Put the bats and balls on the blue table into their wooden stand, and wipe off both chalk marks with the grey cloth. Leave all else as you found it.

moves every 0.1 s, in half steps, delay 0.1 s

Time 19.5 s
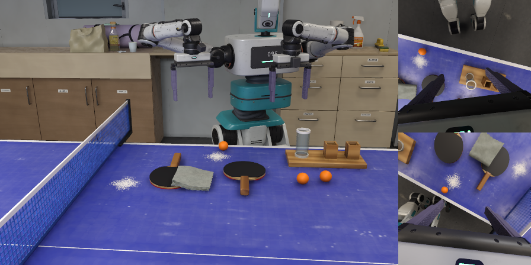C519 R492595629500600500404500472128e446540687 L584597629500600500596500528128e645544670

hold
B499500497
B495500488
B490500475
R497500503 B486500463
B482501453
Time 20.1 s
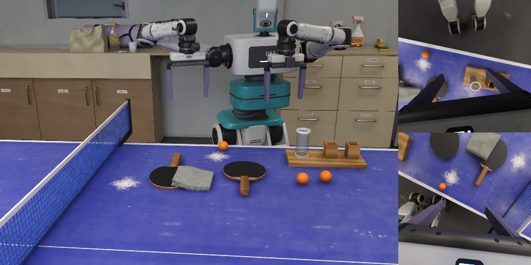C519 R486595636500600500403500477128e444540694 L578597631500600500597500523128e642544669

R498500501 L497500500 B478501444
B475502436
B473502430
B472502427
B471502425
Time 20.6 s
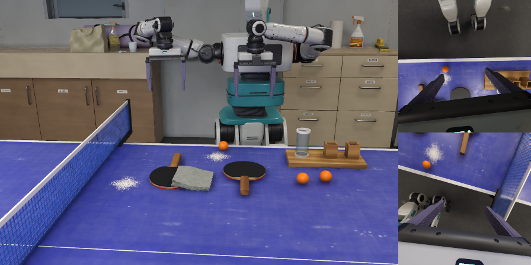C519 R462595672500600500400500501128e435540736 L550597645500600500600500499128e623544667

B472502426
B473502428
L500500500 B474502433
B476501439
B480501447
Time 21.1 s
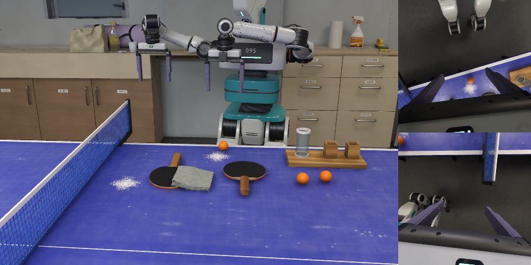C519 R446595719500600500404500528128e437541789 L523597669500600500596500472128e599544671

B484501456
B488500468
R502500499 L503500497 B492500480
B497500491
R502500496 B505500492
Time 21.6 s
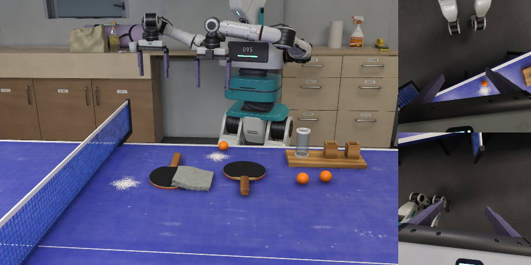C519 R443595743500600500409500540128e445540816 L513597683500600500592500460128e587544675

B517500482
R497502500 B529499466
B540498453
L497502500 B549497443
L497502500 B555497435
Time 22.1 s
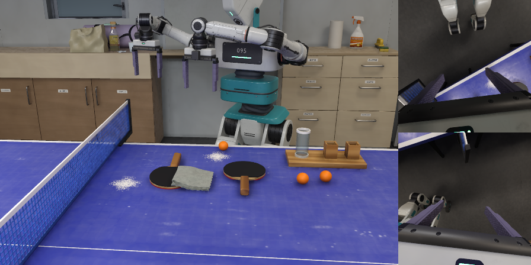C519 R433595745500600500414500551128e444540818 L496597678500600500586500449128e572544664

R498500501 B559497430
L498500501 B560496428
B559496430
B555496435
B548497443
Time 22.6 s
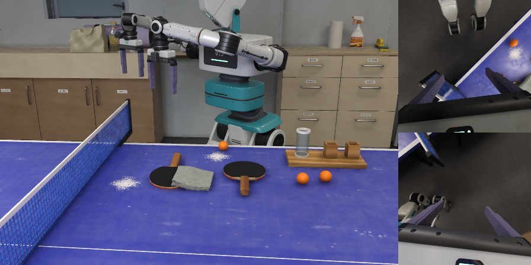C519 R413595755500600500430500572128e443541823 L455597673500600500570500428128e525544640

B539498453
B529499465
R502498499 B517500479
L502500499 B507500495
R502498499 L503498497 B509500513
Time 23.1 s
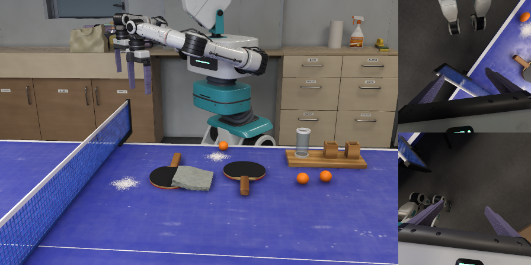C519 R404595763500600500441500581128e443540826 L434598676500600500559500419128e495544633

B520500531
R495502494 L498502494 B533501546
L498504494 B542502557
R500500497 B546503562
B544503561
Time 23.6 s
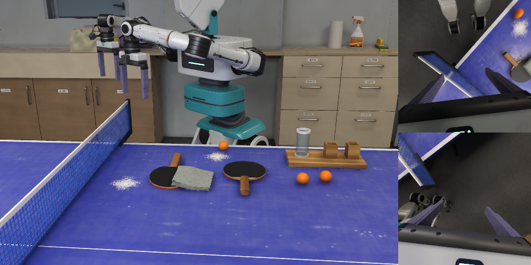C519 R388595732500600500429500571128e421540804 L432597651500600500571500430128e497544620

R502500499 B538502554
B529501541
B517501524
R501500504
R501498507 L501498504
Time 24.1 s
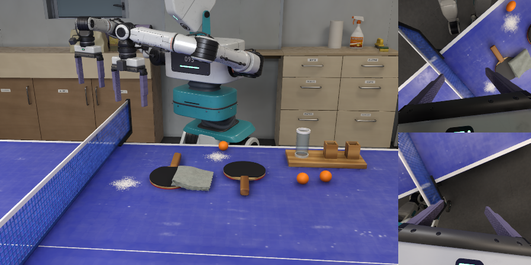C519 R377595698500600501419500559128e395539770 L433598625500600500581500442128e503544602

hold
hold
hold
hold
R500500500
hold
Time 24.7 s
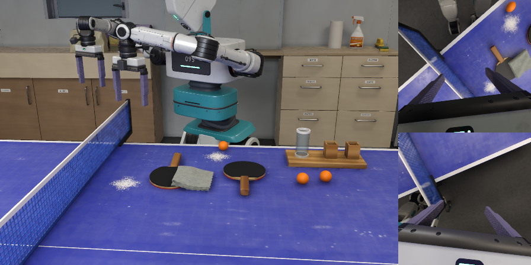C519 R377595699500600500419500559128e395540771 L433597626500600500581500441128e503544603

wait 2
L509504492500490500460
L520510480500476500460
L536516465500460500460
L549522450500448500460
L560526438500440500480
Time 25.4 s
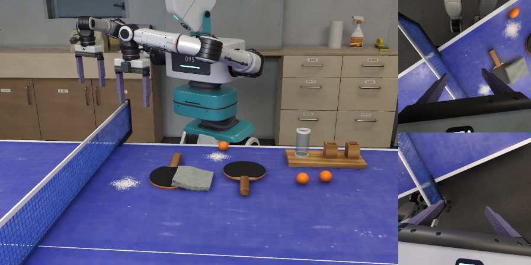C519 R377595699500600500419500559128e395540771 L437599621500600500590500456094e508544599

L566528433502438499500
L572528431502438499500
L574528429500438500500
L574530427500440500500
L576532425502442499500
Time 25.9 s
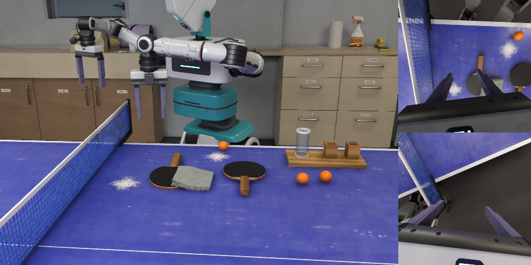C519 R377595699500600500419500559128e395540771 L456607603499600500599501514074e529548587

L574534427500442497500e582514483
L573534428499442498500e577510489
L573536428499440498500
L573540428500440500500
L571544429500440500500
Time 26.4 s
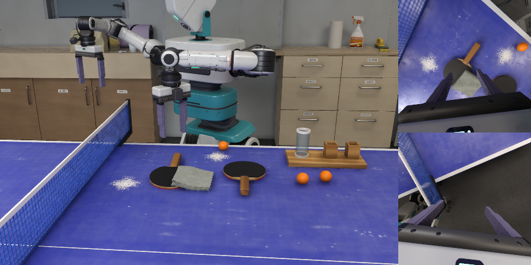C519 R377595699500600500419500559128e395540771 L477617583500600500575500566074e552553582

L569548433499440498500
L562550440499440498500
L554550446500442500500
L539540459500456500500
L525528476499472498500
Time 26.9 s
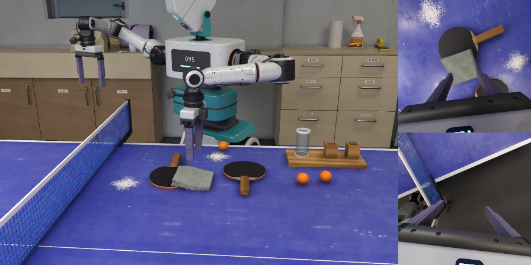C519 R377595699500600500419500559128e395540771 L495630565500600500527500596074e568560583

L511514488
L503504497500496500500
L500500500500500500500
hold
L498502501
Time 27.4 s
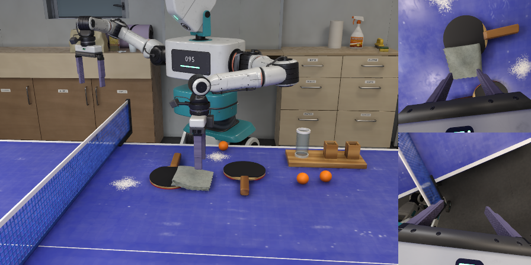C519 R377595699500600500419500559128e395540771 L498634562500600500514500599074e570562583

L498522501e500500500
L498546501
L498560501
L500564500
L500548500
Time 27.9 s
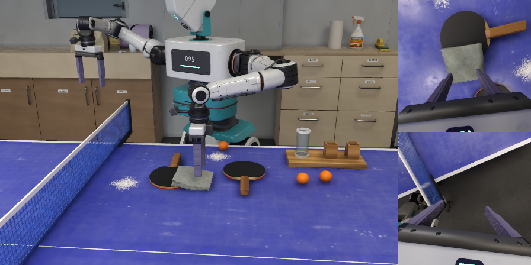C519 R377595699500600500419500559128e395540771 L498642562500600500515500599074e569564583

L500528500
hold
hold
L500504500500500500490
L500504500500500500490
L500504500500500500490
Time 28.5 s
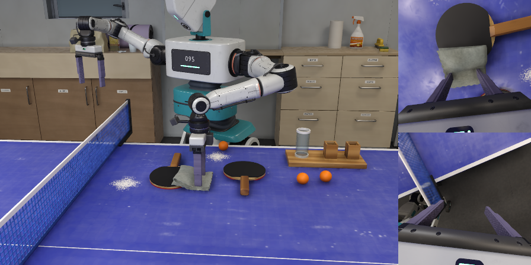C519 R377595699500600500419500559128e395540771 L498649562500600500515500599074e568567583

hold
hold
L500504500500500500490
L501504502500500500490
L501504502500500500490
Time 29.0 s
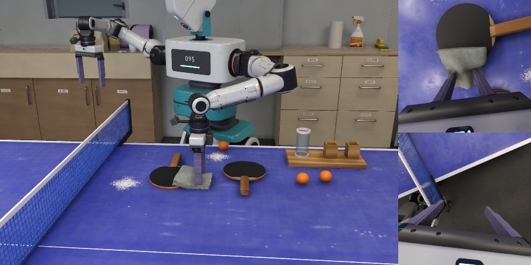C519 R377595699500600500419500559128e395540771 L498649562500600500515500599055e568567583

L500504500500500500490
L502504499500500500490
hold
L501504502
L501504502500500500490
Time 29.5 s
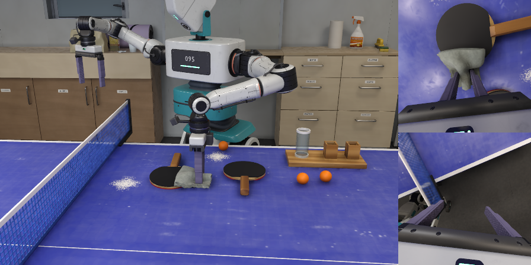C519 R377595699500600500419500559128e395540771 L498649562500600499515501599035e569567583

L501504502502500499490
L501504502502500499490
L501504502500500500490
L503506500500500500491
L502506499500500500491
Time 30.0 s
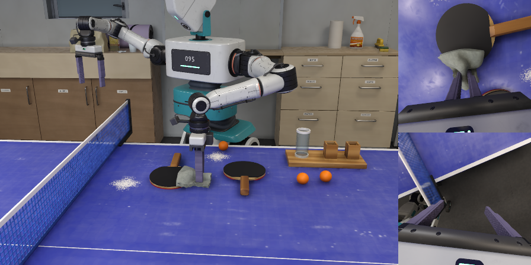C519 R377595699500600500419500559128e395540771 L498649562500600499515501599015e569567583

L500506500502500499493
L501506502502500499493
L501506502500500500493
hold
hold
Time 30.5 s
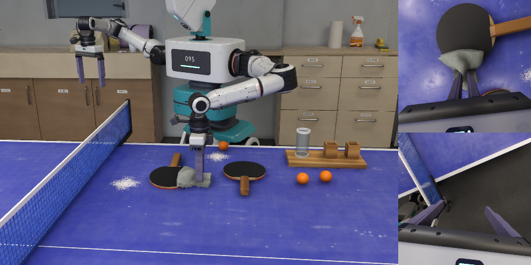C519 R377595699500600500419500559128e395540771 L498649562500600499514501599014e569567583

L497494505
L492480512
L479464531
L465450548
L451452565e468472496
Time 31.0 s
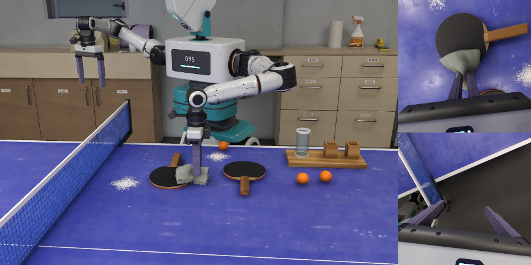C519 R377595699500600500419500559128e395540771 L495643567500600499514501599013e568565582

L443462578
L439476586
L438488587503502500500
L438498587
L438508587
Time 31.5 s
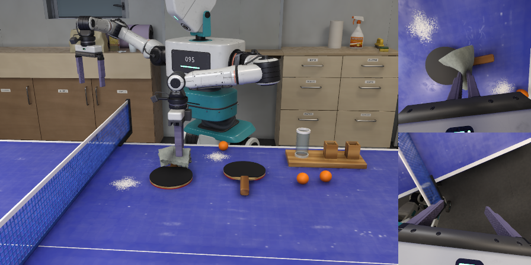C519 R377595699500600500419500559128e395540771 L478636589500600500515500599013e554560581

L436518586
L438524584
L442530580501500502500e424506515
L447534574e429510518
L459534556
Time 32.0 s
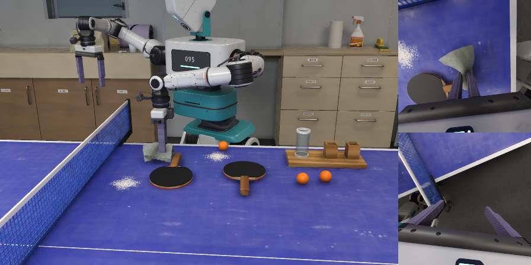C519 R377595699500600500419500559128e395540771 L462642612500600500514500599013e532562584

L471534540
L481526524
L489516515
L495508507
hold
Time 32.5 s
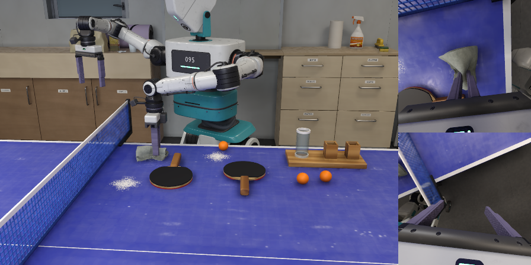C519 R377595699500600500419500559128e395540771 L455648620500600500514500599013e521566587

hold
hold
L500500500500500500500
hold
hold
hold
L500500500500500500500
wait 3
L500502500500500500540
L500502500500500500540
L500500500500500500540
L500500500500500500540
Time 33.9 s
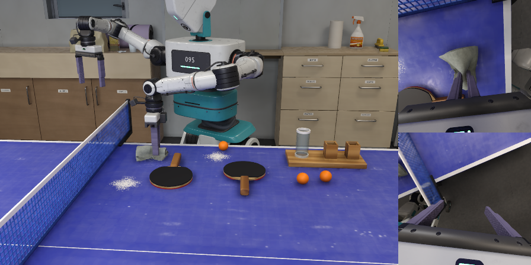C519 R377595699500600500419500559128e395540771 L455648620500600499514501599013e521566587

L500502500500502500540
L500502500500502500537
hold
hold
hold
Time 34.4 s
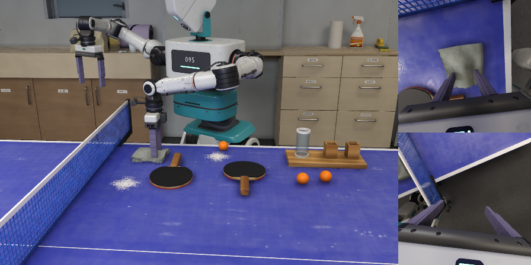C519 R377595699500600500419500559128e395540771 L455648620500600499514501599070e521566587

hold
hold
L500492500503500500500
L500480500
L500460500
L500438500500500500486
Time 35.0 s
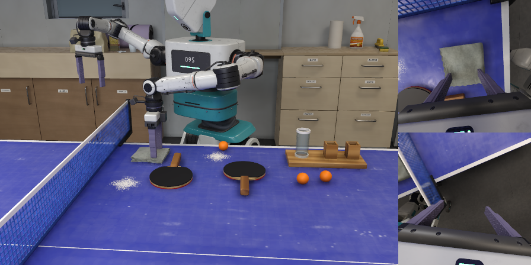C519 R377595699500600500419500559128e395540771 L455646620500600501514499599080e522565587

L506434495502490496500
L511442488507476489500
L516454479511462485500
L523466468514450483500
L527476464516444479500
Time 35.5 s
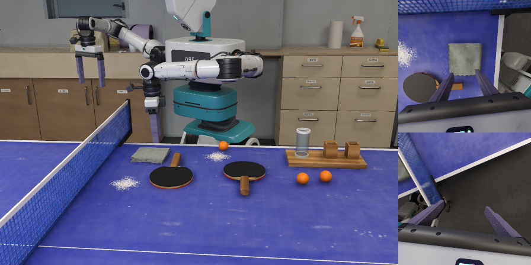C519 R377595699500600500419500559128e395540771 L457631618506600506497494600066e524558587

L527484461517444477500
L528492458516444479500
L529498454516442479500
L528504455516442479500
L526510457516444479500
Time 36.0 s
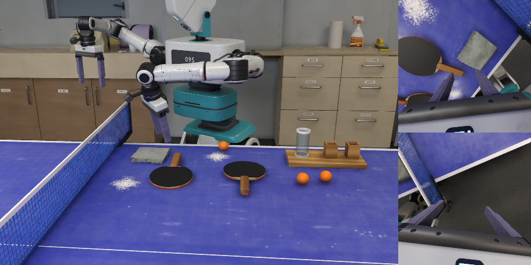C519 R377595699500600500419500559128e395540771 L465627606516595528444485581066e529560585

L526514460516444479500
L524520461514444480500
L521526466514444480500
L518530472516444479500
L515528477514452483500
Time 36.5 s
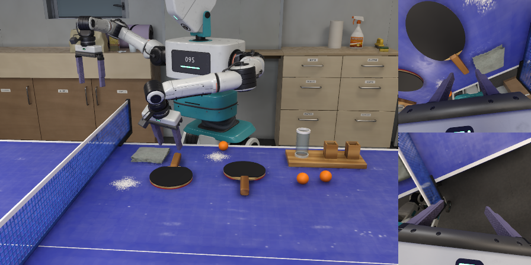C519 R377595699500600500419500559128e395540771 L472631596512585551407491537066e535566583

L510522484508464488500
L505514493505480493500
hold
hold
L500502500499500498484
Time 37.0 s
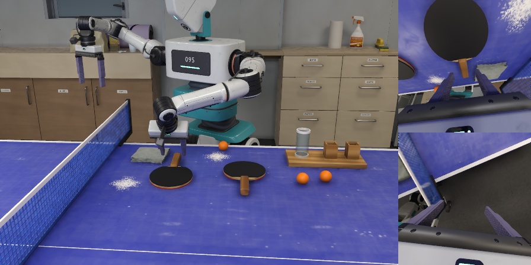C519 R377595699500600500419500559128e395540771 L474636592504580560400499508066e539571582

L501514504
L501530507e497506500
L502548512
L502554514
L502544512
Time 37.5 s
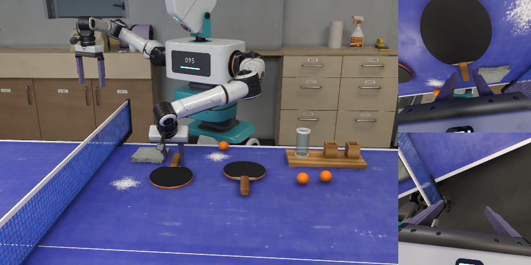C519 R377595699500600500419500559128e395540771 L474642594505580560400500508050e538572582

L500526506
L500510503499500498500
hold
hold
L500500500500500500460
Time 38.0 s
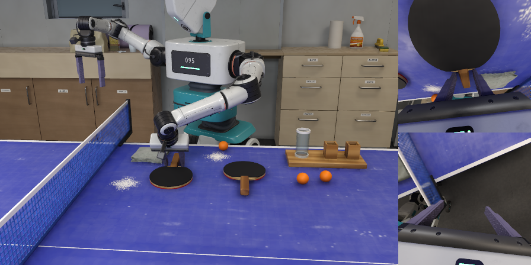C519 R377595699500600500419500559128e396540771 L475649595506580560400501508050e538575582

L500500500500500500460
L500500500500500500460
L500500500500500500460
L499500498500500500473
hold
L500500500
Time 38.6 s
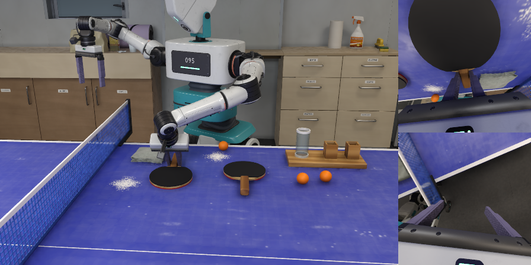C519 R377595699500600500419500559128e395540771 L475649595506580560400501508028e538575582

hold
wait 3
L500490500
L500476500498500501500
L500454500497500503500
L500432500494500505500
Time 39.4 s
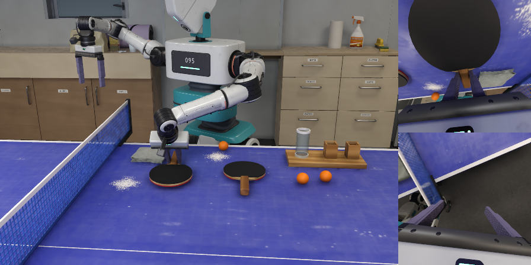C519 R377595699500600500419500559128e395540771 L475645595505580559400500508028e539574582

L500414500488500510500
L500402500483500514500
L501396502479500515500
L503394503476500518500
L503394503476500521500
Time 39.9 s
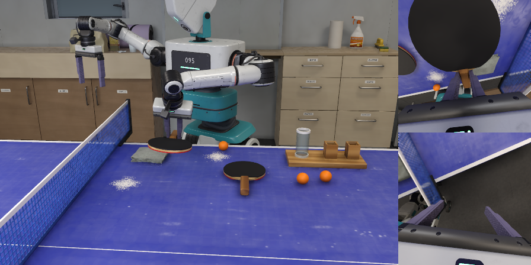C519 R377595699500600500419500559128e395540771 L475620596495589546401489509028e550561581

L503394503474500522500e553442513
L503398503471500522500
L503404503471502522500
L500416503474502522500
L500428500477500519500
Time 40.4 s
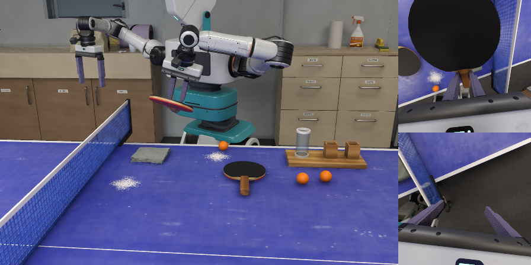C519 R377595699500600500419500559128e395540771 L475592596475594521405472514028e564546585

L500448500482500513500
L500468500488500508500
L500486500495500504500
hold
hold
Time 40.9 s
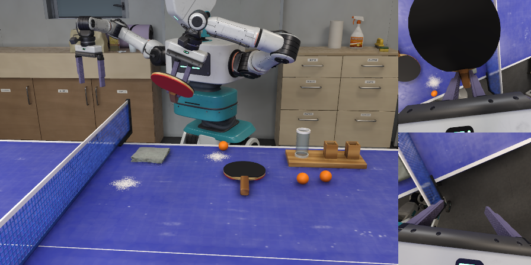C519 R377595699500600500419500559128e395540771 L475582597466594510408465518028e570542587

hold
B497500504
B487500517
B473499535
R504498502 L505496503 B461498550
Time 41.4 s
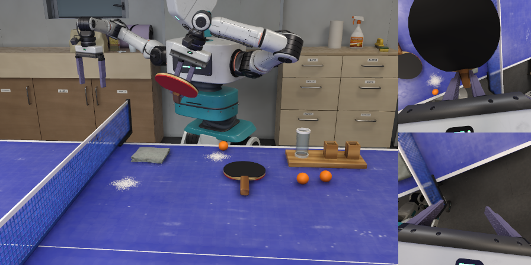C519 R379595697500600500417500556128e395540770 L481583598466594510407465515028e573542590

R503498500 L505496503 B454498559
B452498562
B454497560
B460498552
B471499538
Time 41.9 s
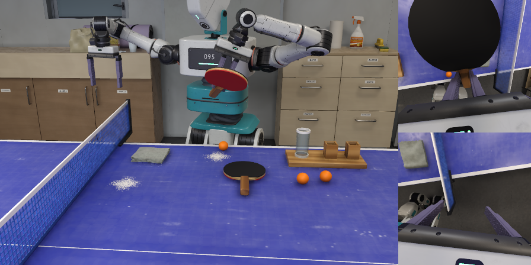C519 R397595690500600500407500536128e396539764 L519582616464593501407464494028e609543628

B485499520
R499502498 B498499509
R497502500 L495500497 B508500513
L499500498 B515501528
R500500497 L503500497 B521501544
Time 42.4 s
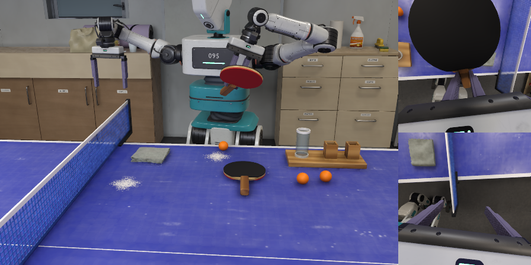C519 R402595684500600500404500528128e395540760 L528582620465594498407465486028e620542643

B525501556
R500500497 L502500499 B528502564
B530502569
B531502570
B530502567
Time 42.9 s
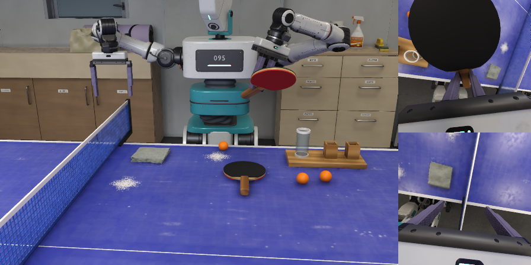C519 R414595641500600500400500505128e390539716 L553582609466594490413465465028e635543651

R500500500 B527502560
B522501551
B517501539
L498498501499500498500 B511500525
R497500503 B504500510
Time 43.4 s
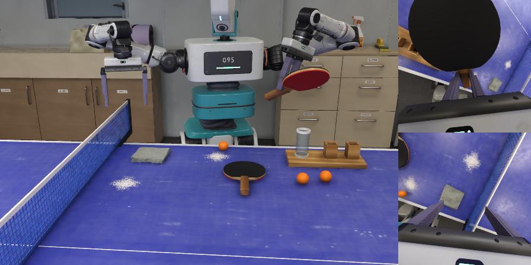C519 R432595608500600501401500486128e394539674 L574582604468593484422465449028e647543663

L497498500
R498500504
hold
hold
hold
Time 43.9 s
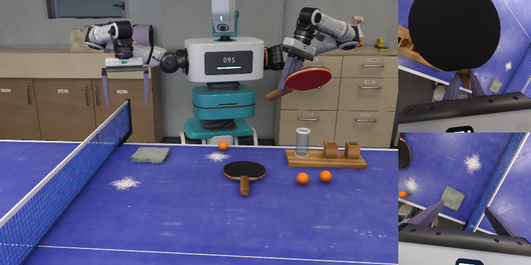C519 R433595607500600500401500485128e395540671 L575582604469594483422465448028e648542664

hold
L514504498498492491500
L531512497496484483500
L553518494492476472500
L573522493490468464500
L584524494492464460500
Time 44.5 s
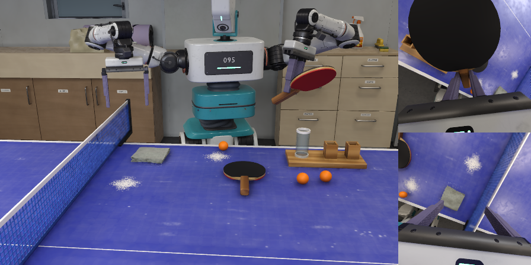C519 R433595607500600500401500485128e395540671 L582585603483596478425473440028e648541665

L590524495492464460500
L595524495492464460500
L598526495489464459500e494490500
L598528495489464459500e493492495
L598530498492464460500e491500487
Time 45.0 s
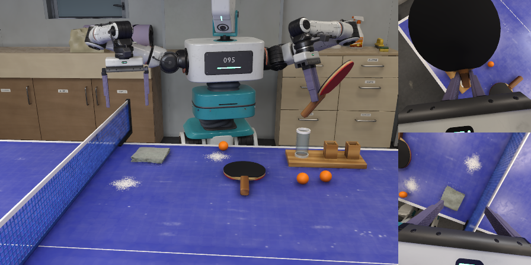C519 R433595607500600500401500485128e395540671 L607592601528592471443492418028e647538666

L594534499492464460500e488502479
L589538500492464460500e480492473
L585544501492464460500e473496462
L575546502490466461500e472512455
L555540503493472470500
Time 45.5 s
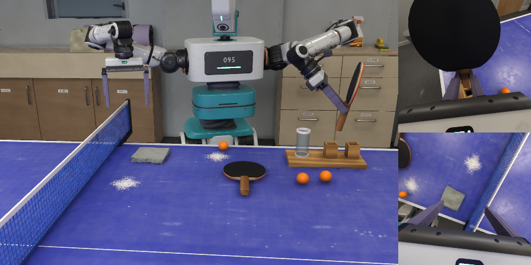C519 R433595607500600500401500485128e395540671 L633602601568571482474501403028e643537660

L537530503495480478500
L517516501498490488500
hold
hold
hold
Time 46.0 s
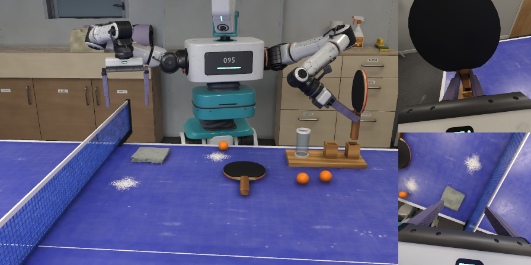C519 R433595607500600500401500485128e395540671 L642609602582557491490500401028e639541652

L500506500
L498516501501500502500
L498528501
L500536500
L500542500
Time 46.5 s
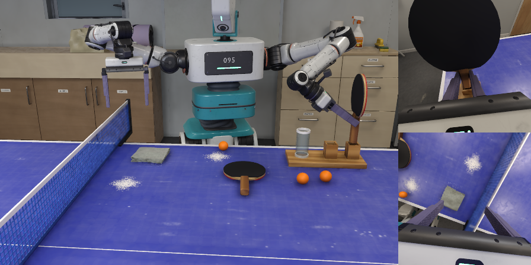C519 R433595607500600500401500485128e395540671 L641614602581558492490500401028e639543652

L500546500
L500546500
L500542500
L498530501
L498518501
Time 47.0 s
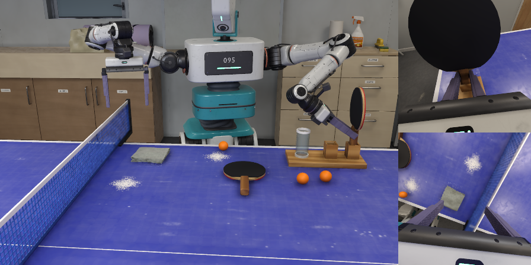C519 R433595607500600500401500485128e395540671 L642626602581558492490500401028e638550648

hold
L500502500
hold
hold
L500498500500500500529
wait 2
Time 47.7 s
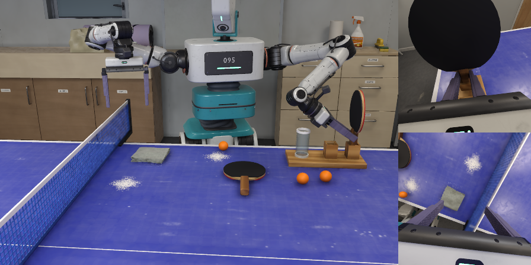C519 R433595607500600500401500485128e395540671 L642627602581558492490500401028e638551648

hold
hold
hold
L497500500
L488494502e489488493
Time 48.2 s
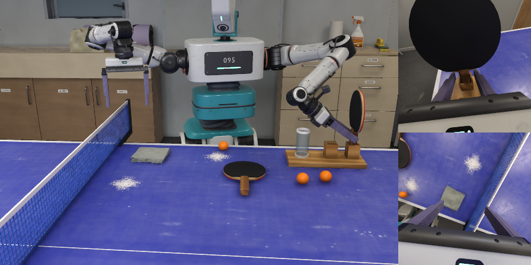C519 R433595607500600500401500485128e395540671 L642627602581558492490500401057e638551648

L476484502e484484490
L459470504e482486489
L443462507503502503510e478482487
L428458511506510508500
L418458515509516511500e472458495
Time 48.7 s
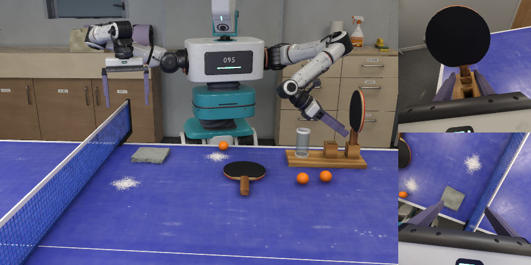C519 R433595607500600500401500485128e395540671 L631620603580559491488501401057e634547645

L409464520513522515500e465444499
L402468523517526517500e460436502
L399474526518526519500e463444503
L397480527518526521500e460448505
L396486528518528521500e463460503
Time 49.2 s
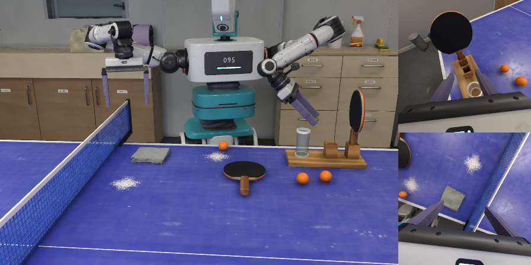C519 R433595607500600500401500485128e395540671 L604611609567572483464511407067e624533645

L394492530518528521500e469480495
L394500530518526521500e471494488
L395504531518528521500
L394510532518528521500
L395516534518526521500
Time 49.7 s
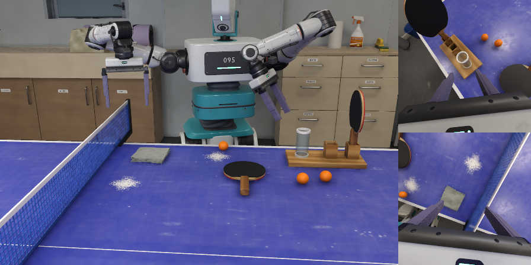C519 R433595607500600500401500485128e395540671 L575610618546586480439515423067e615527643

L397524533517526523500
L400530530515528521500
L402534530517528520500
L407538532518528521500
L411546531517528523500
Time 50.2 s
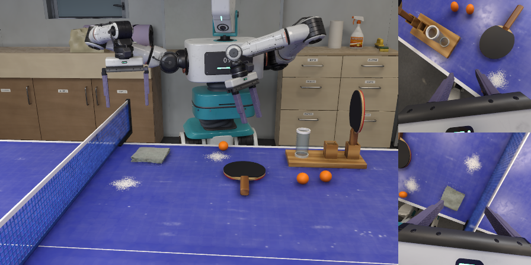C519 R433595607500600500401500485128e395540671 L547617627525596486418513444067e604533635

L414552528517528523500
L420558529517526520500
L427558525514526520500
L446548520511520517500
L466534513509512511500
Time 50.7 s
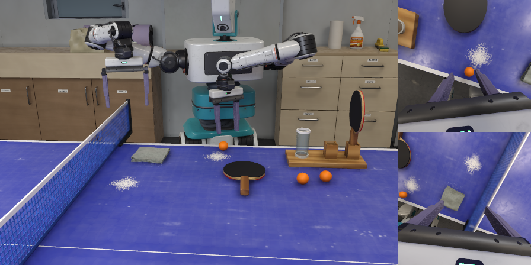C519 R433595607500600500401500485128e395540671 L525632634504600497405503468067e595546628

L484516506505506506500
L494504502
L499500498498500501500
L500500500
L500502500500500500488
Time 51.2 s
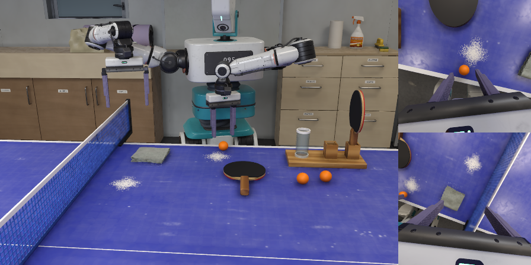C519 R433595607500600500401500485128e395540671 L522636635500600500404500472067e594551627

L500516500
L503534500
L503550500
L500560500
L500548500498500501500
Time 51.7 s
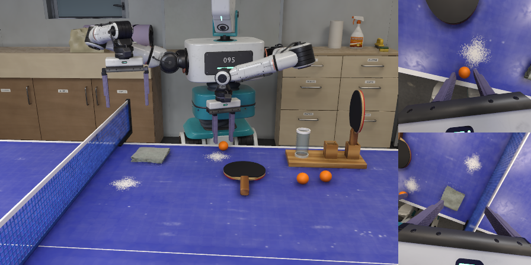C519 R433595607500600500401500485128e395540671 L522644636500600500404500472055e593554626

L500526500e499506498
L500510500
hold
L500500500
L500500500500500500480
hold
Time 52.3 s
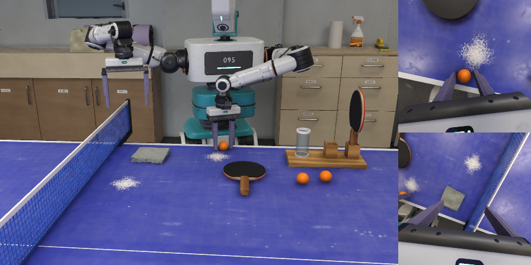C519 R433595607500600500401500485128e395540671 L522650635500600500404500472055e592557625

hold
hold
hold
hold
hold
L500488500
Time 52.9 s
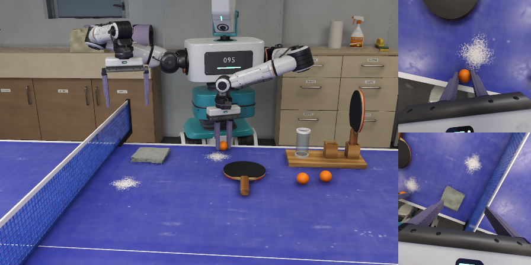C519 R433595607500600500401500485128e395540671 L522650635500600500404500472036e592557625

L504474499
L515454496
L529438488
L550432479
L569432473
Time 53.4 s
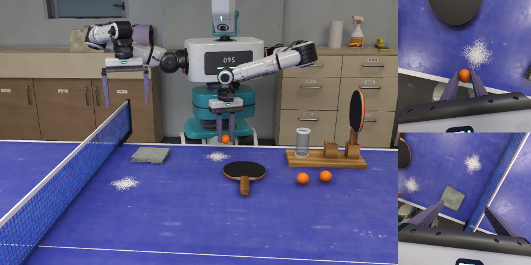C519 R433595607500600500401500485128e395540671 L525640634500600499404499472036e597552627

L579436470
L585442467502500499500
L588450465
L592454464
L594458462
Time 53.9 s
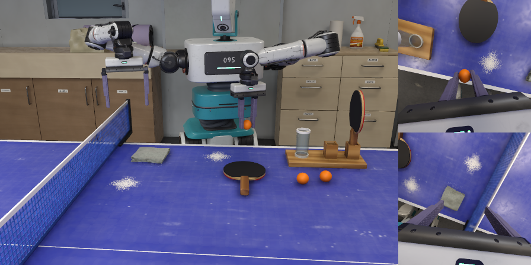C519 R433595607500600500401500485128e395540671 L547623625499600500404499472036e621545637

L595464461
L598470461
L600476460e554502551
L600482460
L598492461
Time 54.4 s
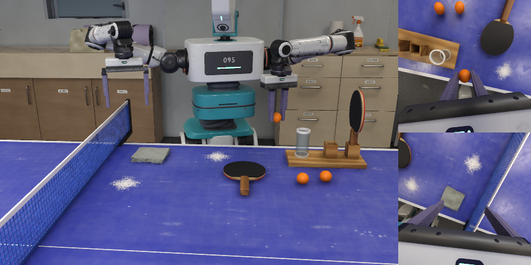C519 R433595607500600500401500485128e395540671 L574613615499600500404499472036e640546651

L584506466
L566518473
L541522484
L518520493
L506512498
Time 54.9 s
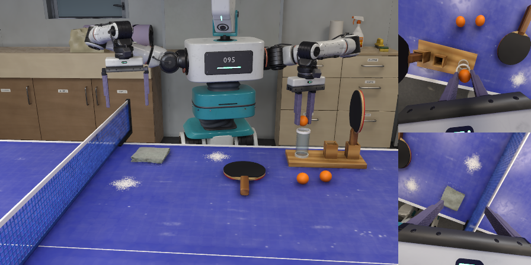C519 R433595607500600500401500485128e395540671 L595615607499600500404499472036e648551660

L500504500
hold
hold
hold
hold
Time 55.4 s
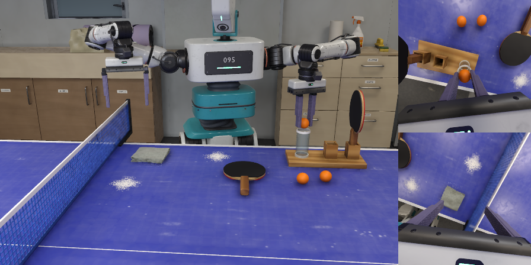C519 R433595607500600500401500485128e395540671 L595617607500600500404500472036e648551660

L499510498
L499520498502500499521
L500516500
L500506500
hold
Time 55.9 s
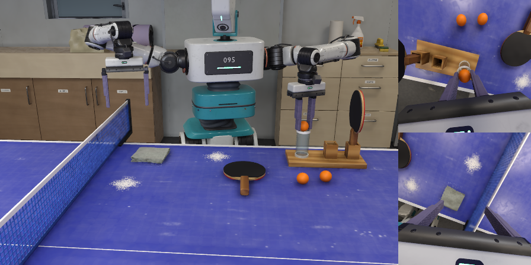C519 R433595607500600500401500485128e395540671 L595620606500600501404501472036e648552659

hold
hold
L500498500
L500490500
L500478494497498500510
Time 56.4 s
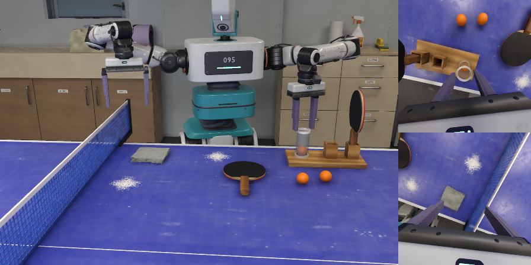C519 R433595607500600500401500485128e395540671 L595619607501600501404501472057e648552659

L502468480490490495500
L506464464485482489500
L508476438477472483500e472470476
L511496417471464478500
L513520405465462474500
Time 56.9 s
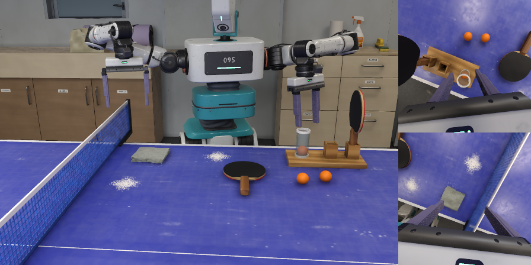C519 R433595607500600500401500485128e395540671 L596612596512598487411505456067e645547656

L515540401465462474500
L516556405466462476500
L517564412468464477500
L516568423470468481500
L515564435474472482500
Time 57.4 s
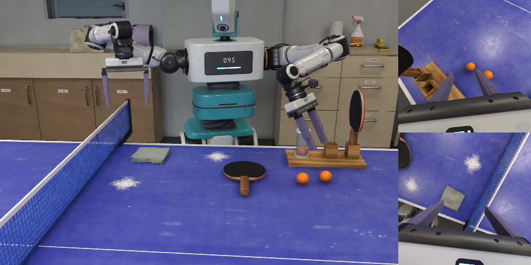C519 R433595607500600500401500485128e395540671 L601625570541586469434505425067e630550641

L514550454480480486500
L509534474487488490500
L504518489
L500506497497500500500
hold
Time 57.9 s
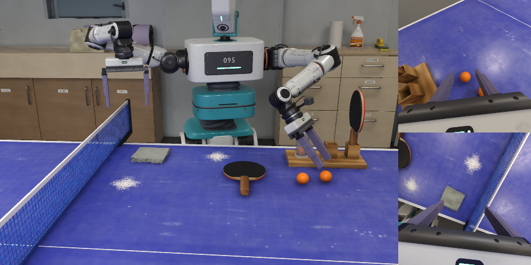C519 R433595607500600500401500485128e395540671 L603635561554577465445500417067e620558633

hold
L503516497500500500488
L507534496
L510554494e492520494
L512560492e492526494
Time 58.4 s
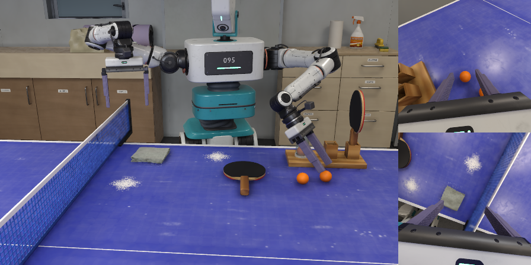C519 R433595607500600500401500485128e395540671 L604640561553577465445500417067e620560633

L509546495
L503526497
L502510499
hold
L500500500
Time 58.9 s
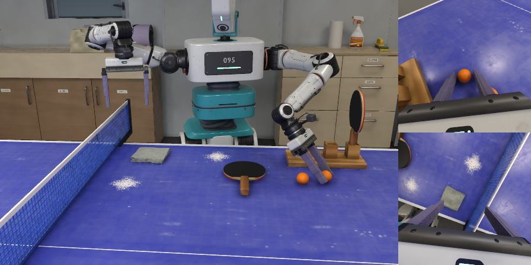C519 R433595607500600500401500485128e395540671 L606649560554577464445500417055e618565632

L500500500500500500480
hold
hold
hold
hold
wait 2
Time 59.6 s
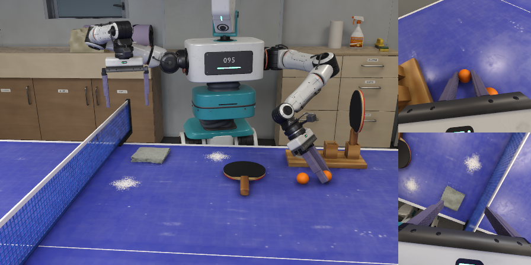C519 R433595607500600500401500485128e395540671 L606649560553577464445500417037e619565632

hold
L500488500
L498472501501500502500
L496450511504500505500
L494432524506500510500
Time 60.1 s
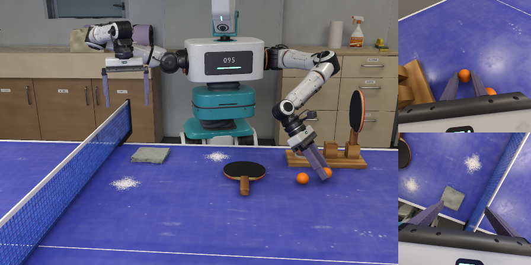C519 R433595607500600500401500485128e395540671 L606645560553577465445500417036e619564632

L491422545511500517500
L486418561517500523500
L484422574519500526500
L482430581520500527500e547460546
L480438588520498530500
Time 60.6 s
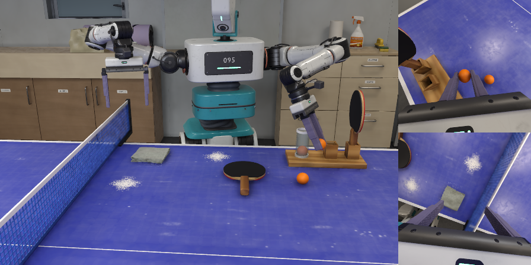C519 R433595607500600500401500485128e395540671 L602623576536590475444500417036e631552641

L478446595522498532500
L479462596523500530500
L479478589523500530500
L480498575520500527500
L485514557517500523500
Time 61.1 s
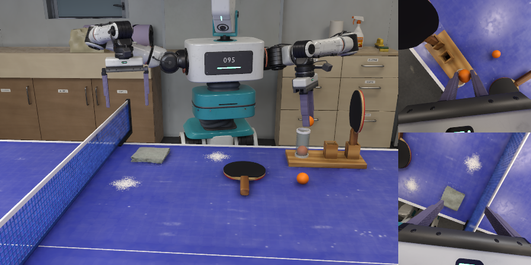C519 R433595607500600500401500485128e395540671 L596612600509599493444499417036e644548655

L492522533512500514500
L496520514506498508500
L497514505
L500506503
hold
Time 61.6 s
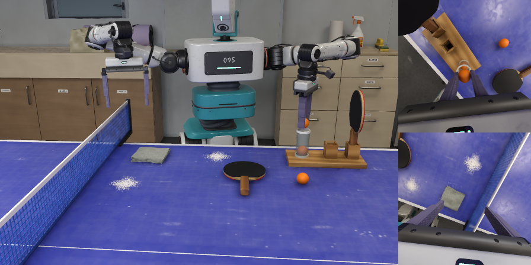C519 R433595607500600500401500485128e395540671 L595617607500600500445500417036e648552659

hold
L502510499
L502520499499502498521
L502516499
hold
hold
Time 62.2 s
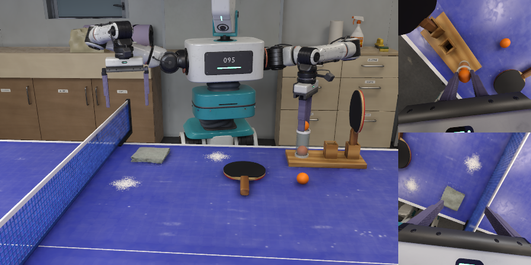C519 R433595607500600500401500485128e395540671 L595620606500600500444500417039e649553659

hold
L500492500
L500480497500500500510
L497470487496502495500
L494464474491506489500e481472484
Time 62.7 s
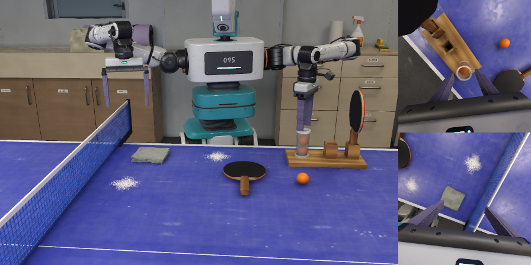C519 R433595607500600500401500485128e395540671 L595618606500600500444500417067e648553659

L489470457486510483500e471472472
L485484442480514480500e465478464
L480502427479516478500e455482457
L478516419478516477500e450494451
L476532413476516475500e446502449
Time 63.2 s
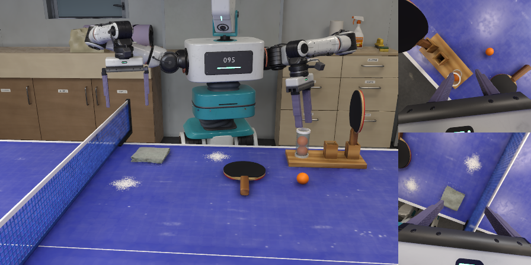C519 R433595607500600500401500485128e395540671 L592612593515598485436498423067e640547651

L475546411475516477500
L476554413475516477500
L479560416475516477500
L482562423476516478500
L487560435479514481500
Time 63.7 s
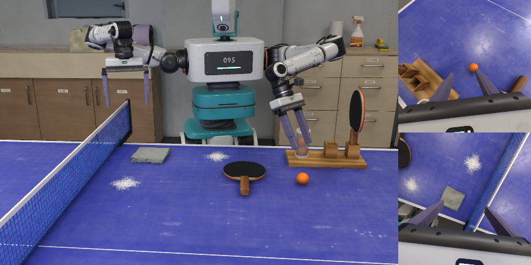C519 R433595607500600500401500485128e395540671 L585624569533586461424499435067e624551637

L492546454486510486500
L496530474491506492500
L498516488495504497500
hold
hold
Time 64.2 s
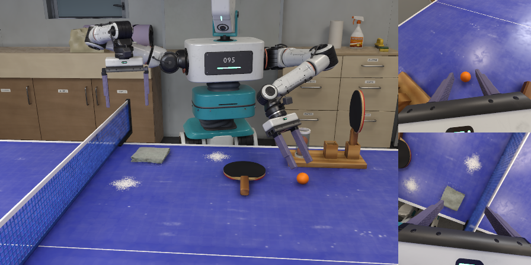C519 R433595607500600500401500485128e395540671 L583635558538577448419501441067e616557631

hold
L503516497498498501487
L505534493
L506552492
L507558489
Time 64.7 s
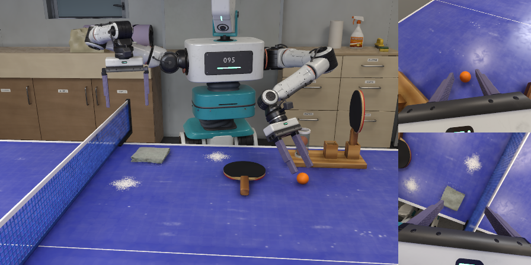C519 R433595607500600500401500485128e395540671 L584640557538576448420500440067e616560631

L506546492e495520497
L505526496
L502510499
hold
hold
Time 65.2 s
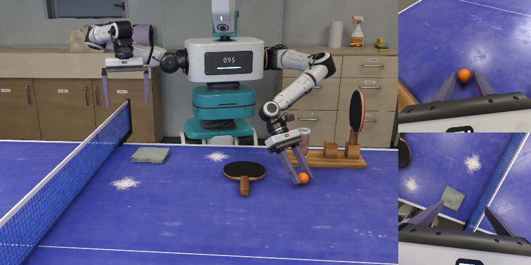C519 R433595607500600500401500485128e395540671 L585649556538576448420500440054e615565630

L500500500500500500481
hold
hold
hold
hold
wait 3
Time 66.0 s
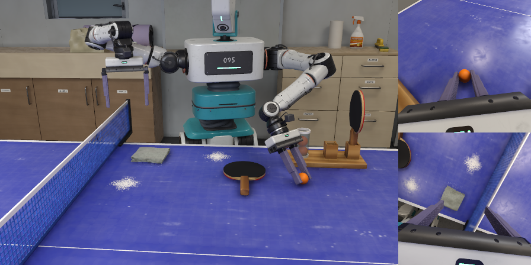C519 R433595607500600500401500485128e395540671 L585649556538576448420500441036e615565630

L500486500
L500470503501500502500
L502446514507500505500
L505428527512500508500
L509422548517500514500
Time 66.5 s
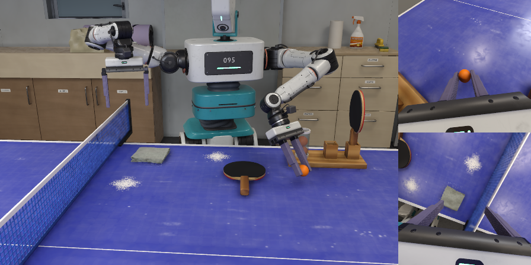C519 R433595607500600500401500485128e395540671 L585640558536579450420500441036e617561631

L513422565523500517500
L516426578526500518500e554452546
L518432587528500518500
L519440594528500518500
L520450598528500521500
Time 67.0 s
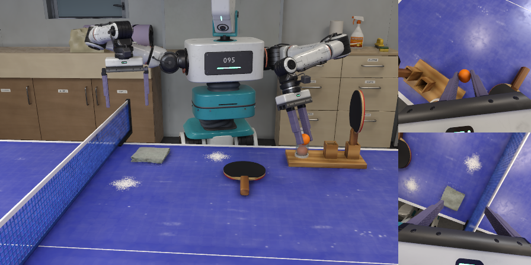C519 R433595607500600500401500485128e395540671 L589620578522593469419499441036e632549643

L520462598531498521500
L519476597532498523500
L516496584530500519500
L513512568524500516500
L507522542518500511500
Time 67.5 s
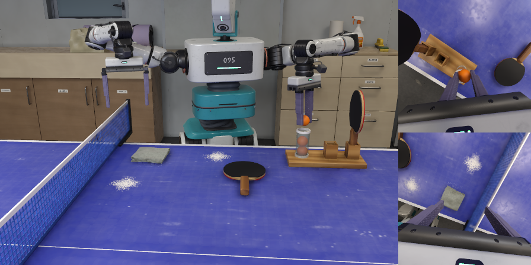C519 R433595607500600500401500485128e395540671 L594613603503600494419499441036e646549657

L504524517510500505500
L501516504
hold
hold
hold
L500512500e500498500
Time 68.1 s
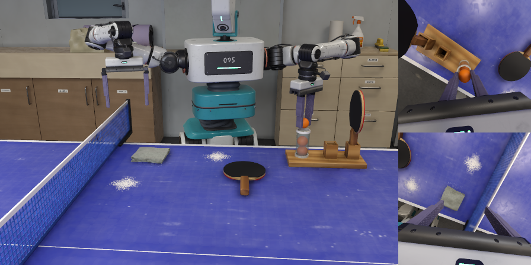C519 R433595607500600500401500485128e395540671 L595617607499600500419500441036e648552660

L500522500499500498520
hold
L500506500
hold
L502498499
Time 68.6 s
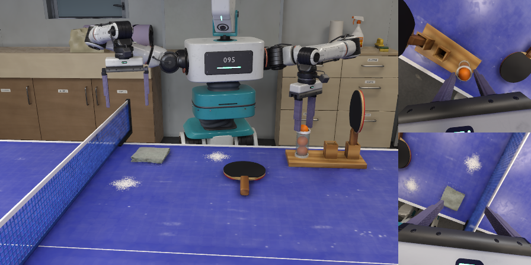C519 R433595607500600500401500485128e395540671 L595620607500600500419500441056e648552659

L502490499
L499480498500500500510
L488470492496504498500
L477466483489510496500
L464472470482516494500
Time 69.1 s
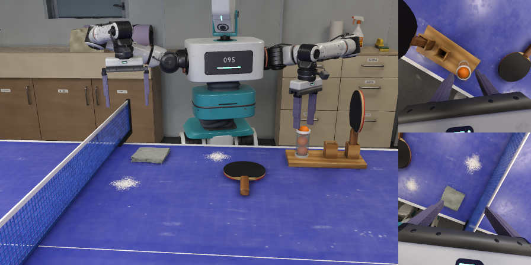C519 R433595607500600500401500485128e395540671 L594616606501600498419500442066e648550659

L451482458476520494500
L439494450474522494500
L429502445474524494500e459484461
L424512441471524493500
L421520438471524493500
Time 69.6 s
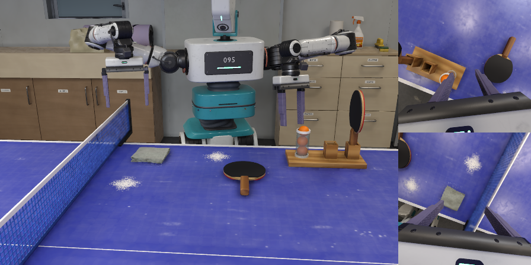C519 R433595607500600500401500485128e395540671 L579612594504597477409494459066e639546651

L419528438471524493500
L417534436471524493500
L419540438471524493500
L420544437471526493500
L423548437471526493500e441532461
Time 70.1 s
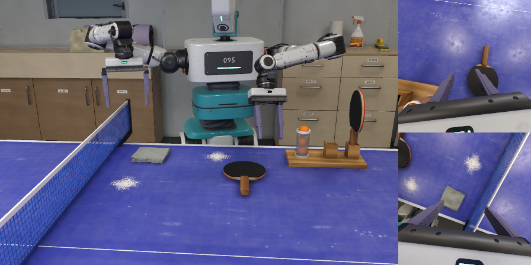C519 R433595607500600500401500485128e395540671 L557620577503587451402493483066e624549637

L427550439471524493500e442536465
L435548445472522495500e450542472
L447544453476520497500e462540480
L466534466482514497500
L479522478487510498500
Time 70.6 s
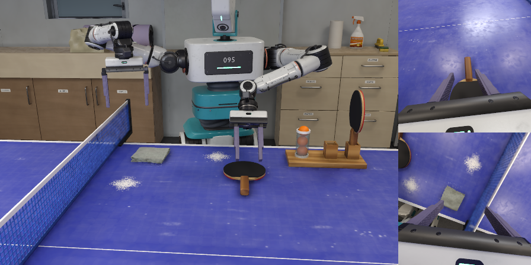C519 R433595607500600500401500485128e395540671 L538633561495572431400498506066e609559628

L491512489
hold
hold
hold
L502514496500500500484
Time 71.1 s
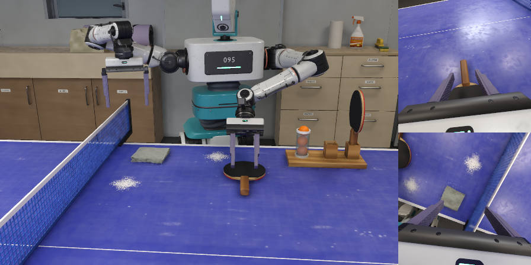C519 R433595607500600500401500485128e395540671 L535636558492568427401500510066e607562627

L502532490
L500548484
L500554482
L500544487
L499524493
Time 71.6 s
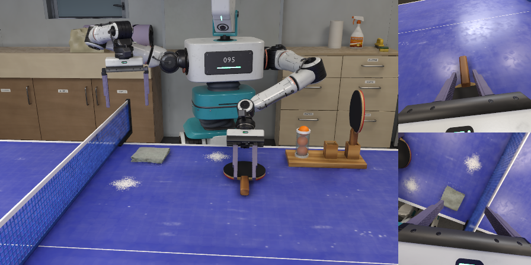C519 R433595607500600500401500485128e395540671 L535646555493568427401500510050e605569627

L499510498
Le500494500
hold
L502498499500500500460
L502500499500500500460
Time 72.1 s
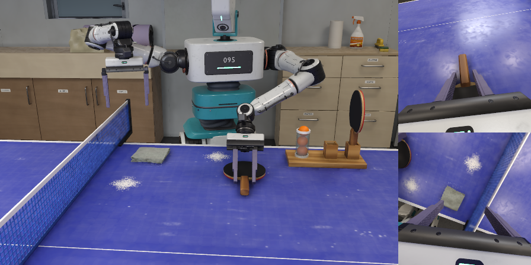C519 R433595607500600500401500485128e395540671 L535649554492568427401500511050e604570626

L502500499500500500460
L500500500
L500500500500500500469
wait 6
L500490500
L500478500502500499500
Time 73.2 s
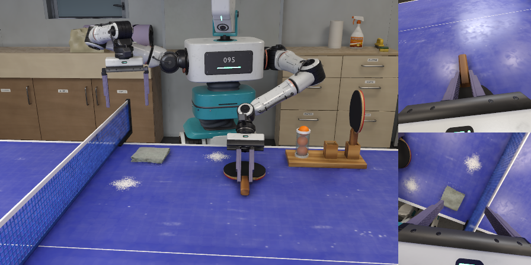C519 R433595607500600500401500485128e395540671 L535648554492568427401500511028e604570626

L507462505505504496500
L515450511508508491500
L528446518514514483500
L542448528522522473500
L555450537527526470500e531422524
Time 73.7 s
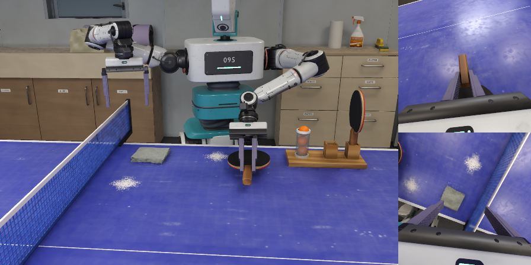C519 R433595607500600500401500485128e395540671 L539638556493573432402507517028e608561628

L565454542528528468500e529426528
L572458544528530465500e530440529
L577460547530530464500
L581460549530530464500
L585462551530530464500
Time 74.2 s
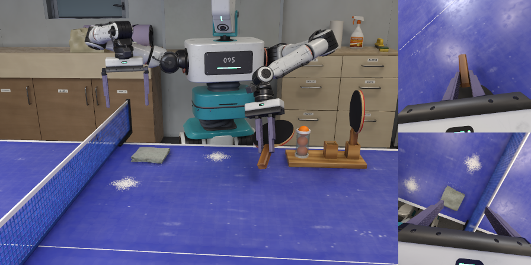C519 R433595607500600500401500485128e395540671 L557626568502588453416527547028e617543635

L587466552530530464500
L588468551530530464500
L591470551529530463500
L591472551529530463500
L590474550529530463500e508476519
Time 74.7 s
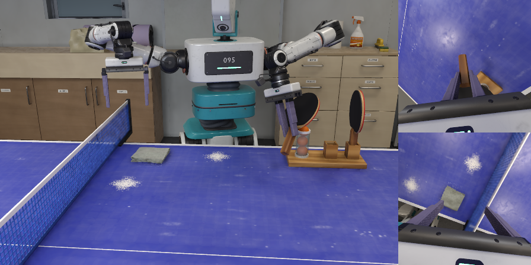C519 R433595607500600500401500485128e395540671 L580616582522594474445534576028e624536643

L590478550531528463500e507478518
L585482548530528464500e507484515
L584484544529530463500e507488515
L580488542529530463500e505490512
L574492537527528464500
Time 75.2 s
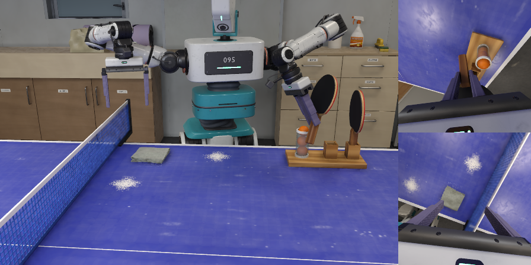C519 R433595607500600500401500485128e395540671 L604610595548587489481523595028e627531648

L564496532527526467500
L552498527524524469500
L537498519516518479500
L523498512510510487500
L511500507505504493500
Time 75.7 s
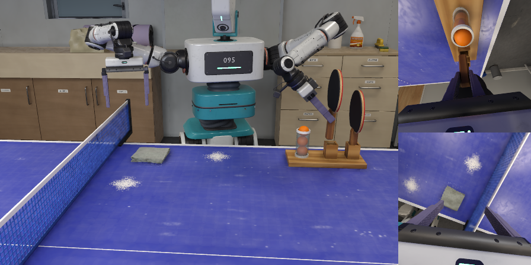C519 R433595607500600500401500485128e395540671 L620610603569572492508503600028e628530650

L501500502
hold
hold
L499506498
L499516498
L500526500500502500500
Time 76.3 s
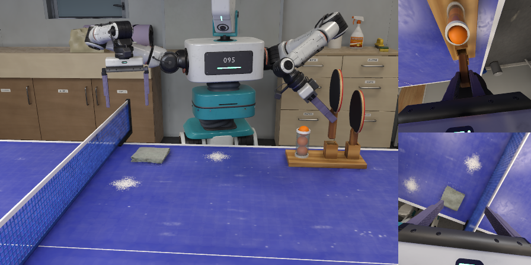C519 R433595607500600500401500485128e395540671 L621610604570571493510500599028e628530649

L500536500
L500544500
L499546498
L499548498
L500544500e493518485
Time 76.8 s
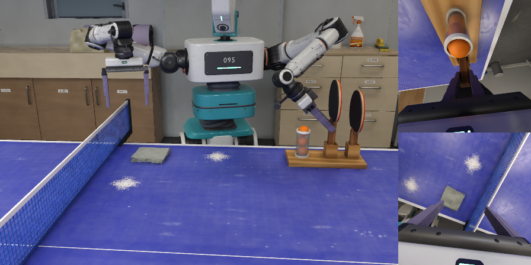C519 R433595607500600500401500485128e395540671 L621620604571570493511500599028e627535645

L500530500
L500516500
hold
hold
hold
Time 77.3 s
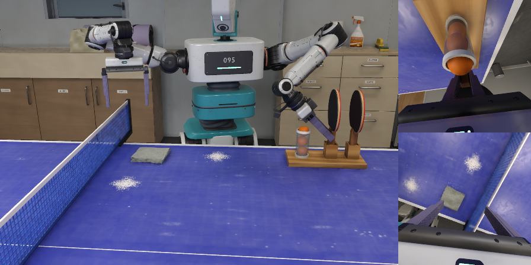C519 R433595607500600500401500485128e395540671 L621628604570571492511500599028e626538643

L500500500500500500529
hold
hold
hold
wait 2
R501504502500496500460 L493496501
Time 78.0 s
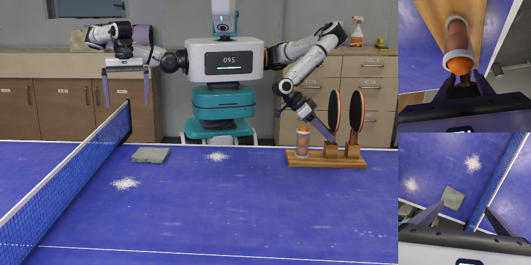C519 R433595607500600500401500485128e395540671 L621628604570571492511500599057e626538643

R504508505500488500460 L486486502
R509518508500476500460 L473472502
R516530513500462500460 L460460505
R521540519500450500480 L451450497496500501500
R525546523500442500500 L446444483490500503500
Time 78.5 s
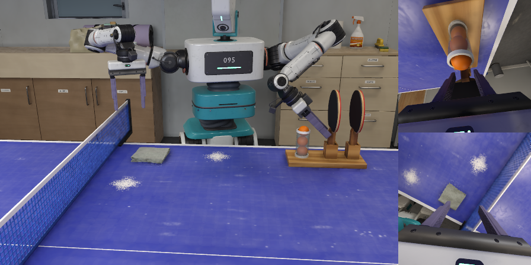C519 R435599609500600500406500467088e393544671 L615622604570571492511500599057e623536642

R529552525500440500500 L447442459481498506500
R530558527500440500500e490550495 L453444432472498508500
R530566527500438500500e494528502 L462452412465500509500
R530572527500438500500e495514507 L471460398462500508500
R528572524502442499500e499512498 L479466392462500508500
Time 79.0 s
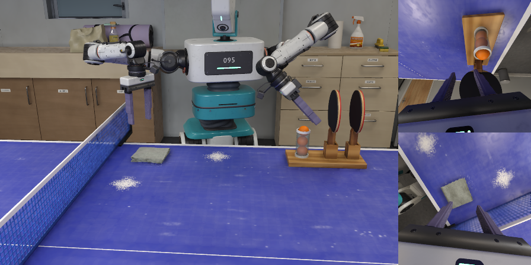C519 R443615616500600500439500421074e391556670 L602607590566571478510522597057e616530642

R525572521502448499500e497512497 L485472390464502510500
R519562516500458500500e499514493 L489476394464502510500
R512544511499470498500e502512496 L491478403462500508500
R507524505499484498500e500506500 L492482423467502507500
R503508500e500502500 L494488447477502507500
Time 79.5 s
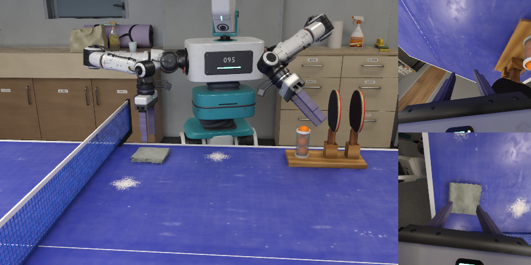C519 R448632621500600500480500402074e390560669 L598599561561565454505554584057e611531638

R500502500500500500500 L497492471487502503500
L498496488
hold
hold
hold
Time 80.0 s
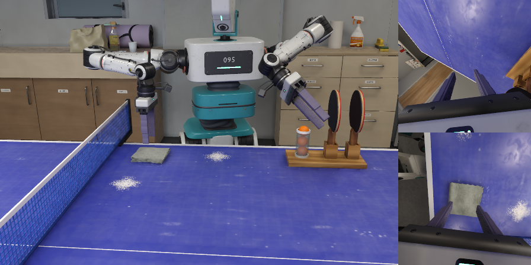C519 R449634622500600500482500402074e390560669 L597597554559561447505563577057e610532638

hold
R500522500500498500500
R502546499
R502562499
R500566500
R501550502
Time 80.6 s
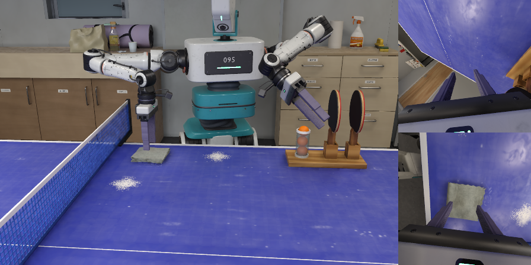C519 R449642621500600500483500401074e390564668 L597597554559561446505563577057e611532638

R502526499
R500510500
hold
hold
R500502500500500500490
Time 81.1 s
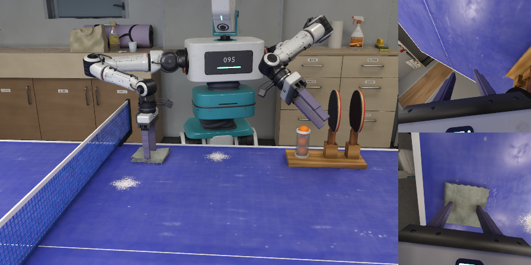C519 R449649621500600500483500401074e390568667 L597597554559561446505563577057e611532638

R500502500500500500490
R500502500500500500490
hold
hold
R500504500500500500490
R500504500500500500490
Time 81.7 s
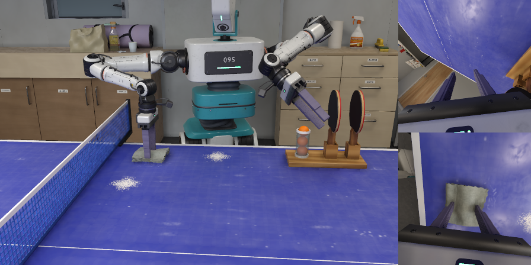C519 R449649621500600500483500401064e390568667 L597597554559561446505563577057e611532638

R500502500500500500490
R500502500500500500490
R500502500500500500490
R500502500500500500490
R500502500500500500490
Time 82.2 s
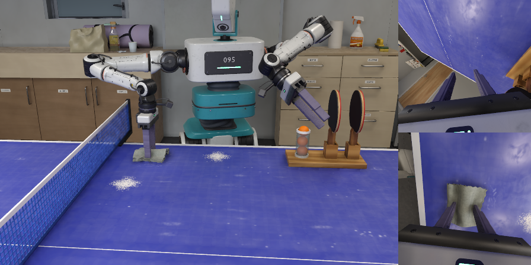C519 R449649621500600500483500401045e390568667 L597597554559561446505563577057e610532638

R500504500502500499490
hold
hold
hold
R498502501501500502490
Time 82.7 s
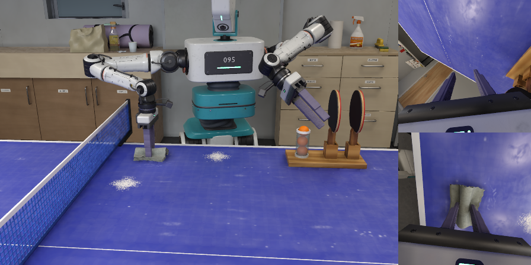C519 R449649621500600500483500401035e390568667 L597597554559561446505563577057e610532638

R498502501501500502490
R500504500500500500490
R500504500500500500490
R498502501500500500491
R500502500500500500491
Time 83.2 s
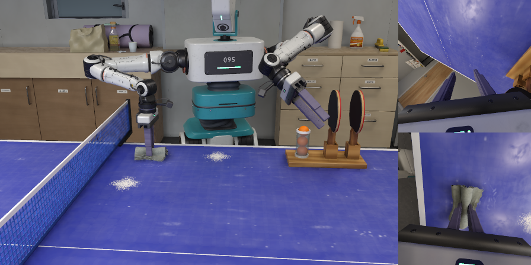C519 R449649621500600500483500401014e390569667 L597597554559561446505563577057e610532638

R501504502500500500493
R498504501500500500493
R498504501502500499494
hold
hold
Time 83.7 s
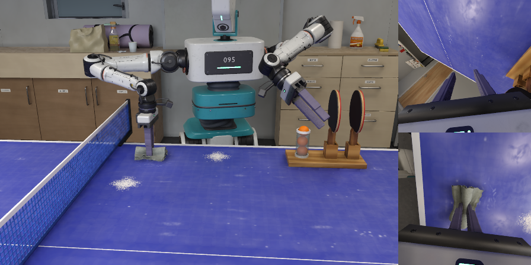C519 R449649621500600500483500401013e390568667 L597597554559561446505563577057e611532638

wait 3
R497488497
R494468487
R488444471501502502500
R484426456
R478420440
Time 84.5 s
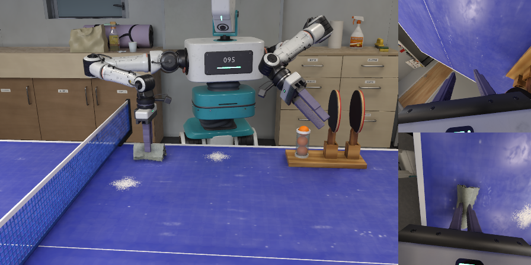C519 R447642618500600500483500401013e390569666 L597597554559561446505563577057e610532638

R472426430
R470448418e529550436
R466474408e526518438
R465506404e523504449
R466536408e522506458
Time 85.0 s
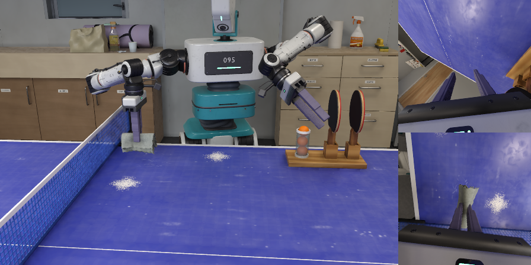C519 R440626597500600501483501402013e396583653 L597597554559561446505563577057e610532638

R467558412
R470570421
R476572434
R477568446
R478556456
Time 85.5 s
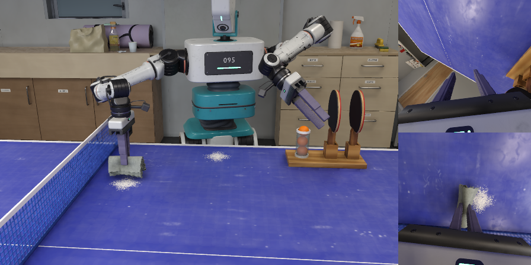C519 R432641575500600502483502402013e404589642 L597597554559561446505563577057e611532638

R478542458
R480524446
R487516435
R512516437 L500504497500500500500
R540516448
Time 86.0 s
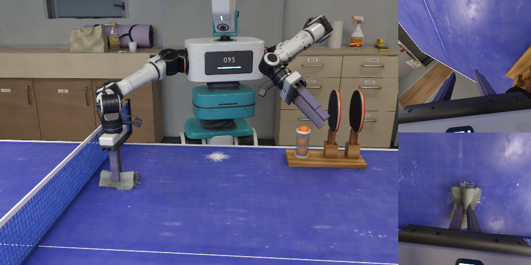C519 R428648561501600502483502402013e412592633 L597597554558561446505563577057e611532638

R560516475
R566516507
R552516540
R529516562
R494518568
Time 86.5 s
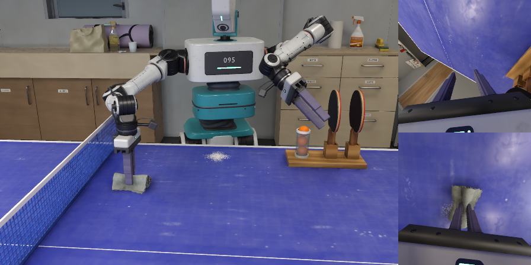C519 R440648558499600499483499401013e417594629 L597597554558561446505564577057e611532638

R462518561
R439516533
R430516501
R444516468 L497500497
R465516446
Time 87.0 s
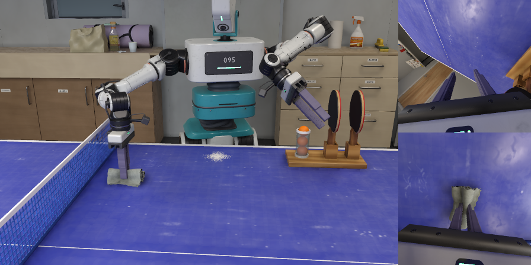C519 R432648568501600500483500401013e408593638 L597597554558561446505564577057e611532638

R501516436
R533516443
R558516469
R567514498
R560504525
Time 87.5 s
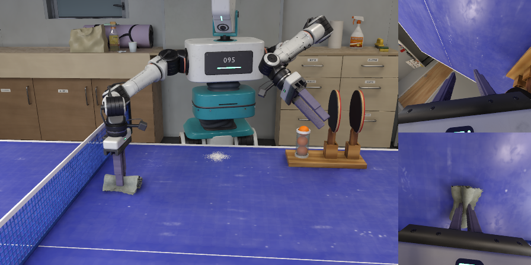C519 R434648555499600501482501402013e419593627 L597597554558561446505564577057e611532638

R548490541e483504517
R542476546502500499500
R547466549
R560474559e483490511
R575488570e481482511
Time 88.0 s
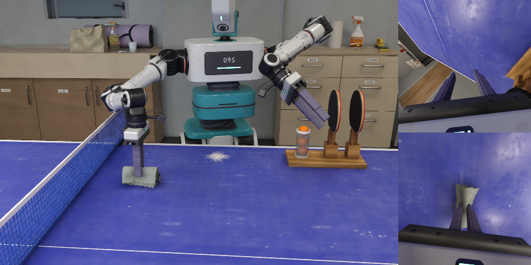C519 R448643564499600500483499401013e416594630 L597597554559561446505563577057e611532638

R580498576e485490510
R582500578e494492502
R582502578e502494496
R580504576e512504490
R580506576e515500484
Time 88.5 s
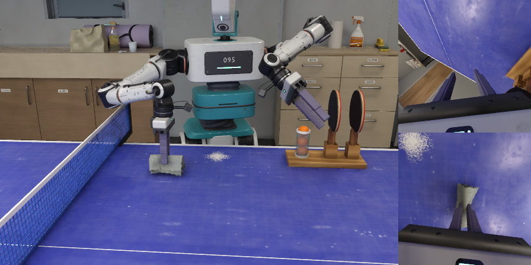C519 R469642585499600500483499401013e413591631 L597597554559561446505563577057e611532638

R580506576e523498478
R583504576e529492470
R582504575e541498465
R579502575e547498463
R574506571e551490462
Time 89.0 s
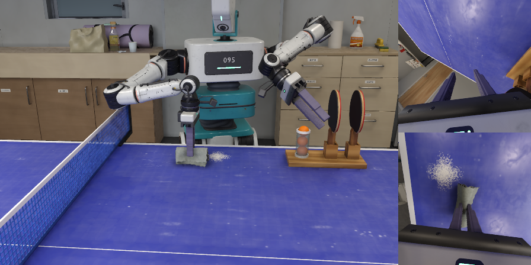C519 R492643606499600500483499401013e421591624 L597597554559561446505563577057e611532638

R558518556e541492471
R543530542e533508483
R535532538
R535526541
R547514536
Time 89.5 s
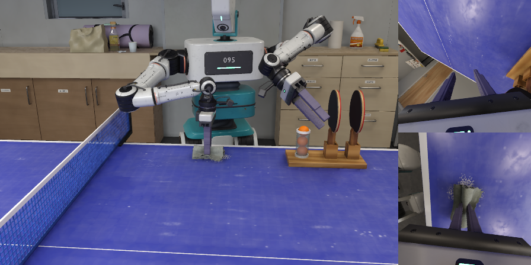C519 R507649621499600500483500401013e433592617 L597597554559561446505563577057e611532638

R560508528
R564508498
R557508465
R530508440
R499508430
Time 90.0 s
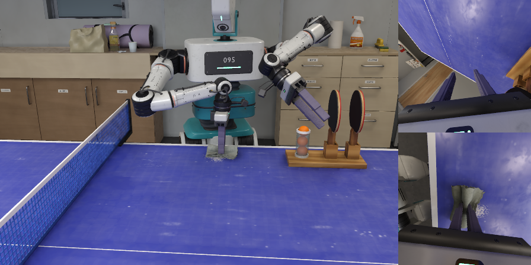C519 R521649623499600501483500401013e449594612 L597597554559561446505564577057e611532638

R464508442
R439508462
R432508497
R437508530
R461508556
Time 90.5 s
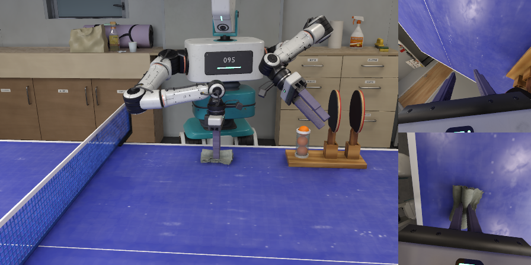C519 R513649612501600500483500401013e438592615 L597597554558561446505564577057e611532638

R492510567
R528510558
R554508538
R564508504
R559508471
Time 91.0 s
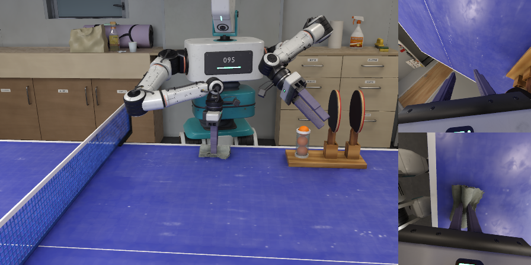C519 R514649626499600499483499401013e442595615 L597597554558561446505564577057e611532638

R534508445e521490490
R507508431
R485508439
R477508457
R482508476
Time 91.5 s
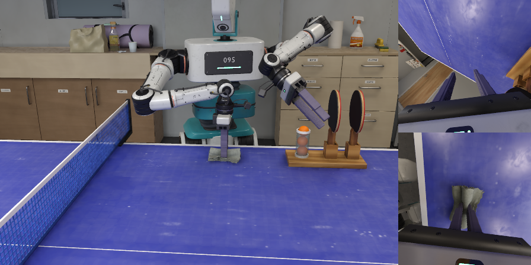C519 R521649614500600501483501401013e447593612 L597597554558561446505564577057e611532638

R490508488
hold
hold
R491494489
R485480479
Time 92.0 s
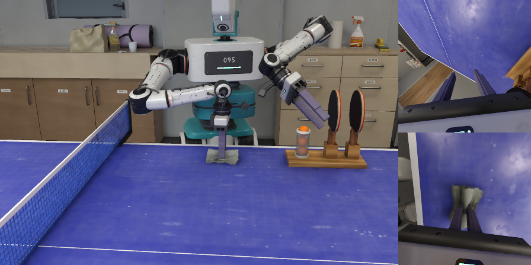C519 R520649612500600500483500401013e445592613 L597597554558561446505564577057e611532638

R472472455
R460472431
R452482415
R445494408
R444500403
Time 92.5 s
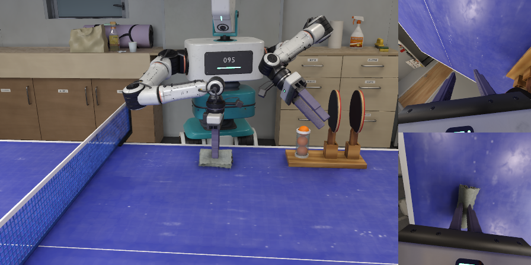C519 R511643597500600501483501401013e439587613 L597597554558561446505564577057e611532638

R444504403
R445504405
R449504409
R458510426
R469518445
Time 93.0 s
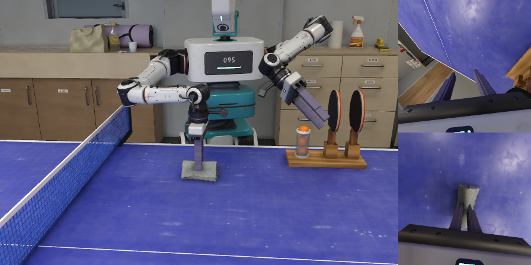C519 R496644571500600501483501401013e435584614 L597597554558561446505564577057e611532638

R480522464
R489520481
R495510491
hold
hold
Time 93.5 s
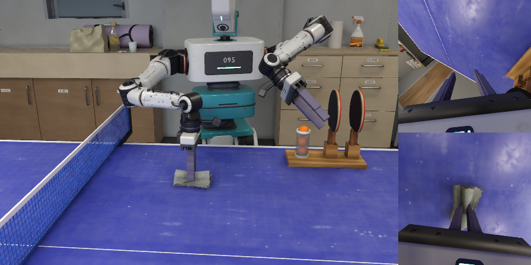C519 R491648562500600500483500401013e437585614 L597597554558561446505564577057e611532638

R500502500
R500502500500500500540
R500502500500500500540
R500502500500500500540
R500502500500500500540
R500502500500500500540
R500500500500500500528
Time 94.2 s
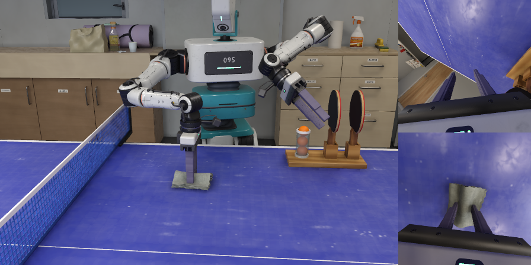C519 R491649562500600500483500401052e437585614 L597597554558561446505563577057e611532638

hold
hold
hold
hold
hold
hold
hold
R500502500
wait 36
R500498500
R500490500
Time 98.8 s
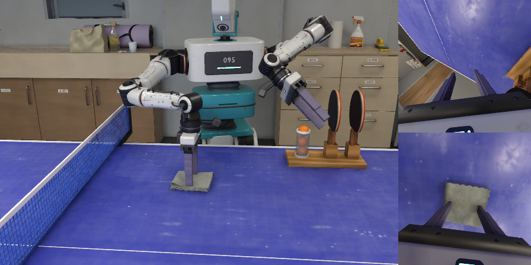C519 R491649562499600500483500401080e437585614 L597597554558561446505563577057e611532638

R500478500
R500460500e499478496
R501442502e498468494
R503428510
R505424522
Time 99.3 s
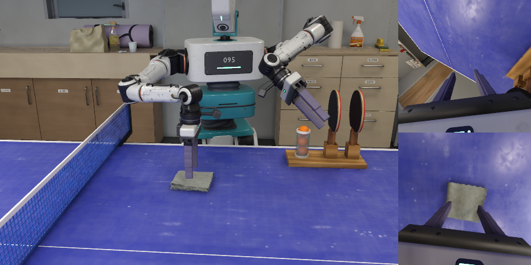C519 R491640562500600500483500401080e436581613 L597597554558561446505563577057e611532638

R508428538
R510438549e483466504
R511458543e487466503
R506476532e490476503
R504490517e494490502
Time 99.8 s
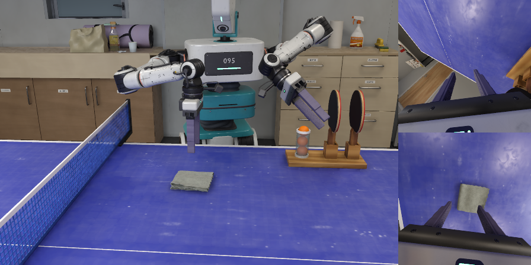C519 R493622572499600499483499401080e433572613 L597597554559561446505564577057e611532638

hold
hold
hold
hold
hold
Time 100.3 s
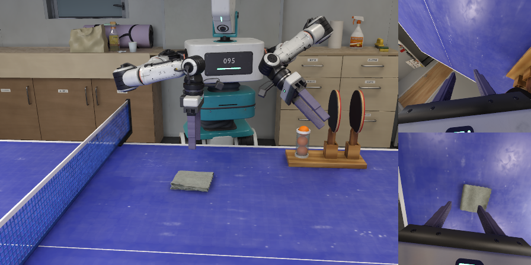C519 R494621574500600500483500401080e432571613 L597597554558561446505564577057e611533638

hold
hold
hold
hold
hold
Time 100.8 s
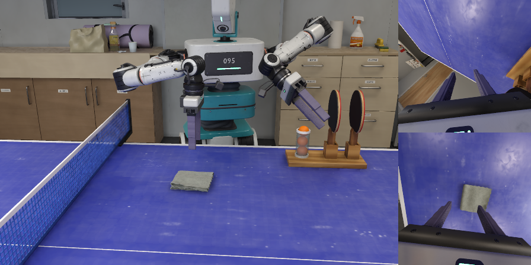C519 R494621574500600500483500401080e432571613 L597597554558561446505563577057e611533638

hold
hold
hold
hold
hold
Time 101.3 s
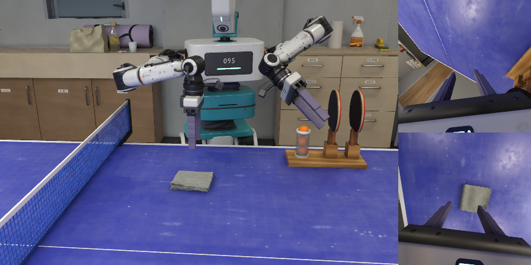C519 R494621574500600500483500401080e432571613 L597597554558561446505563577057e611533638

done
